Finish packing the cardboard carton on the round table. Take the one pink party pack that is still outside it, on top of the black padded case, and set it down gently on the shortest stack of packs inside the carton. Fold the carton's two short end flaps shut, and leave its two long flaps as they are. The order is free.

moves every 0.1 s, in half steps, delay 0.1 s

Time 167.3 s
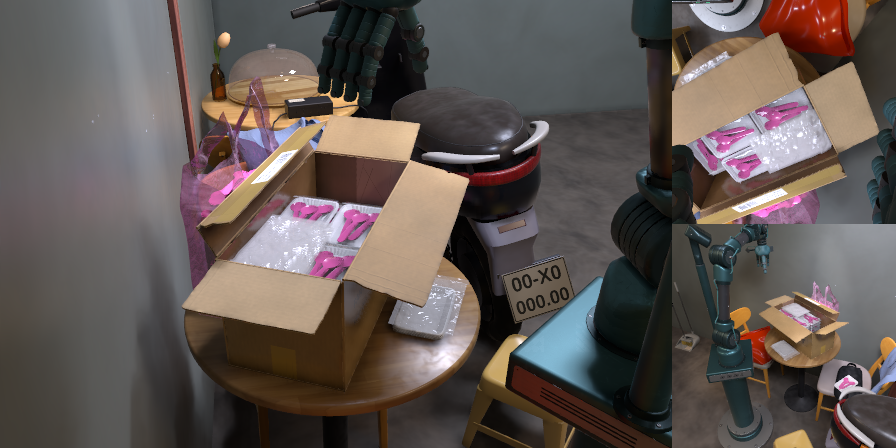C530 R514566453500600500429500429126t500424645i535574647m512574647r488574647l465574647

hold
Ri500503499l500503499
Ri500511495l500511495
Ri500517491l500517491
Ri500521487l500521487
Ri500517489l500517489
Ri500512492l500512492
Ri500507494l500507494
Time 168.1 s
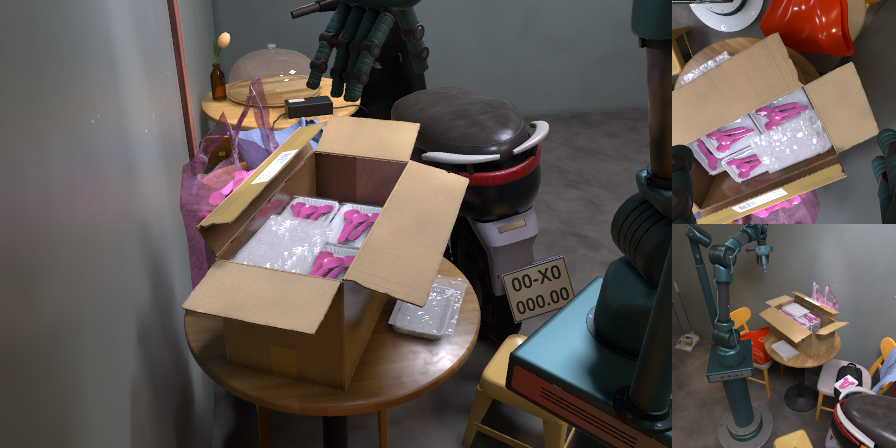C530 R514566453500600500429500429126t500424645i535595635m512574647r488574647l465595635

Ri500504496l500504496
hold
R508508521501508502500
R520520553499520502500
R535532586499534504500
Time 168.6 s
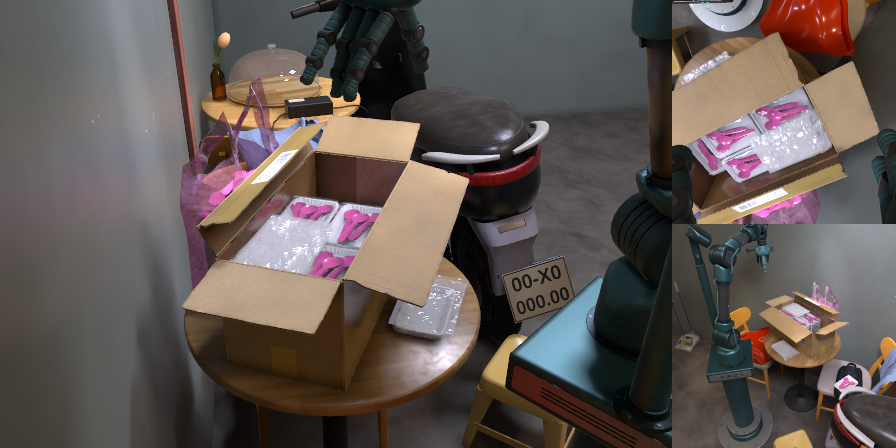C530 R514566453500600500429500430126t500424644i535602629m512574647r488574647l465602629

R541542605500542506500
R546546618502546506500
R547550620500548506500
R547550622500548506500
R547548620502548508500
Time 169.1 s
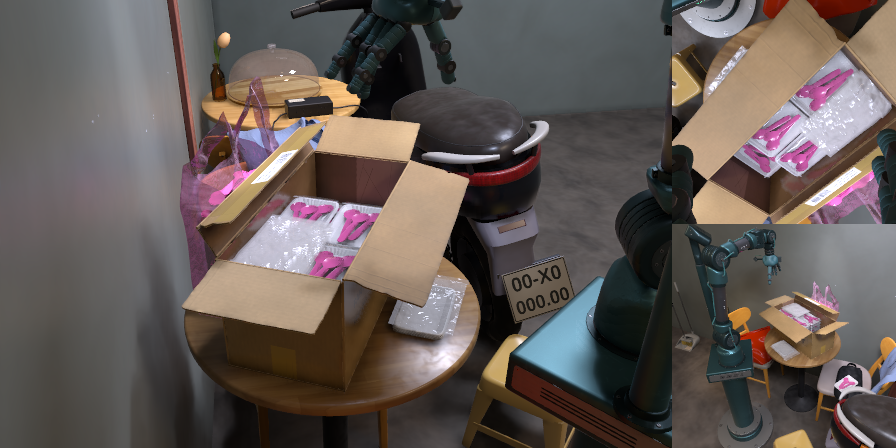C530 R525577480495600501408496460126t500424644i535602629m512574647r488574647l465602629

R544548619503546505500
R544548619503548505500
R532538589503536505500
R516518543
R503504512502504499500
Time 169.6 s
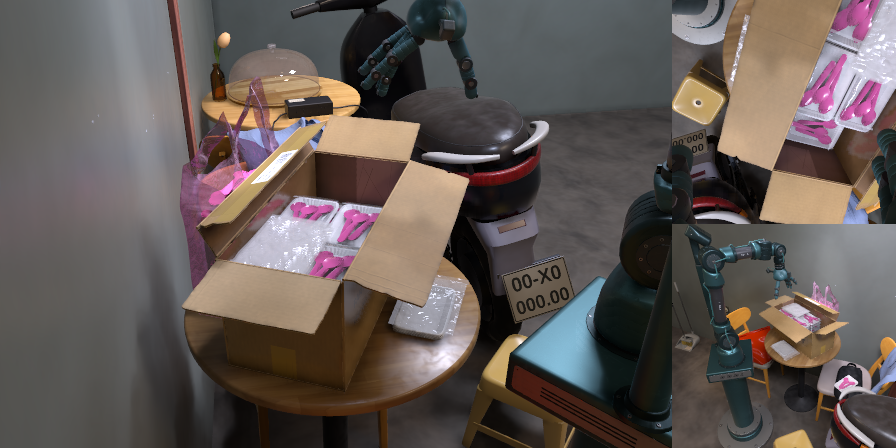C530 R536589508491599504400491498126t500424644i535602629m512574647r488574647l465602629

hold
hold
hold
R501502504501502502500
R509514535501512502500
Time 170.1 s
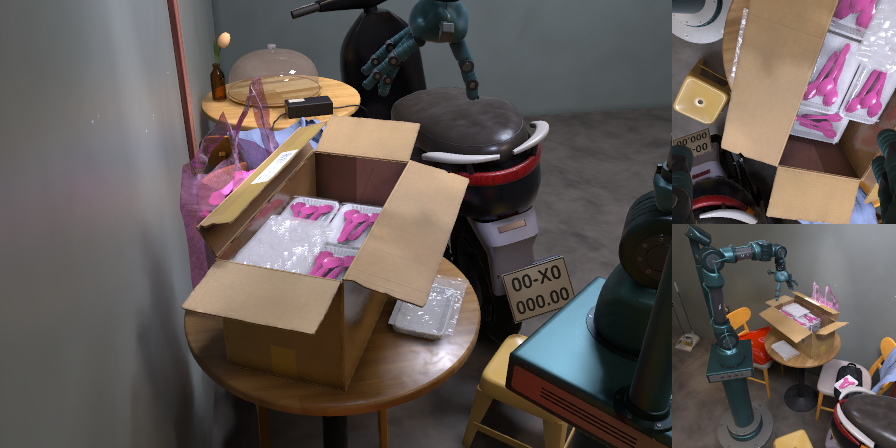C530 R537590510491599505400491500126t500424644i535602629m512574647r488574647l465602629

R519526570499524504500
R526540599499534504500
R531544614500540506500
R531550622500544506500
R531552624502546506500
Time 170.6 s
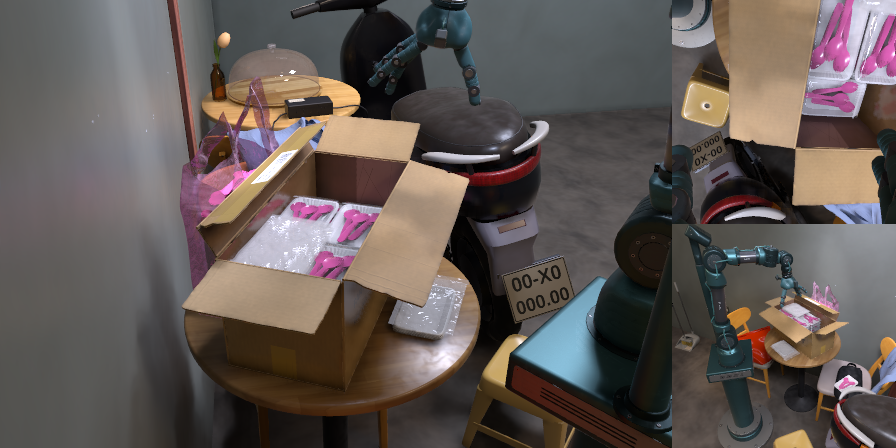C530 R542597527488599506403487522126t500424644i535602629m512574647r488574647l465602629

R529554625502546506500
R529554623504544507500
R526556621504544507500
R524560620504544507500
R522566620502544508500
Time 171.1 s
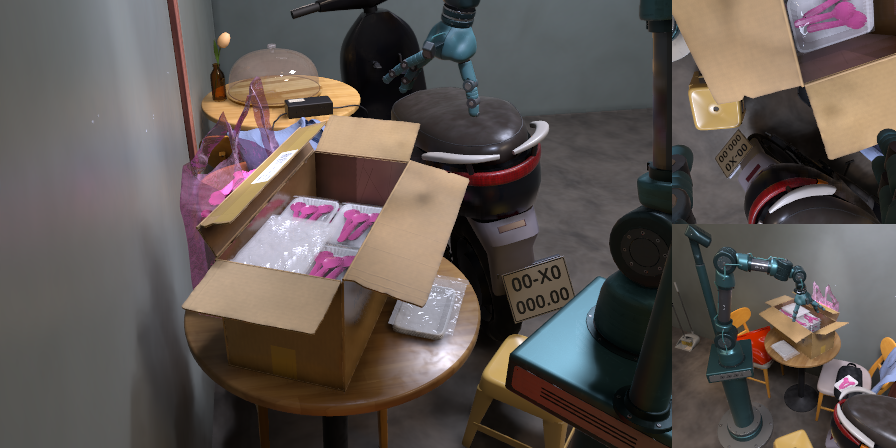C530 R550610558486598512420482557126t500424644i535602629m512574647r488574647l465602629

R518566615502544508500
R514574614502544508500
R509580609501544510500
R501588603499544513500
R495596599499544513500
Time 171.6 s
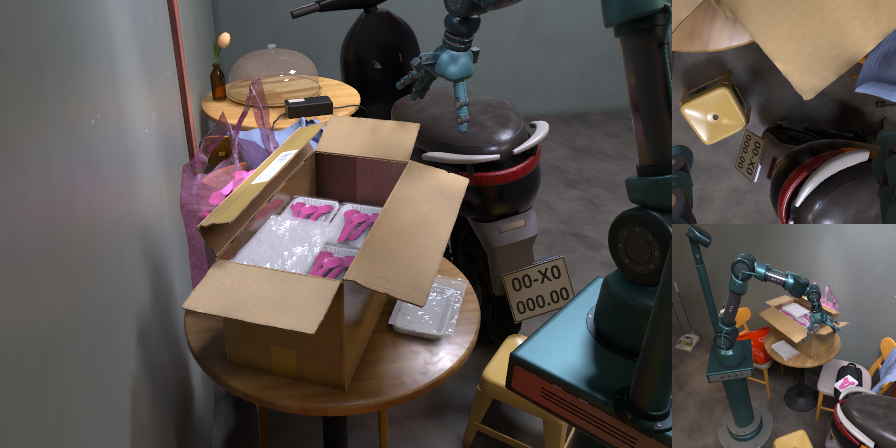C530 R554626585485597517445478581126t500424644i535602629m512574647r488574647l465602629

R484604587497542513500
R477610575496542516500t500502500m500499500r500499500
R467618561494542518500t500503501i500500501m500498501r500498501l500500501
R460622550494542518500t500512504i500498502m500490503r500490503l500498502
R452622538493540519500t500502500i500500501m500498500r500498500l500500501
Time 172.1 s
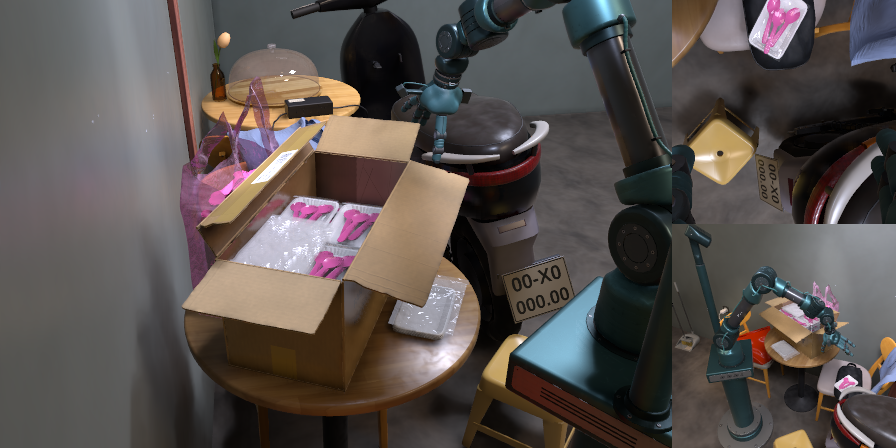C530 R551655609480596520486477596126t500426645i535603629m512573647r488573647l465603629

R448624530491540519500t500507503i500498502m500495502r500495502l500498502
R444624521491532519500t500496498i500501499m500504498r500504498l500501499
R442624514490524517500t500502500i500499501m500498500r500498500l500499501
R438624508492520517500t500511503i500496503m500491502r500491502l500496503
R438624506492518517500t500520504i500494505m500484503r500484503l500494505
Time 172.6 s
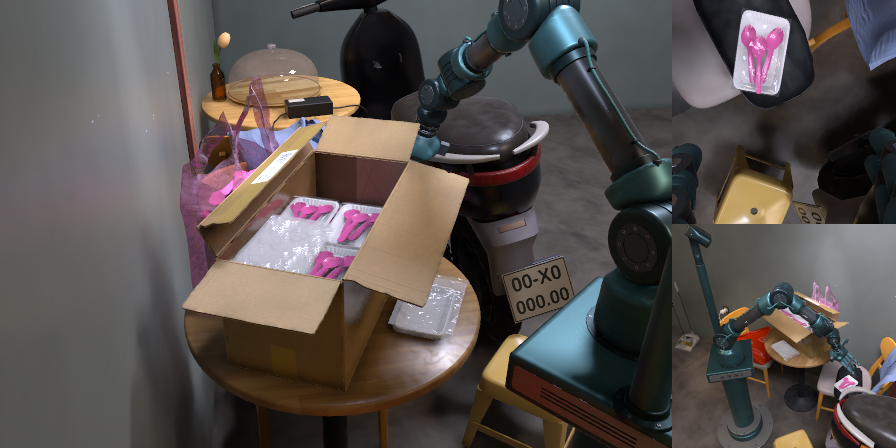C530 R538686616472594519519486597121t500430646i535602630m512569648r488569648l465602630

R436624503490518515500t500496498i500501499m500504498r500504498l500501499
R438620500489516513500i500504497l500504497
R435622499490512511500
R435622499492506508500t500492497
R441606497
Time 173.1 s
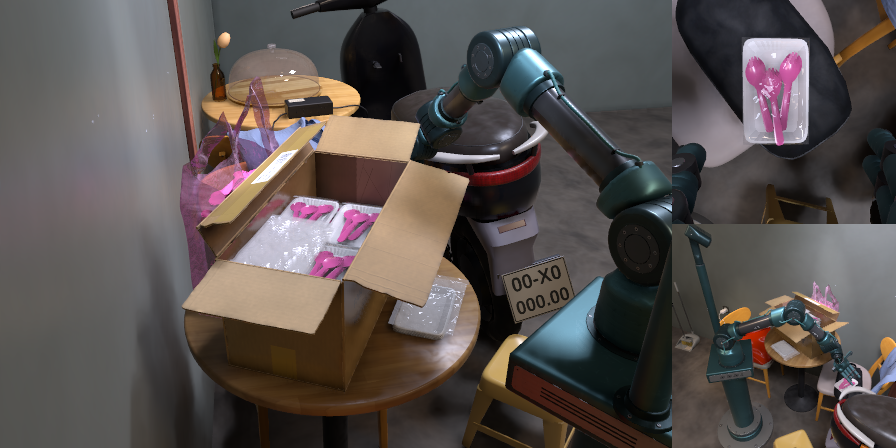C530 R523717618464592516534497594119t500431646i535602629m512568647r488568647l465602629

R451588496
R470550498
R489520499
hold
hold
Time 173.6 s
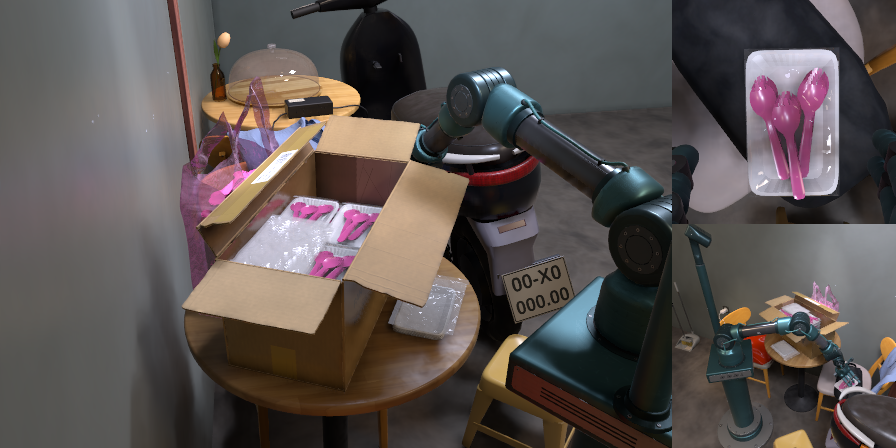C530 R513735617462591514535500594124t500428645i535603629m512570646r488570646l465603629

hold
R497518505t500503500m500496500r500496500
R496536509t500502501m500498501r500498501
R494548510t500504501i500497502m500497501r500497501l500497502
R494546510t500502500i500499500m500498500r500498500l500499500
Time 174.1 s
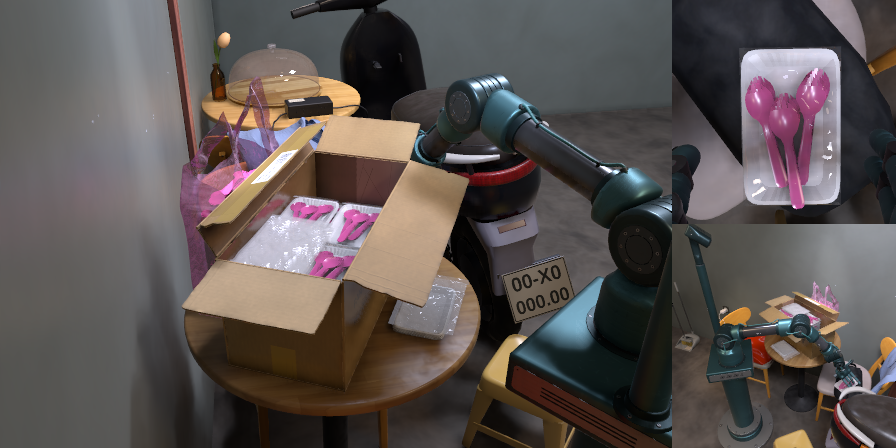C530 R512739618462591514535500594121t500429645i535603629m512568647r488568647l465603629

R494546510t500501500i500500499m500499500r500499500l500500499
R496542509t500502500i500498502m500498500r500498500l500498502
R497538505t500501499i500502499l500502499
R499528502t500503499m500496499r500496499
R498516501t500503499
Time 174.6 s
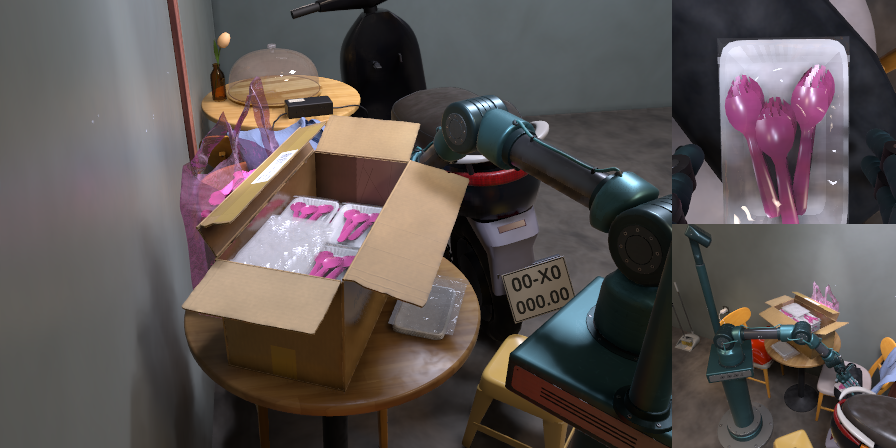C530 R511750620462591514535500594115t500432645i535602630m512565647r488565647l465602630

Rt500504500m500496500r500496500
Rt500503500m500498500r500498500
Ri500499501m500497501r500497501l500499501
Rt500499500i500499500m500499500r500499500l500499500
Rt500502500m500496500r500496500
Rt500504500i500501499m500496500r500496500l500501499
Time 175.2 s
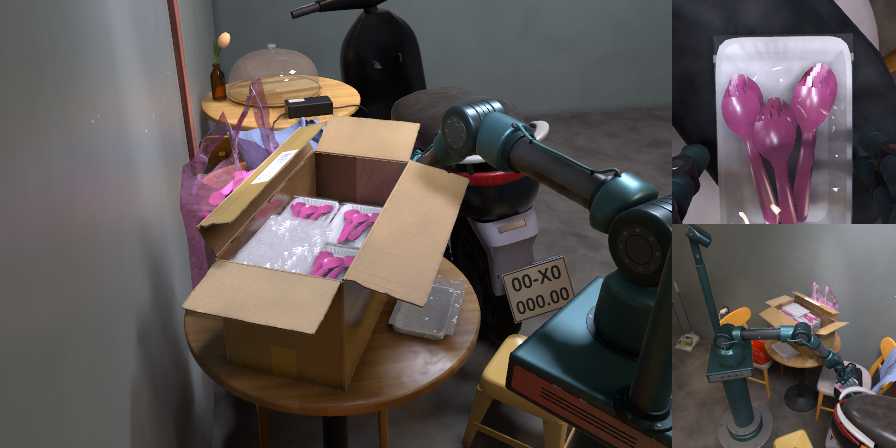C530 R511751620462591515535499594106t500435645i535601631m512560647r488560647l465601631

Rm500496500r500496500
Rt500504500m500496500r500496500
Rt500500499m500496500r500496500
Ri500502498m500499500r500499500l500502498
Rt500504500i500499500m500498500r500498500l500499500
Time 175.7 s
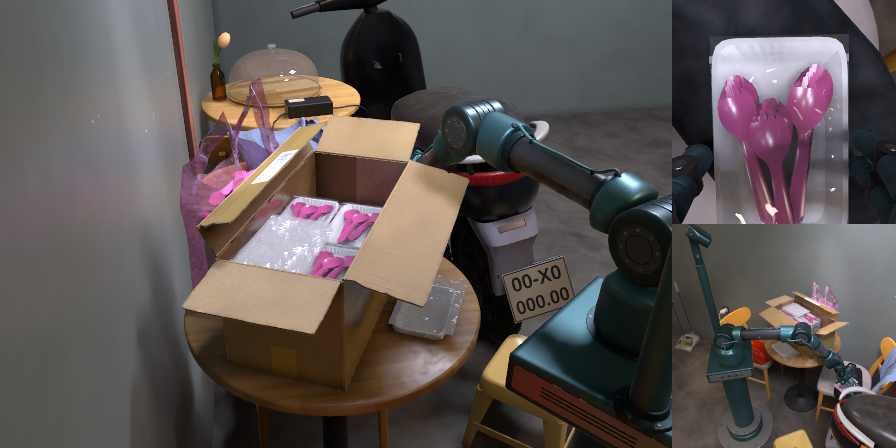C530 R511751620462591515535499594099t500438645i535601631m512556647r488556647l465601631

Rt500505501i500497502m500499500r500499500l500497502
Rt500506501i500497503m500497500r500497500l500497503
Rt500506501i500498501m500496500r500496500l500498501
hold
Ri500499500l500499500
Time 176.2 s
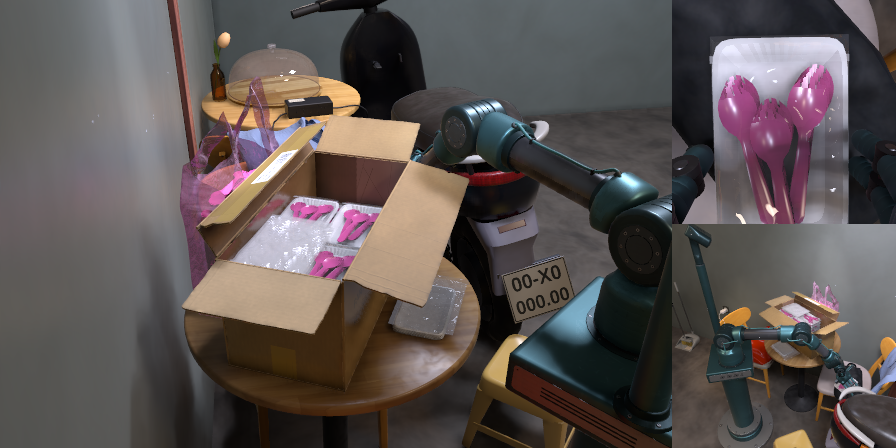C530 R511751620462591515535499594098t500439644i535595635m512555646r488555646l465595635

Ri500495503l500495503
hold
R500488500
R502466499i500497502l500497502
R505438503
R512412505
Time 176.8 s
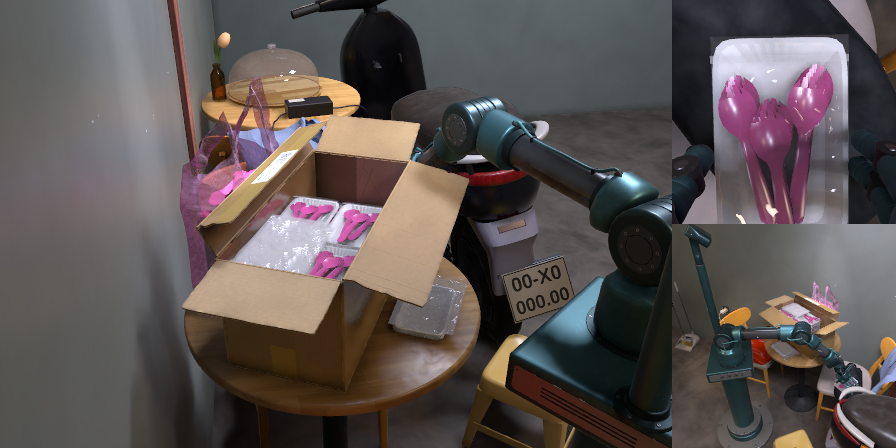C530 R511750620462591515535499594098t500439644i535590638m512555646r488555646l465590638

R518394506
R520384507
R518408506
R509452502
R502490499
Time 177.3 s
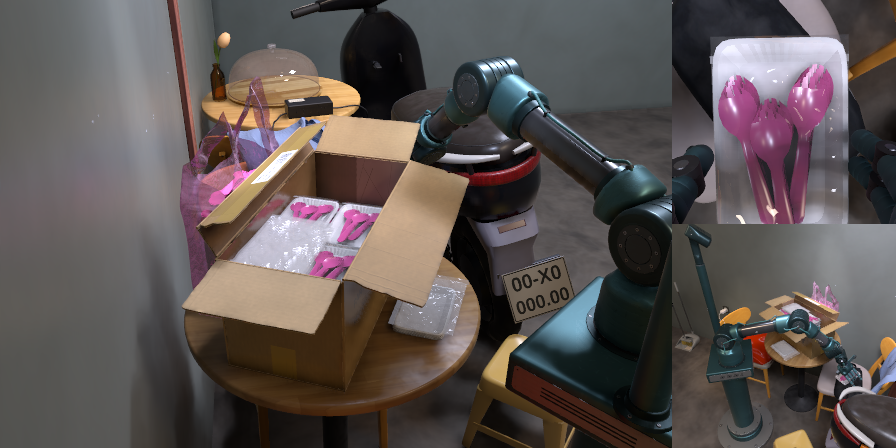C530 R515724622462591515535499594098t500439644i535589639m512555646r488555646l465589639

hold
hold
R509454502
R519410501
R524380504
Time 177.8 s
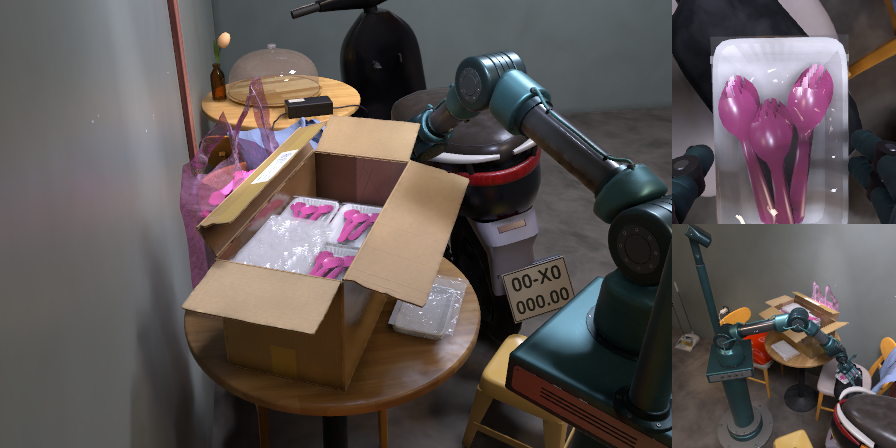C530 R516720622462591514535500594098t500439644i535589639m512555646r488555646l465589639

R523388502
R523386502
R525386500499500498500
R522386498501500498500
R524386498503500497500
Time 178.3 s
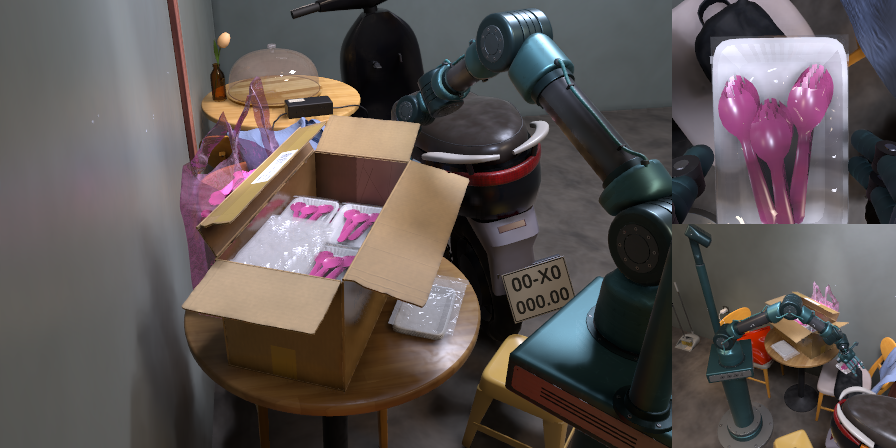C530 R522691622462591515535499594098t500439644i535589639m512555646r488555646l465589639

R524386496503498497500
R526386495503498495500
R525386493503500495500
R525384491505500495500
R522386490505498495500
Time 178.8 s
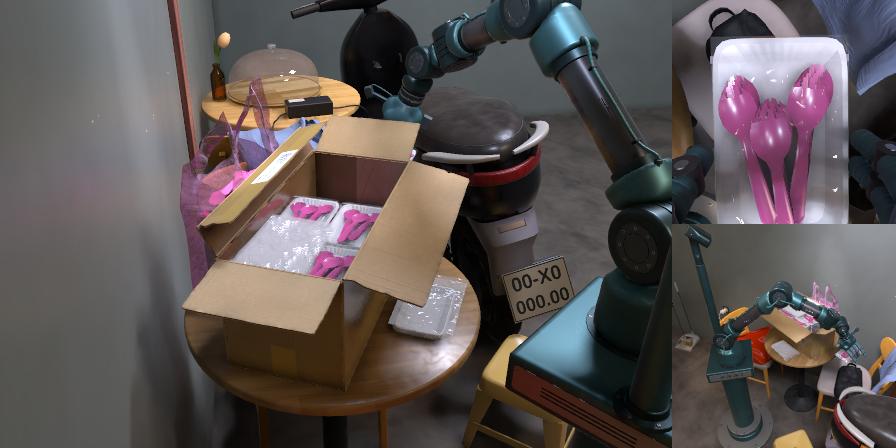C530 R528662621465592518534495594098t500439644i535589639m512555646r488555646l465589639

R522390488505498495500
R519398485
R514406475503500495500
R509418464
R502428454
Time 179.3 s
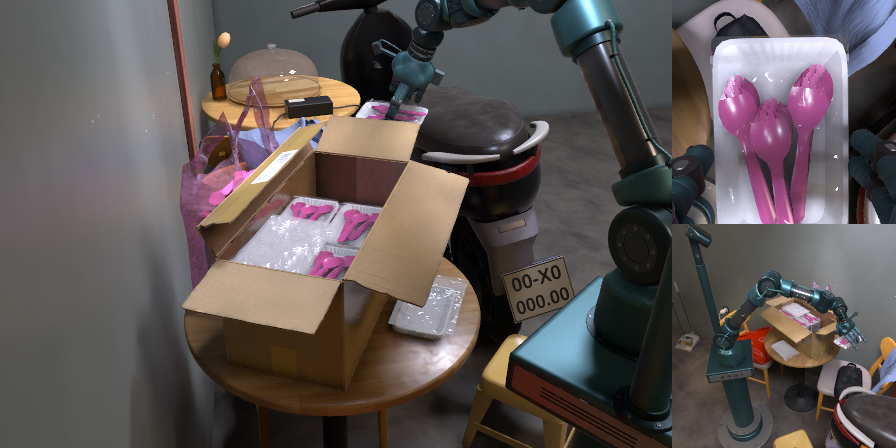C530 R533637618468593520534491594098t500439644i535589639m512555646r488555646l465589639

R498442447499498498500
R489452437
R484464424498498499500
R480474416496500499500
R473484406494500500500
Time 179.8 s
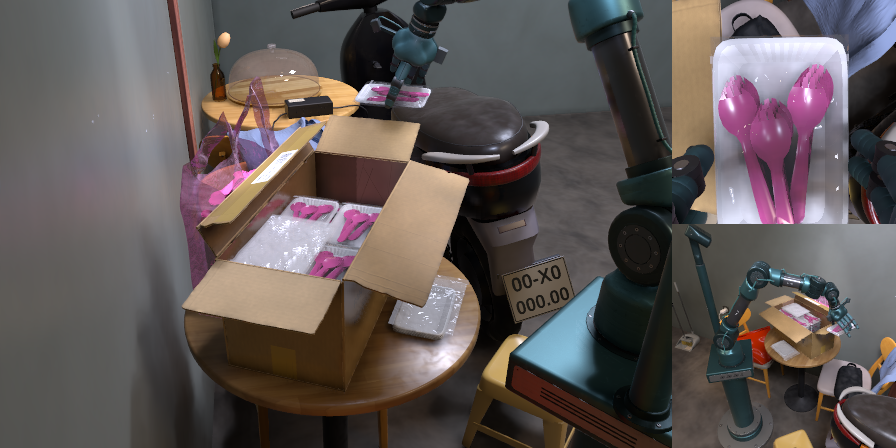C530 R532620602470593521532490594098t500439644i535589639m512555646r488555646l465589639

R469494399494498500500
R465502393492498500500
R462504390492498502500
R463506392492498502500
R463508394494498502500
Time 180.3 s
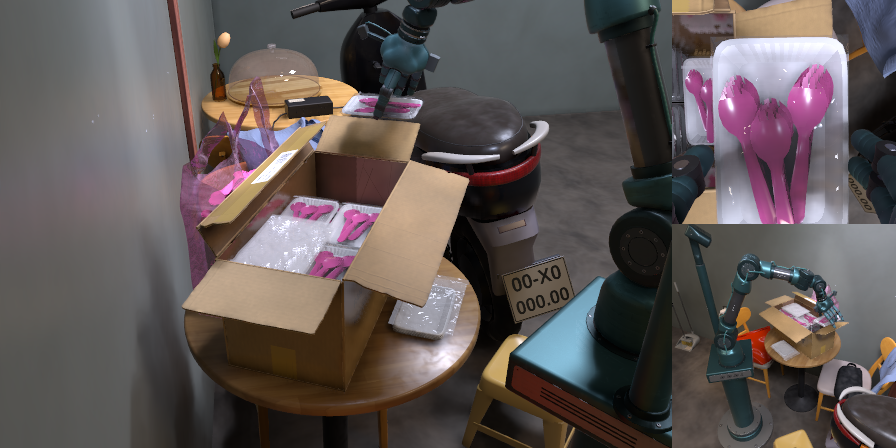C530 R524619577469594515532495595098t500439644i535589639m512555646r488555646l465589639

R463518400494500502500
R462526407496500501500
R463540415496498499500
R464550421
R462562429498500501500
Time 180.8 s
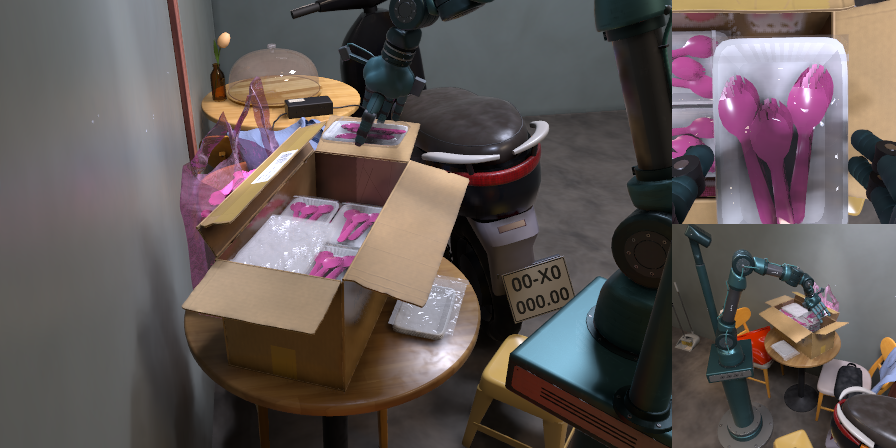C530 R514624552469594512531499595098t500439644i535589639m512555646r488555646l465589639

R463570433
R463574438
R464572441
R471560454
R480546472
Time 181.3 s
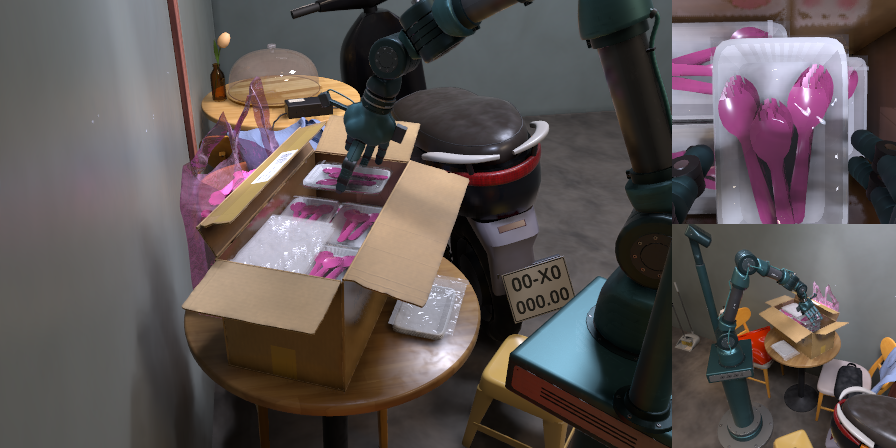C530 R505640536469594511531499595098t500439644i535589639m512555646r488555646l465589639

R488532487
R491524496
hold
hold
hold
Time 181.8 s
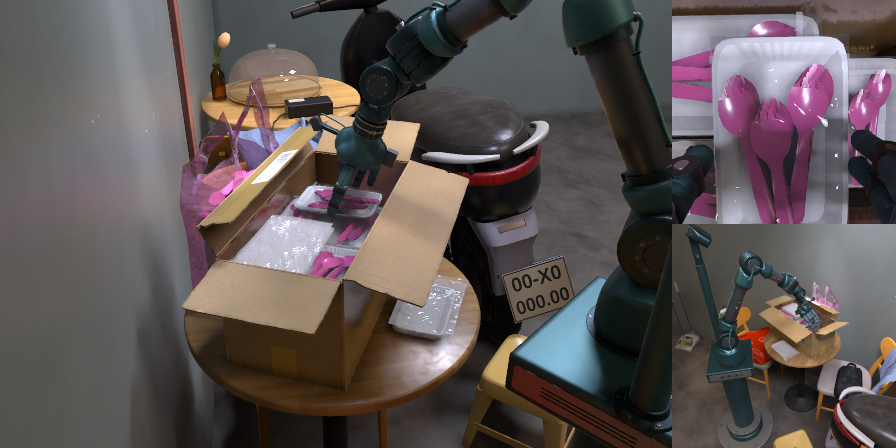C530 R501650531468594511531500595098t500439644i535589639m512555646r488555646l465589639

hold
R500500500t500504500
Rt500496500i500502499m500504500r500504500l500502499
Rt500484496i500506495m500520497r500520497l500506495
Rt500469489i500511492m500532492r500532492l500511492
Rt500462481i500511491m500536487r500536487l500511491
Rm500525488r500526488
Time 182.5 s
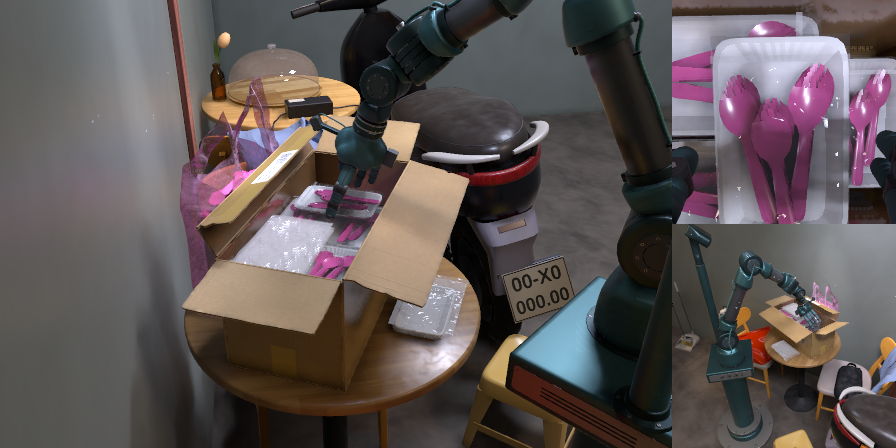C530 R501650531468594511531500595126t500423641i535596634m512578643r488578643l465596634

Ri500504496m500516490r500516490l500504496
Rm500510492r500510492
Rt500493494m500507495r500506495
hold
Rt500499499i500499500m500499500r500499500l500499500
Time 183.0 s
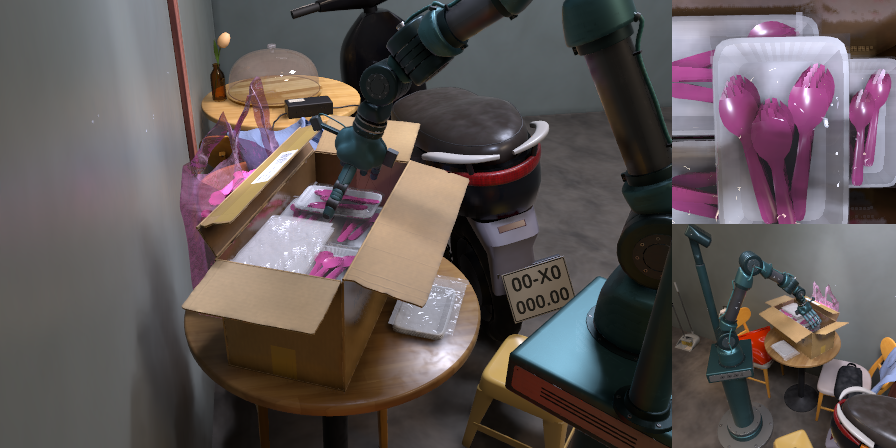C530 R501650531468594511531500595126t500400627i535601629m512600630r488600630l465601629

R499482498499496496500t500503503i500496503m500494504r500495503l500496503
R499452496499488490500t500504504i500494503r500494503l500494503
R501442496502474485500t500504504i500494503m500494503r500494503l500494503
R505460497506460484500t500504504i500494503m500495503r500495503l500494503
R510484497506448484500t500505504i500497502m500495503l500497502
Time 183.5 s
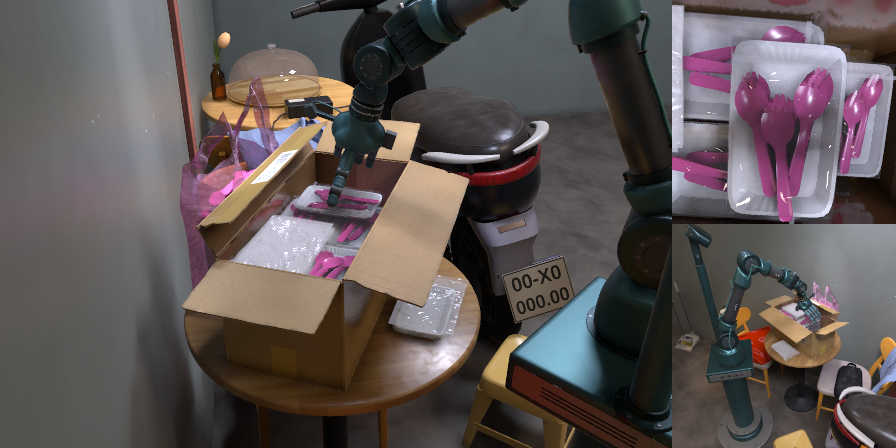C530 R501642530474596508519497598126t500401628i535593634m512595633r488593634l465593634

R512496497508440485500t500505504
R514500496508438485500t500502501i500498501m500499500r500498501l500498501
R513500494509436487500t500501501i500499500m500499500r500500499l500499500
R510500497507438488500i500499500m500499500r500499500l500499500
R504502499507438488500t500502502i500499501m500499501r500500501l500499501
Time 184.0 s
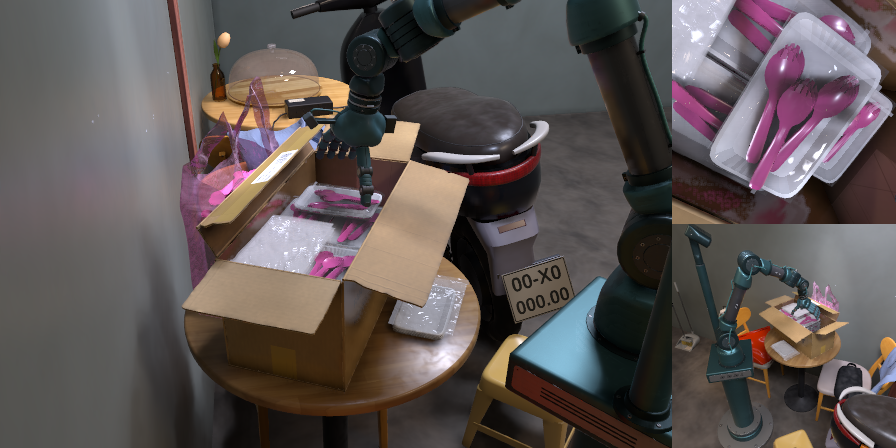C530 R504640529483599504466491594126t500405631i535591635m512591635r488590635l465591635

R498502501507440486500m500499501
R494502502505440486500t500501500i500501500m500501500r500501500l500501500
R486504504503440487500t500501501
R481506505501440489500
R477504506501442489500
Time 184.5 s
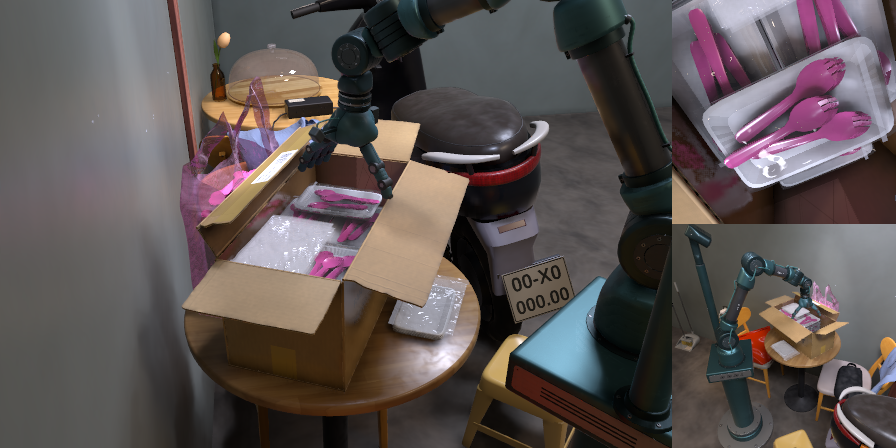C530 R503641530493600501422494562126t500406632i535591636m512592635r488591636l465591636

R477504508501442487500
R481504505499456490500
R490504503499478496500
hold
hold
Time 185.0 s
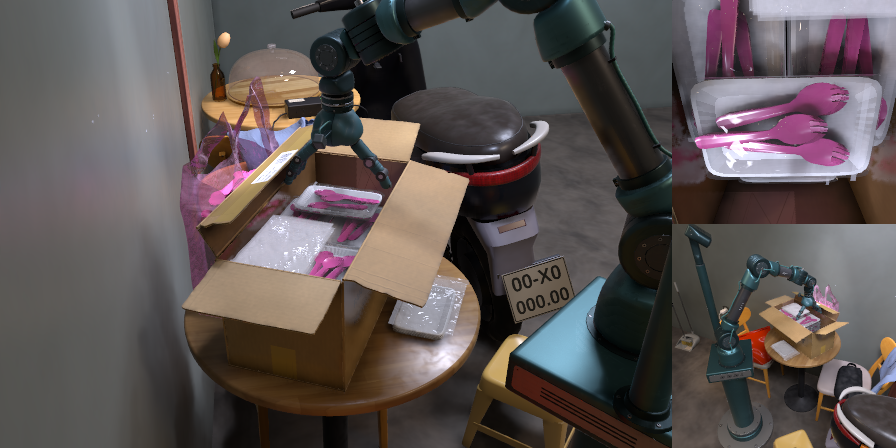C530 R499642531500600500405500531126t500407633i535591635m512592635r488591635l465591635

hold
R497506503
R495514503
R494528502
R498538501
R500544500
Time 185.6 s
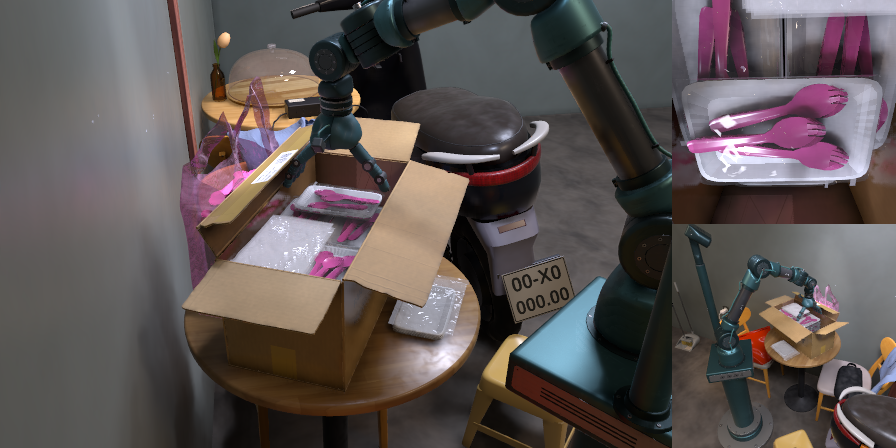C530 R498644531500600500405500531126t500407633i535591635m512592635r488591635l465591635

R500544500
R500528500
hold
hold
hold
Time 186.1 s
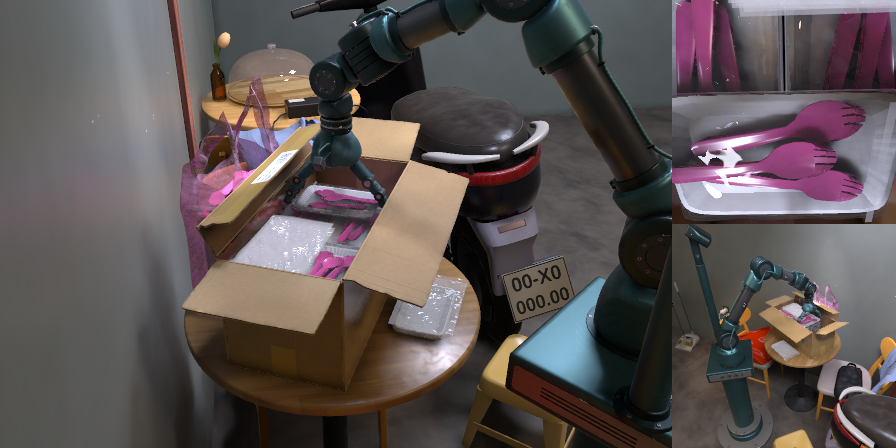C530 R498653531500600500405500531126t500406633i535591636m512592635r488591635l465591636

Ri500496503m500495503r500495503l500496503
Ri500494504m500494504r500494504l500494504
Rm500494504r500494504
Rt500502501i500499500m500501500r500501500l500499500
Rt500505504m500501500r500501500
Rm500501499
R501494504m500499500r500499500
R501480510t500505503i500499501m500498501r500498501l500499501
R505474526
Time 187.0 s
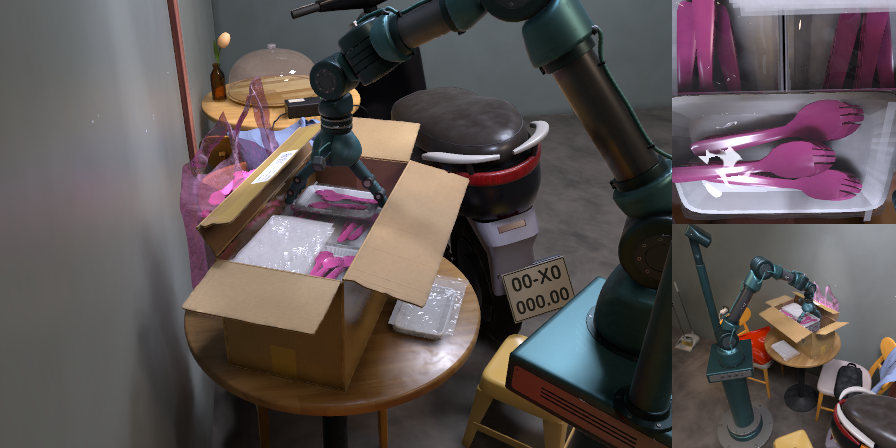C530 R498652531500600500405500531126t500407634i535589637m512589637r488590637l465589637

R513478548
R520488567t500502501i500497502l500497502
R525496576
R522504575
R520512565
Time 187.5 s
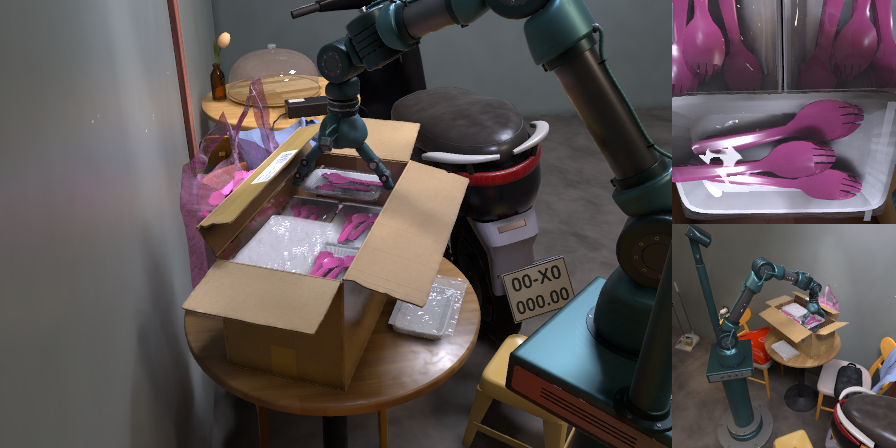C530 R502648544500600500405500531126t500408634i535588637m512589637r488589637l465589637

R514522544t500503502i500499500r500499500l500499500
R508536523
R502552506
R500564500
R500564500
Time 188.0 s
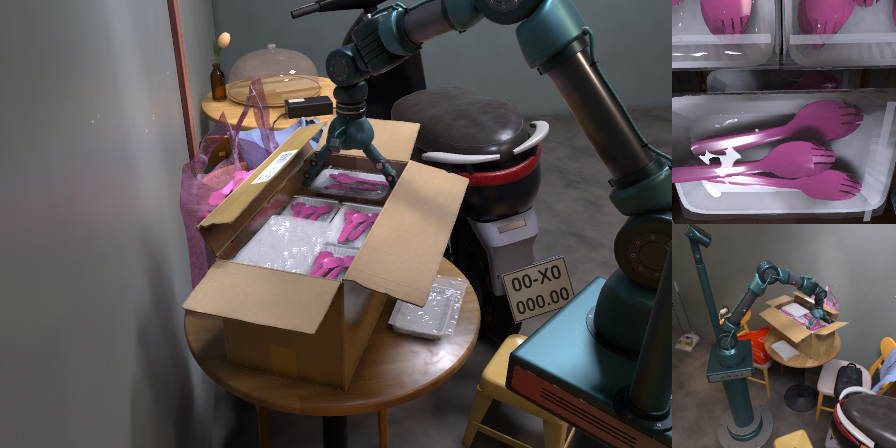C530 R505656554500600499405500531126t500407633i535588637m512589637r488589637l465588637

R500560500
R500546500
R500534500
R500520500t500502501
Rt500499500i500500501m500500501r500500501l500500501
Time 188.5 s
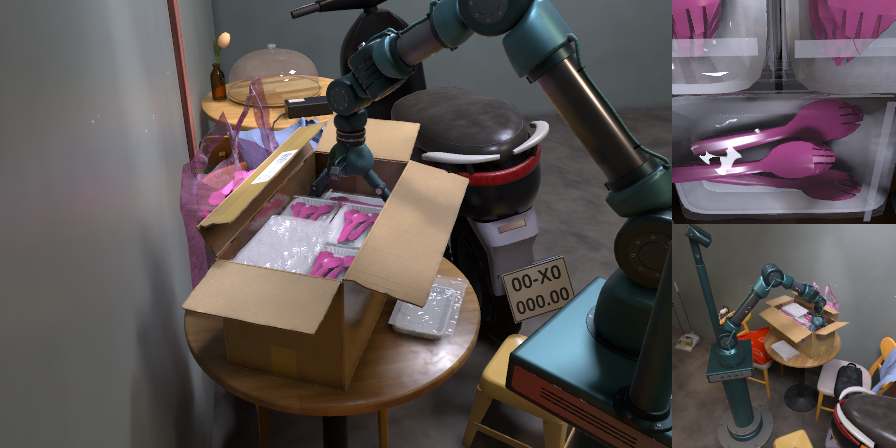C530 R505669554500600500405500531126t500407633i535588637m512589637r488589637l465588637

Ri500501499m500501499r500501499l500501499
Rt500499499i500501499m500501499r500501499l500501499
Rt500500499i500501498m500501498r500501498l500502498
Rt500499499i500502499m500502499r500502499
Rr500502499
Rt500499499
Ri500501499m500502498r500501499l500501499
Ri500501499r500501499
Ri500502499l500502499
hold
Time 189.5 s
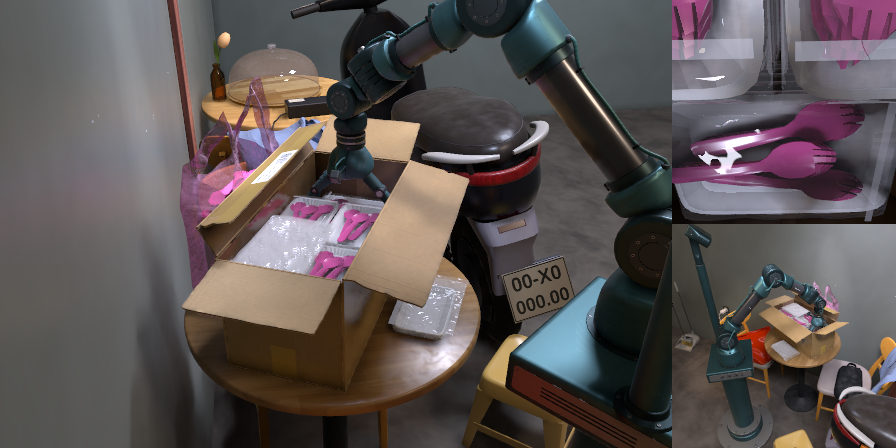C530 R505670554500600500405500531126t500405632i535591635m512592635r488592635l465591635

hold
R500466500
R502430499
R502408499
R502412499
R500414500501500502500
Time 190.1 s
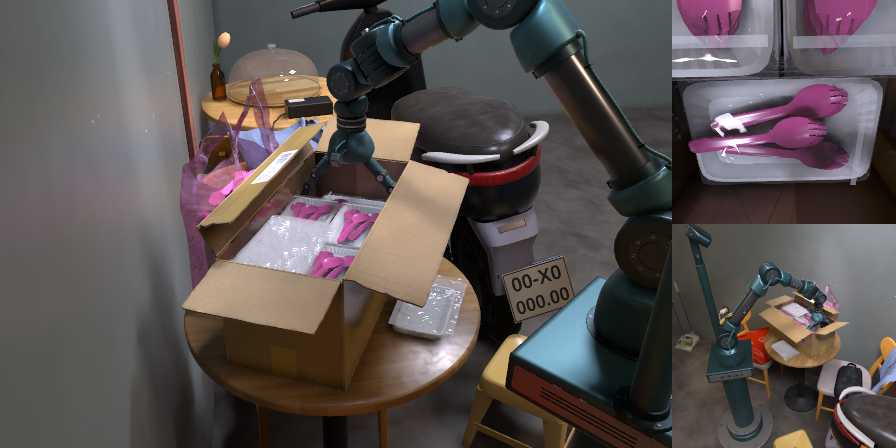C530 R506659554500600500405500531126t500405631i535593634m512593634r488592634l465593634

R500416500503500503500t500498498i500503498m500502498r500503498l500503498
R498422501507500512500t500494495i500507496m500507496r500507496l500507496
R494430502510498522500t500492493i500509494m500509494r500509494l500509494
R491436505511500524500r500508495l500507496
R489436505510500520500l500506496
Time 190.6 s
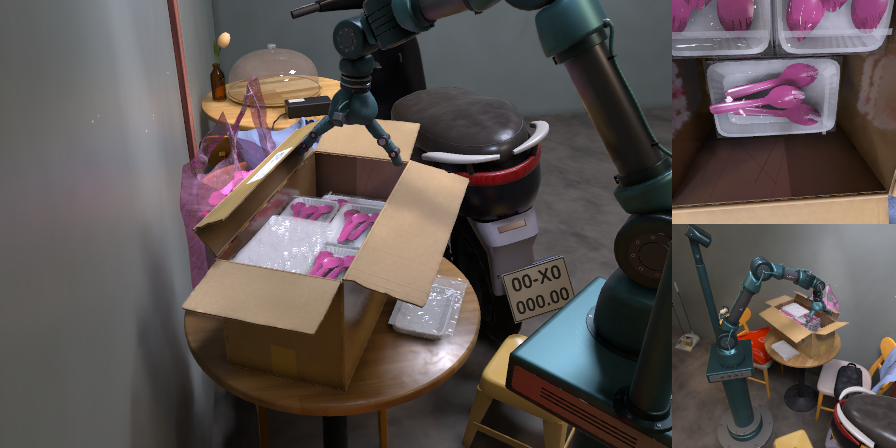C530 R505638554491600505405490531126t500401628i535599631m512598631r488597632l465598632

R490440503507500512500
R494444502
R498466501m500503498l500499500
hold
hold
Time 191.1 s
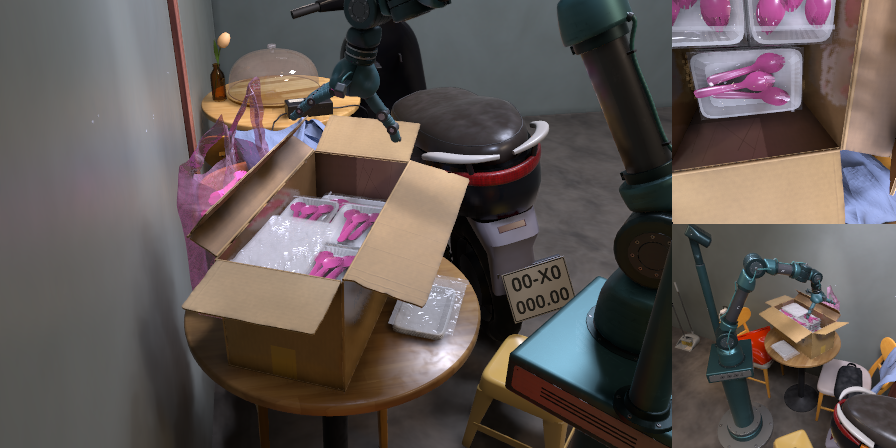C530 R503624555482598510407479530126t500397625i535601629m512600630r488602629l465603628

Rm500501499l500502499
hold
R523500494
R566498484
R598500488
R611510505499500498500
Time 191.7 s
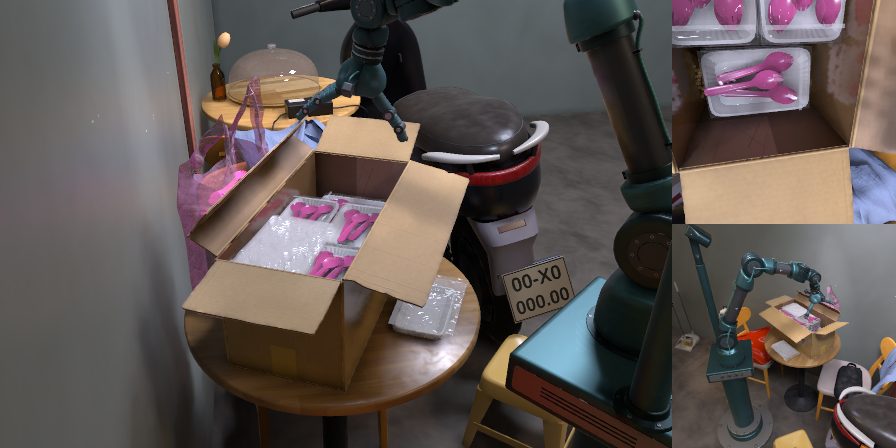C530 R508624554482598510407480530126t500397624i535601629m512601629r488602629l465603628

R610518524499500496500
R609520535498500494500
R610520539
R606522540499500496500
R608522539500500494500
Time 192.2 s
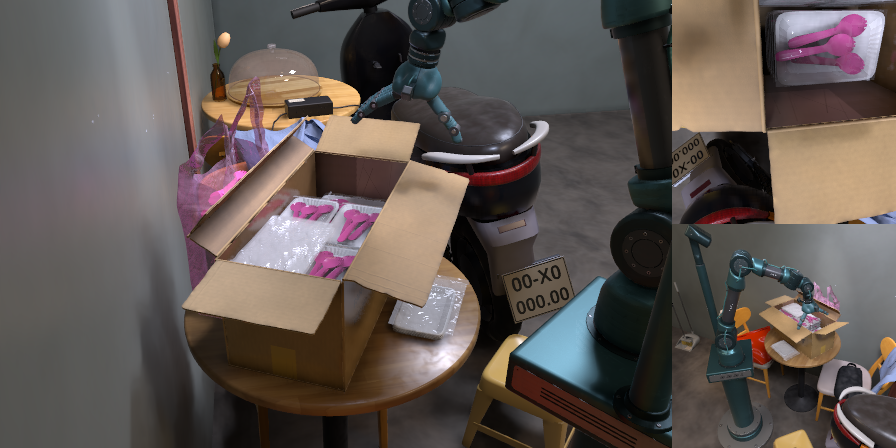C530 R536628559484598509406482530126t500397624i535601629m512601629r488602629l465603629

R608522539
R608522539498500494500
R604524540
R591534540499502496500
R571548541501502496500
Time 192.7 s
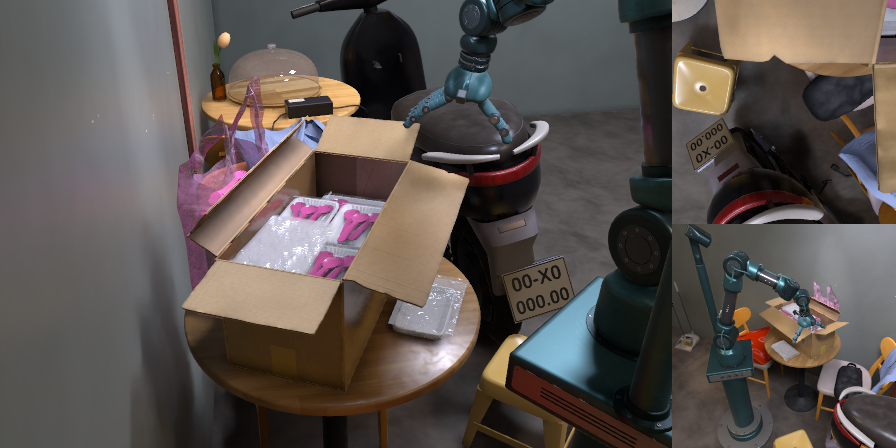C530 R561633567487599508406485530126t500397624i535601629m512601629r488602629l465603629

R544564542
R518574543
R490570540
R465556538
R453528531
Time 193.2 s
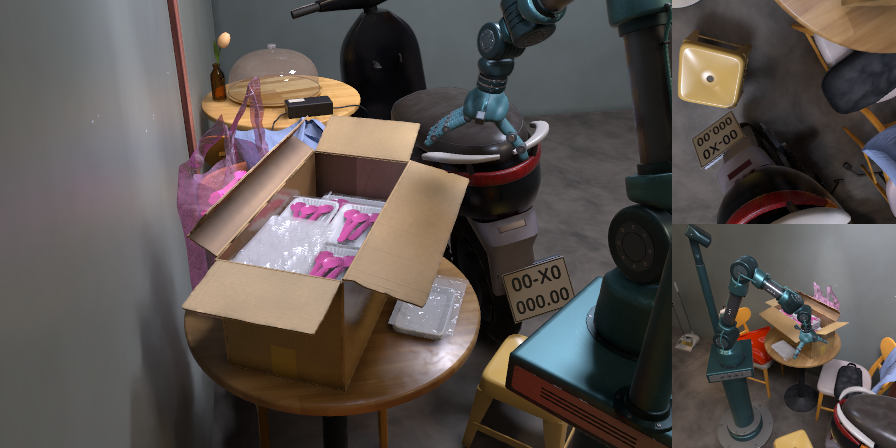C530 R573650579489599508406487531126t500397624i535601629m512601629r488602629l465603629

R452498521
R462462504
R475430486
R482414465
R484418446
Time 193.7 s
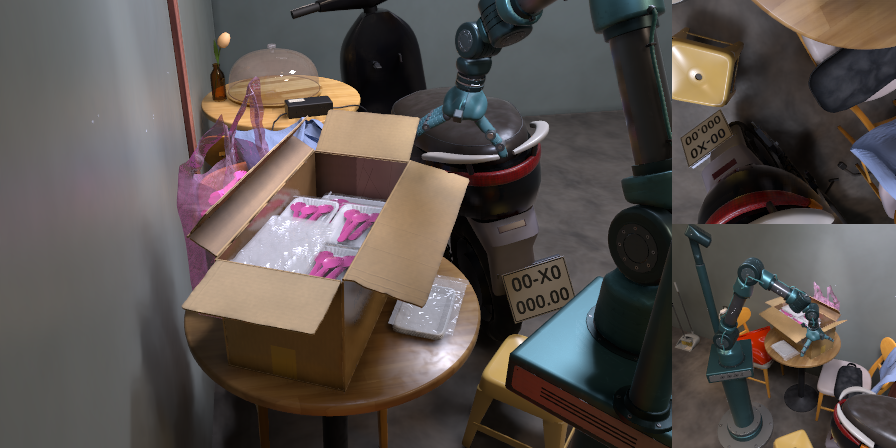C530 R564646582489599508406487531126t500397624i535601629m512601629r488602629l465603629

R479436431i500502499
R476456419
R472478412i500502499
R471500408
R470522413498500499500
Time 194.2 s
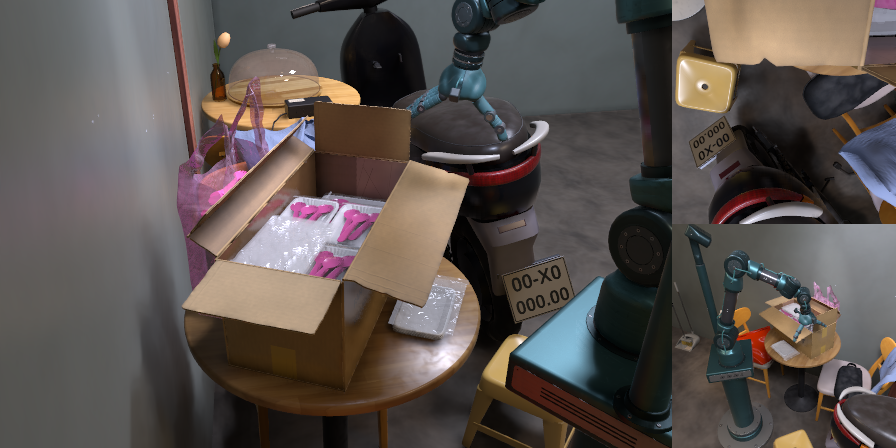C530 R559632567489599509406487531126t500397624i535603628m512601629r488602629l465603629

R471540423493498496500i500500499
R475548436490498492500
R479548452489500490500i500499499
R485544467492500494500i500499500
R490542478i500501499
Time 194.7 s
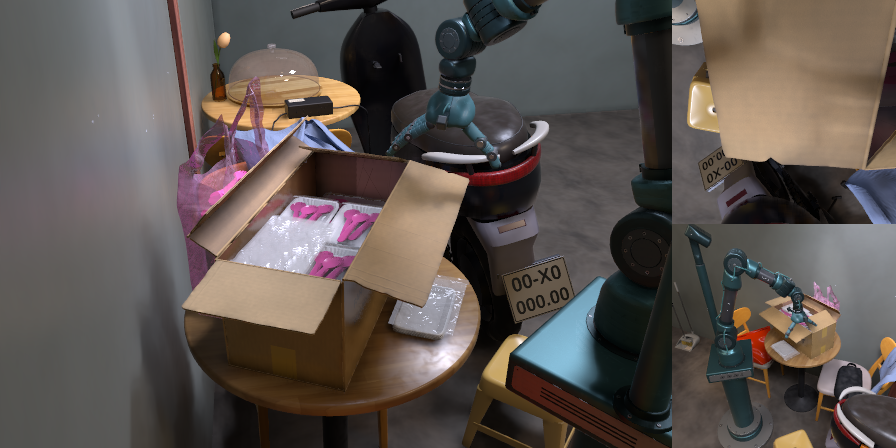C530 R551641547494600504405493531126t500397624i535601629m512601629r488602629l465603629

R494532487
hold
hold
hold
hold
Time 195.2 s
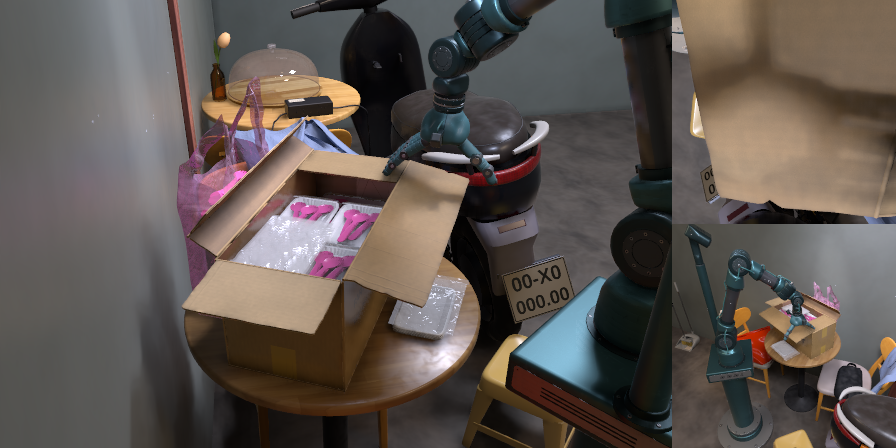C530 R549647543495600502405494531126t500397624i535601630m512601629r488602629l465603629

R488472470500502500500
R473448437500506500500
R455452411499516498500
R445478405498526499500
R438492401498530499500
R436496401498530499500
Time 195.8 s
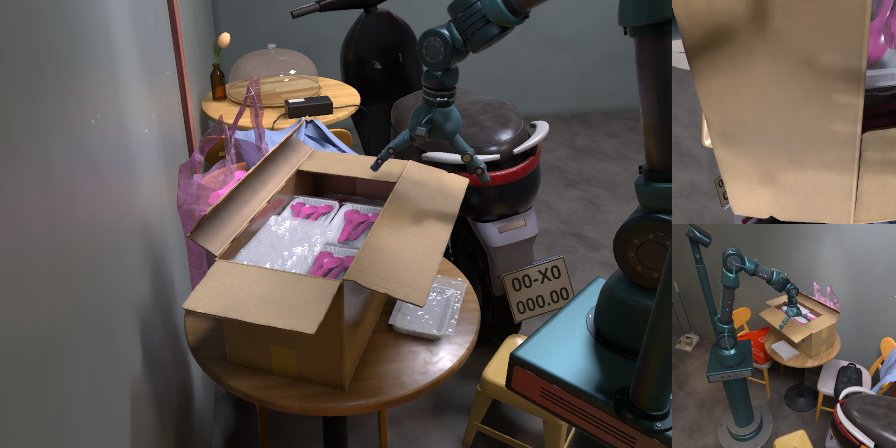C530 R543640531496600502408495538126t500397624i535601630m512601629r488602629l465603629

R436496399498532499500
R436496401498532499500
R436496401498532499500
R436496401498530499500
R436496401498530499500
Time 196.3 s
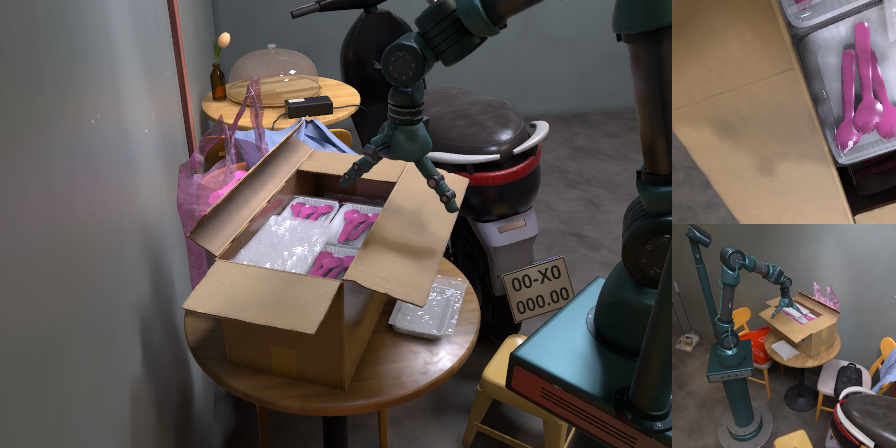C530 R525638503498600502423497564126t500397624i535601630m512601629r488602629l465603629

R438498399496532499500
R438498399496532501500
R441498398498532501500
R444500399498530499500
R445502397498530499500
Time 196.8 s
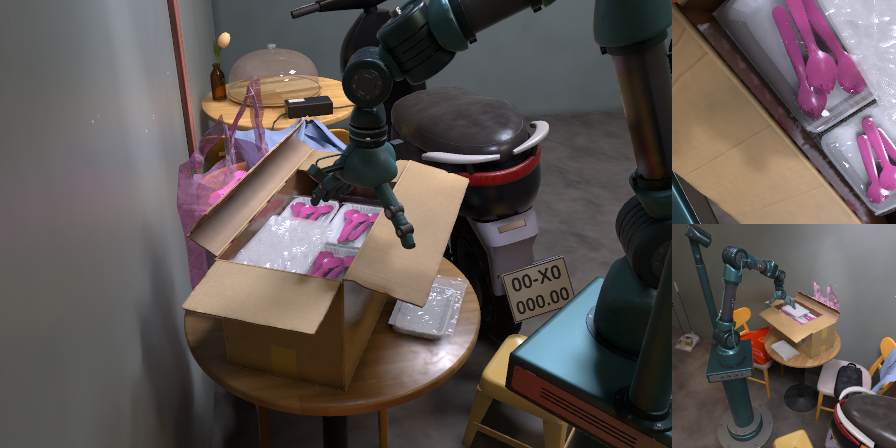C530 R509637478499600501444499583126t500397624i535601630m512601629r488602629l465603629

R447502396498530501500
R449504394498530501500
R451506395498530501500
R451506393498530501500
R453506393500530500500
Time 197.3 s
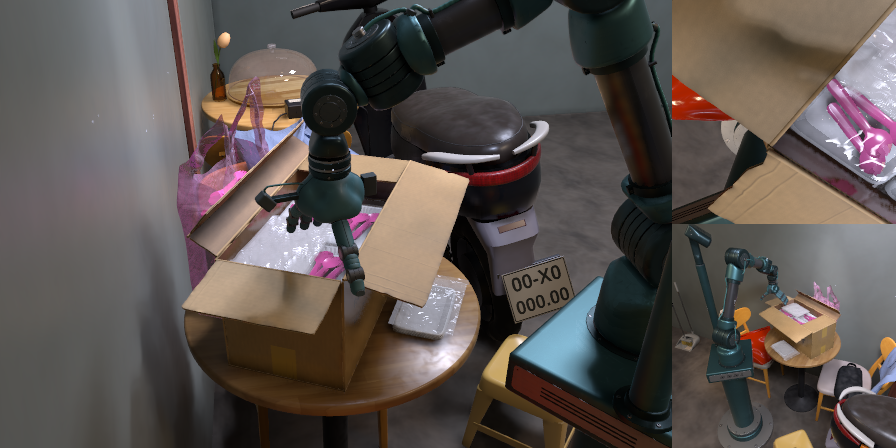C530 R495638451500600500468500595126t500397624i535601630m512601629r488602629l465603629

R453508393500530500500
R455508394498530501500
R454506392498530501500
R454506392499530502500
R453508393501530502500
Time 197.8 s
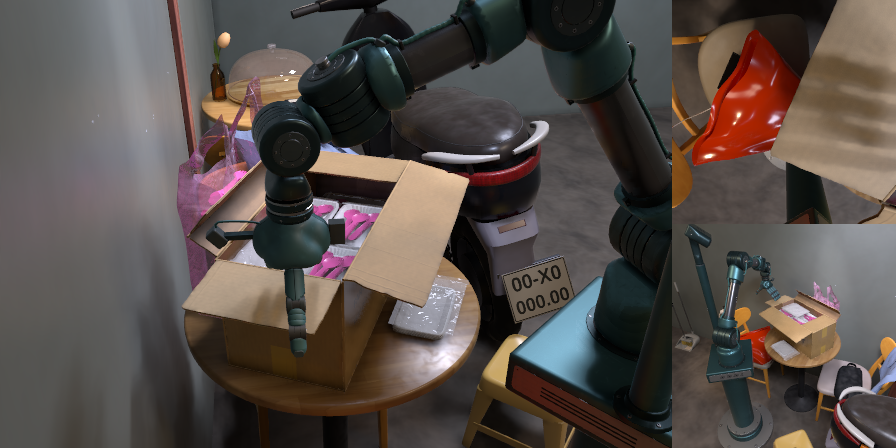C530 R483640424501600500494500600126t500397624i535601630m512601629r488602629l465603629

R454510396500528500500
R457518402498526501500
R468536426498520501500
R480556456498514501500
R494576491498508501500
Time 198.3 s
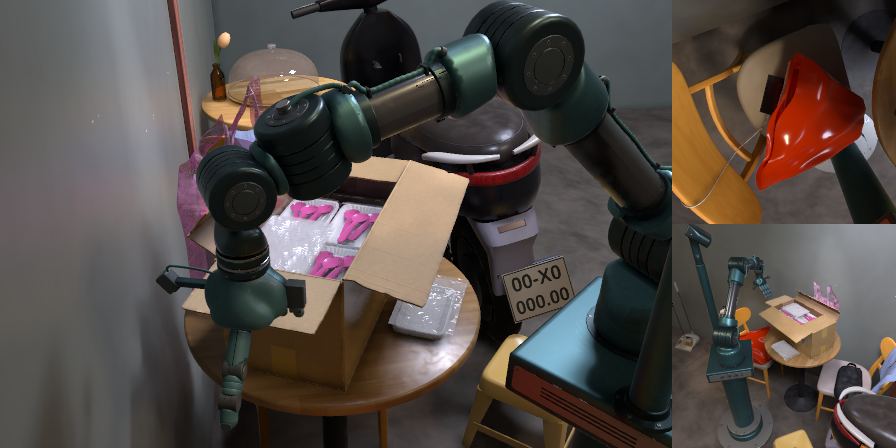C530 R472644399500600500517500598126t500397624i535601630m512601629r488602629l465603629

R504582515
R513570542
R517542555
R515498550
R511462532
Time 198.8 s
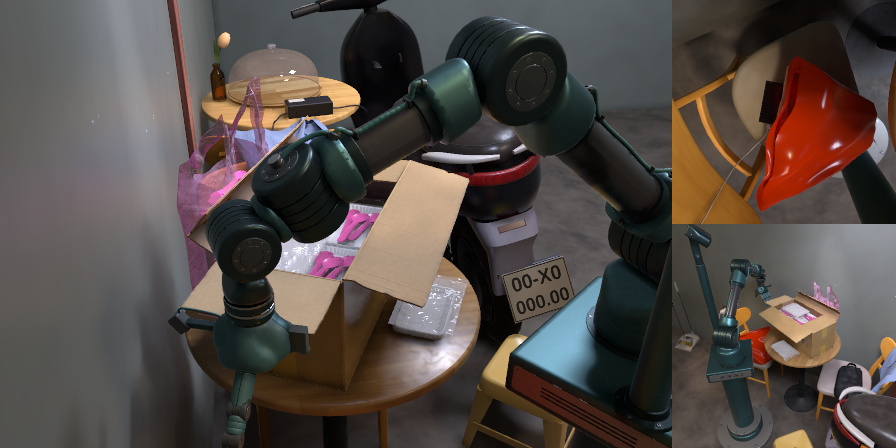C530 R473661404500600500521500598126t500397624i535601630m512601629r488602629l465603629

R506426521
R505406517502500499500
R509400527l500500499
R512406538
R517418557
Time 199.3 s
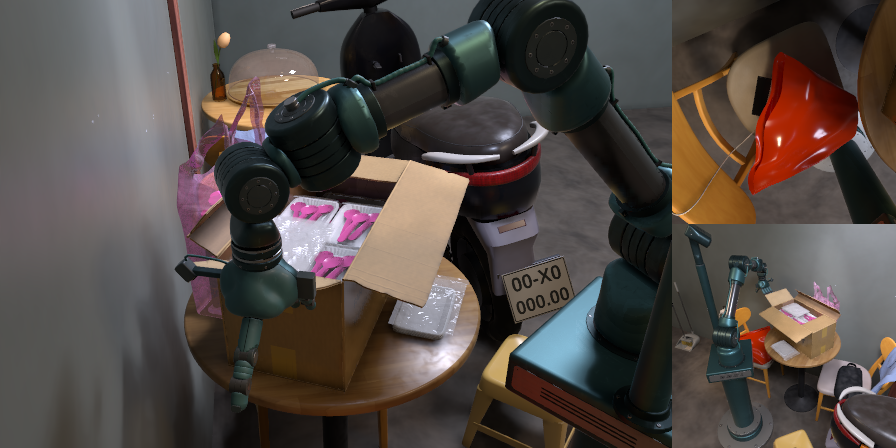C530 R475643411500600500521500598126t500397624i535601630m512601629r488602629l465602629

R522432573
R527454586500498500500
R531472591500496500500l500503498
R543496590500484500500
R549518582502474499500l500503498
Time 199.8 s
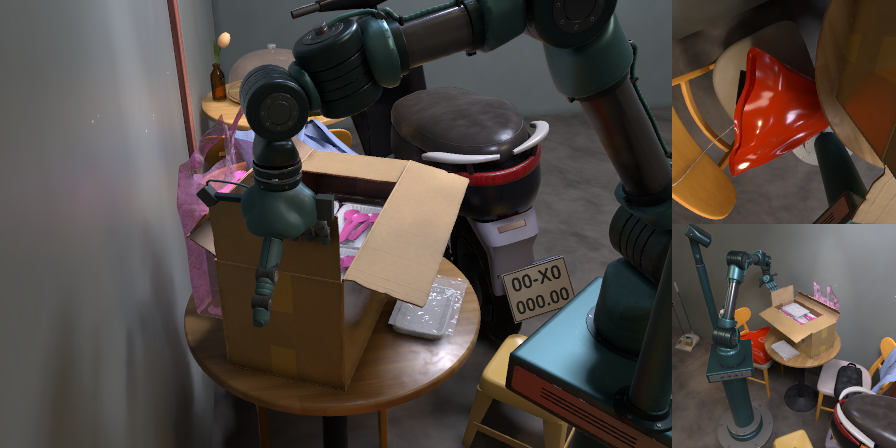C530 R481628429499600500520501598126t500397624i535601630m512601629r488602629l465600630

R552538571502468499500
R547550560501468498500
R540554547499470498500l500499500
R530552535500476500500
R519548526501486502500
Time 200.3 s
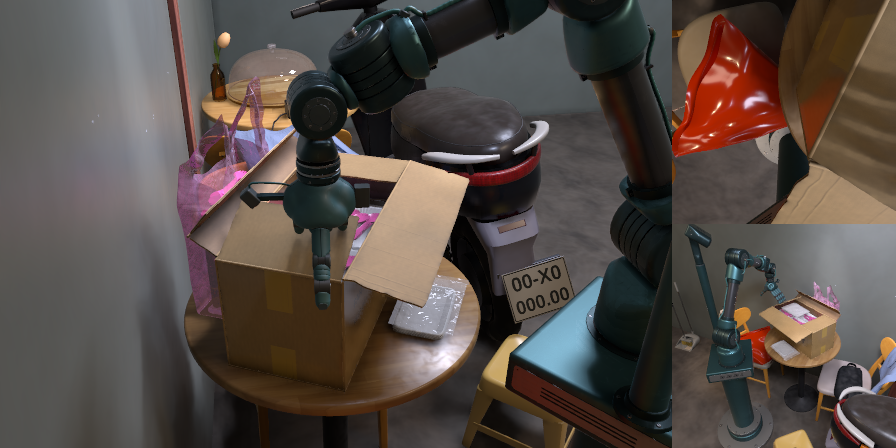C530 R493636445500600500497500600126t500397624i535601630m512601629r488602629l465603628

R510542516
R504526507
hold
hold
hold
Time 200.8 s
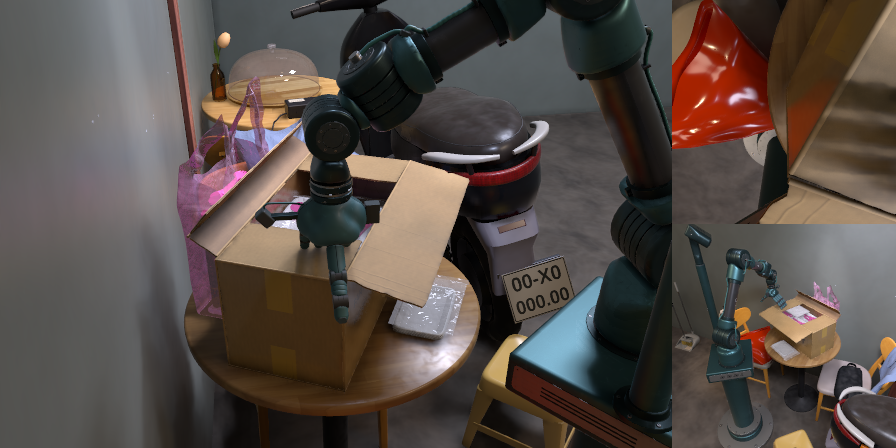C530 R496646450500600500488500599126t500397624i535601630m512601629r488602629l465600630

R494466508500488500500t500503504i500496503m500496503r500496503l500496503
R486436518500472500500t500507507i500492505m500492505r500492505l500492505
R477430531500454500500t500511509i500489507m500489507r500489507l500489507
R471446539500440500500t500513511i500488508m500488508r500488508l500488508
R468452544500434500500t500513510i500489507m500489507r500488508l500490507
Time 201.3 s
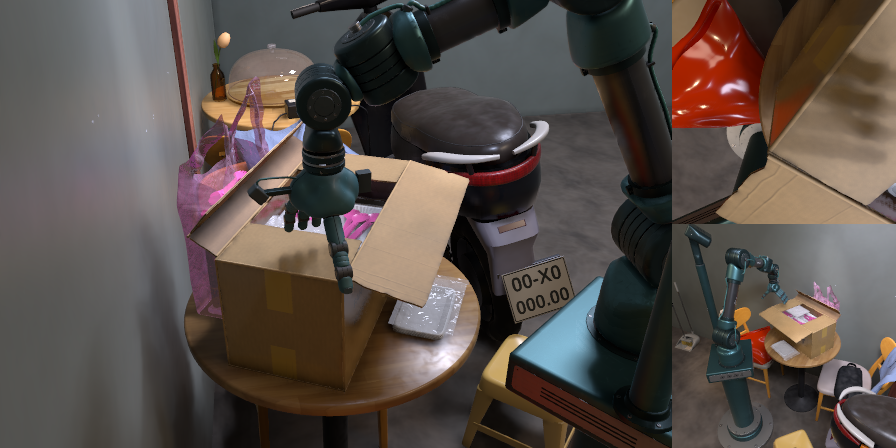C530 R493635454500600500465500594126t500403630i535592635m512593635r488593634l465591636

R468454544500432500500t500513510i500490507m500490507r500490507l500490507
R468454544502432499500t500514509i500490506m500490506r500490506l500490506
R468454544502432499500i500489506m500489506r500490506l500493504
R464456543502434499500t500511505i500494503m500494503r500494503l500493503
R458460542500440500500t500508504i500495503m500496503r500495503l500494503
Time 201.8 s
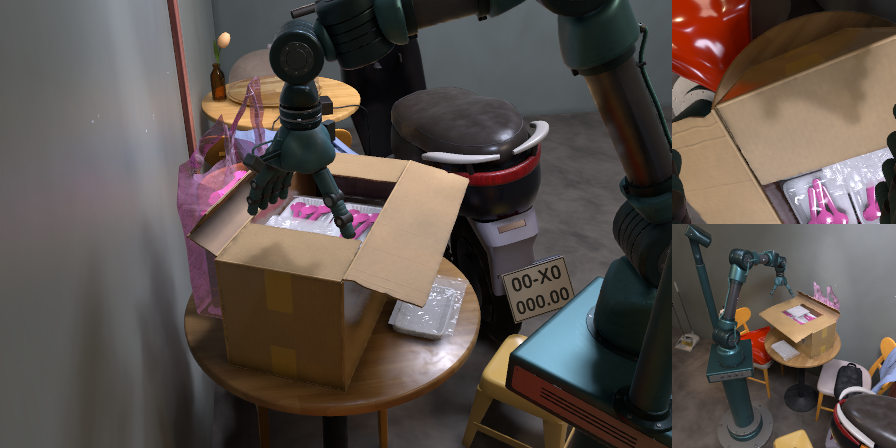C530 R485623466500600500419500558126t500418641i535577645m512578644r488578644l465578644

R442468540500454500500i500497502m500497502r500496502
R428480540500468500500t500501501i500497501
R416496533t500499499i500499500r500499500
R417510529500494500500t500502501i500499501m500497501r500499501l500498501
R437532519t500501500i500501500m500499500r500499500l500500499
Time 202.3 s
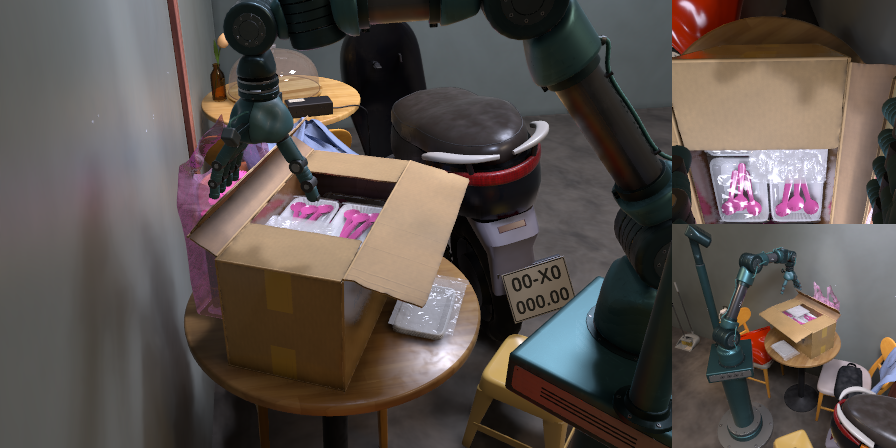C530 R468617476500600500405500531126t500423644i535573646m512574647r488574646l465573647

R468548511i500499500r500498501l500501500
R494546502t500504502i500498500m500499500r500497501l500499500
R510532497t500501500i500499500m500501500r500500499l500501500
R521514492i500501500r500501500
R525504491
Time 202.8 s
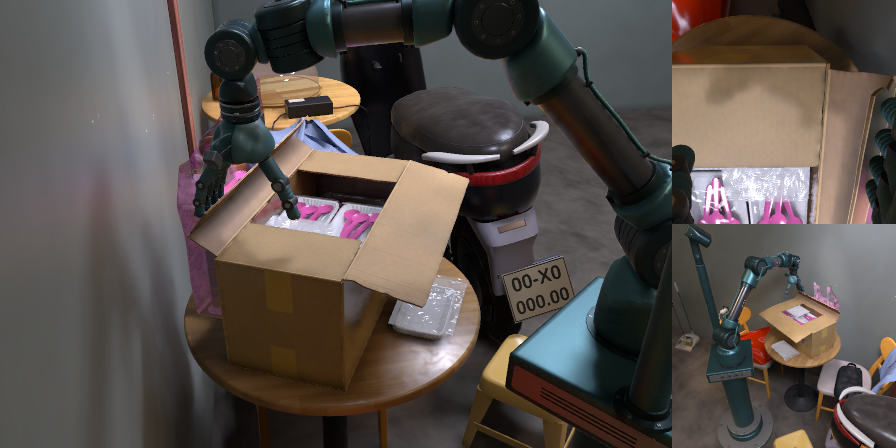C530 R463627477500600500405500531126t500425645i535572647m512573647r488572647l465573647

R527498491t500499500m500499500
R527496493m500499500r500499500l500499500
R527496491i500499500l500499500
R525500491
R517500495
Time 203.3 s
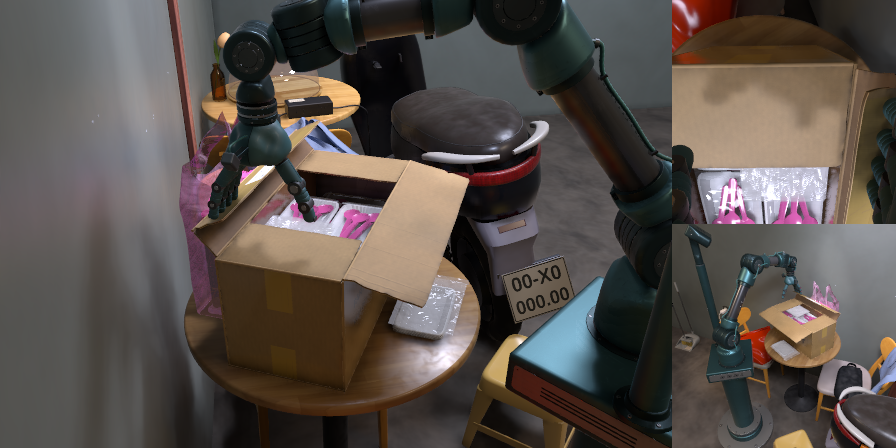C530 R469626475500600500405500531126t500424644i535574647m512573647r488573647l465573647

hold
hold
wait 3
R503472497t500498499i500502499m500502499r500502499l500502499
R511446495t500495497i500506497m500506497r500506497l500506497
R530430490t500491495i500509495m500509495r500509495l500509495
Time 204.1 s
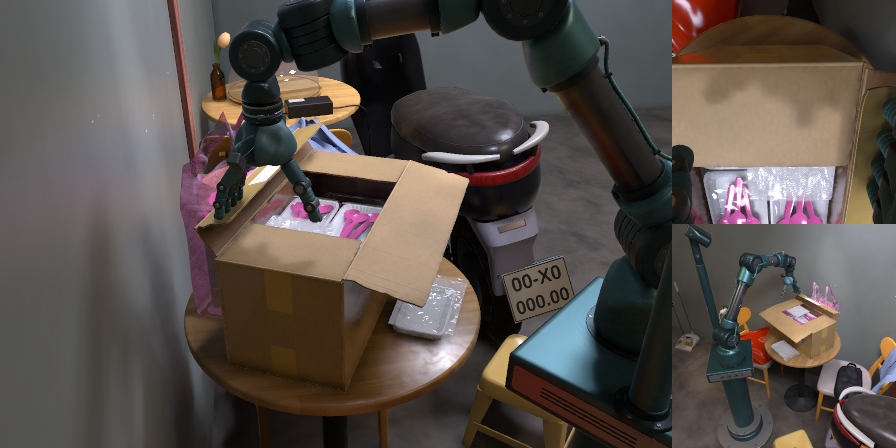C530 R472625475500600500405500531126t500424644i535573646m512574647r488573646l465573646

R546434486t500489493i500511494m500511494r500511494l500511494
R557432483t500487491i500512492m500511492r500512492l500512492
R559432482t500486491i500512492m500512492r500512492l500512492
R561432481t500486489i500513491m500513491r500513491l500513491
R557438483t500486488i500513491m500514491r500513491l500513491
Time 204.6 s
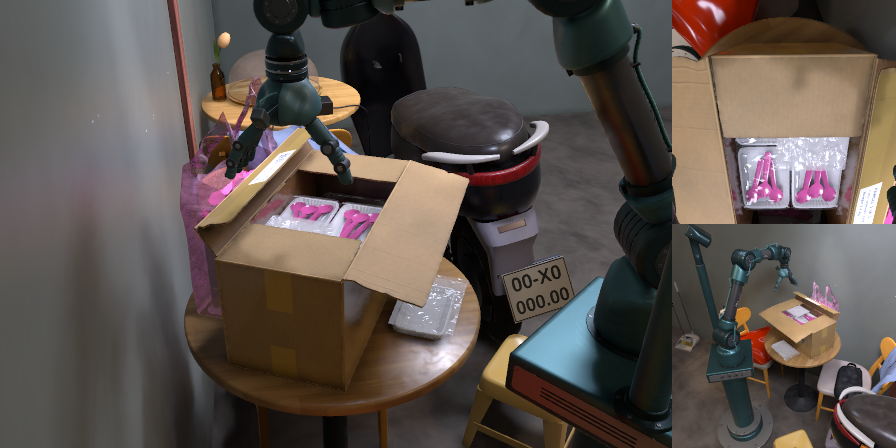C530 R483607471500600500405500531126t500412637i535588638m512588638r488588638l465588638

R537460490t500489490i500511493m500511493r500511493l500511493
R514484496t500491492
hold
hold
hold
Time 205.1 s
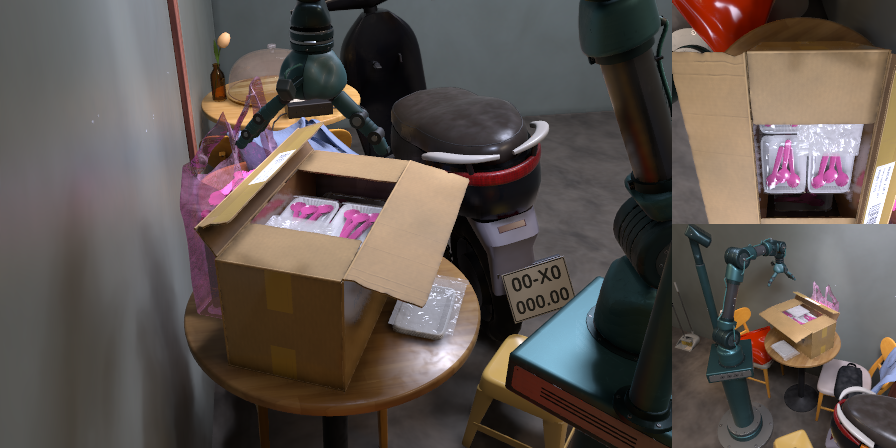C530 R491599468500600500405500531126t500399626i535602629m512602629r488602629l465602629

hold
hold
hold
hold
hold
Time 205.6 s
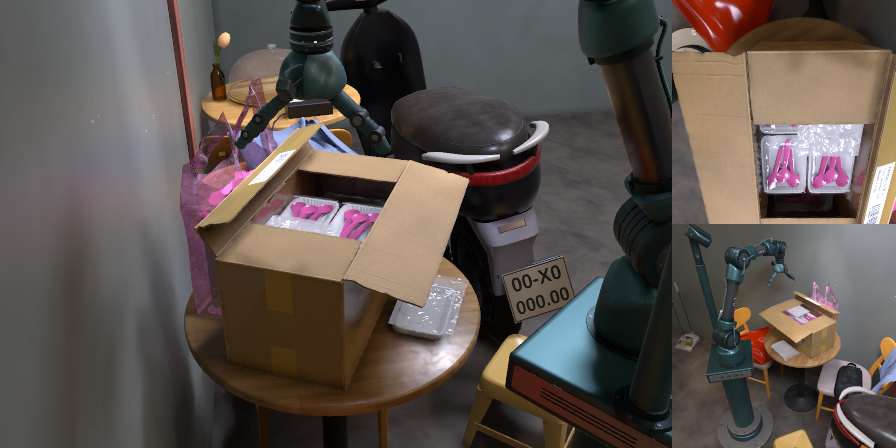C530 R491599468500600500405500531126t500398625i535603628m512603628r488602628l465603628

hold
hold
hold
hold
hold
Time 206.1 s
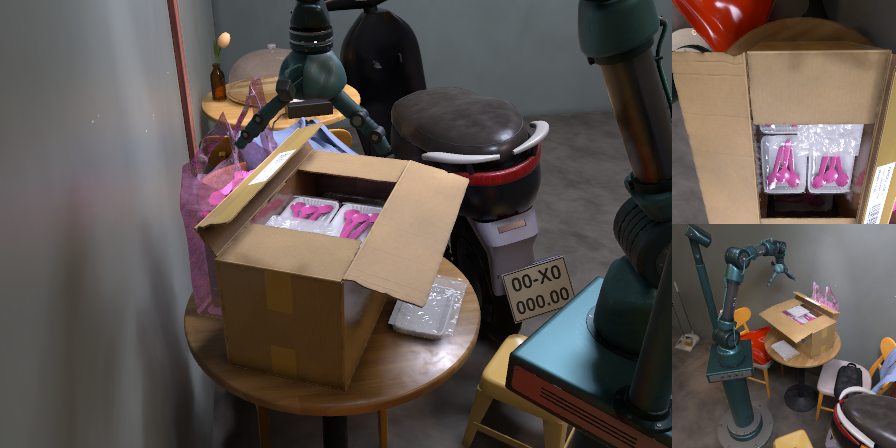C530 R491599468500600500405500531126t500397625i535603628m512603628r488602628l465603628

done
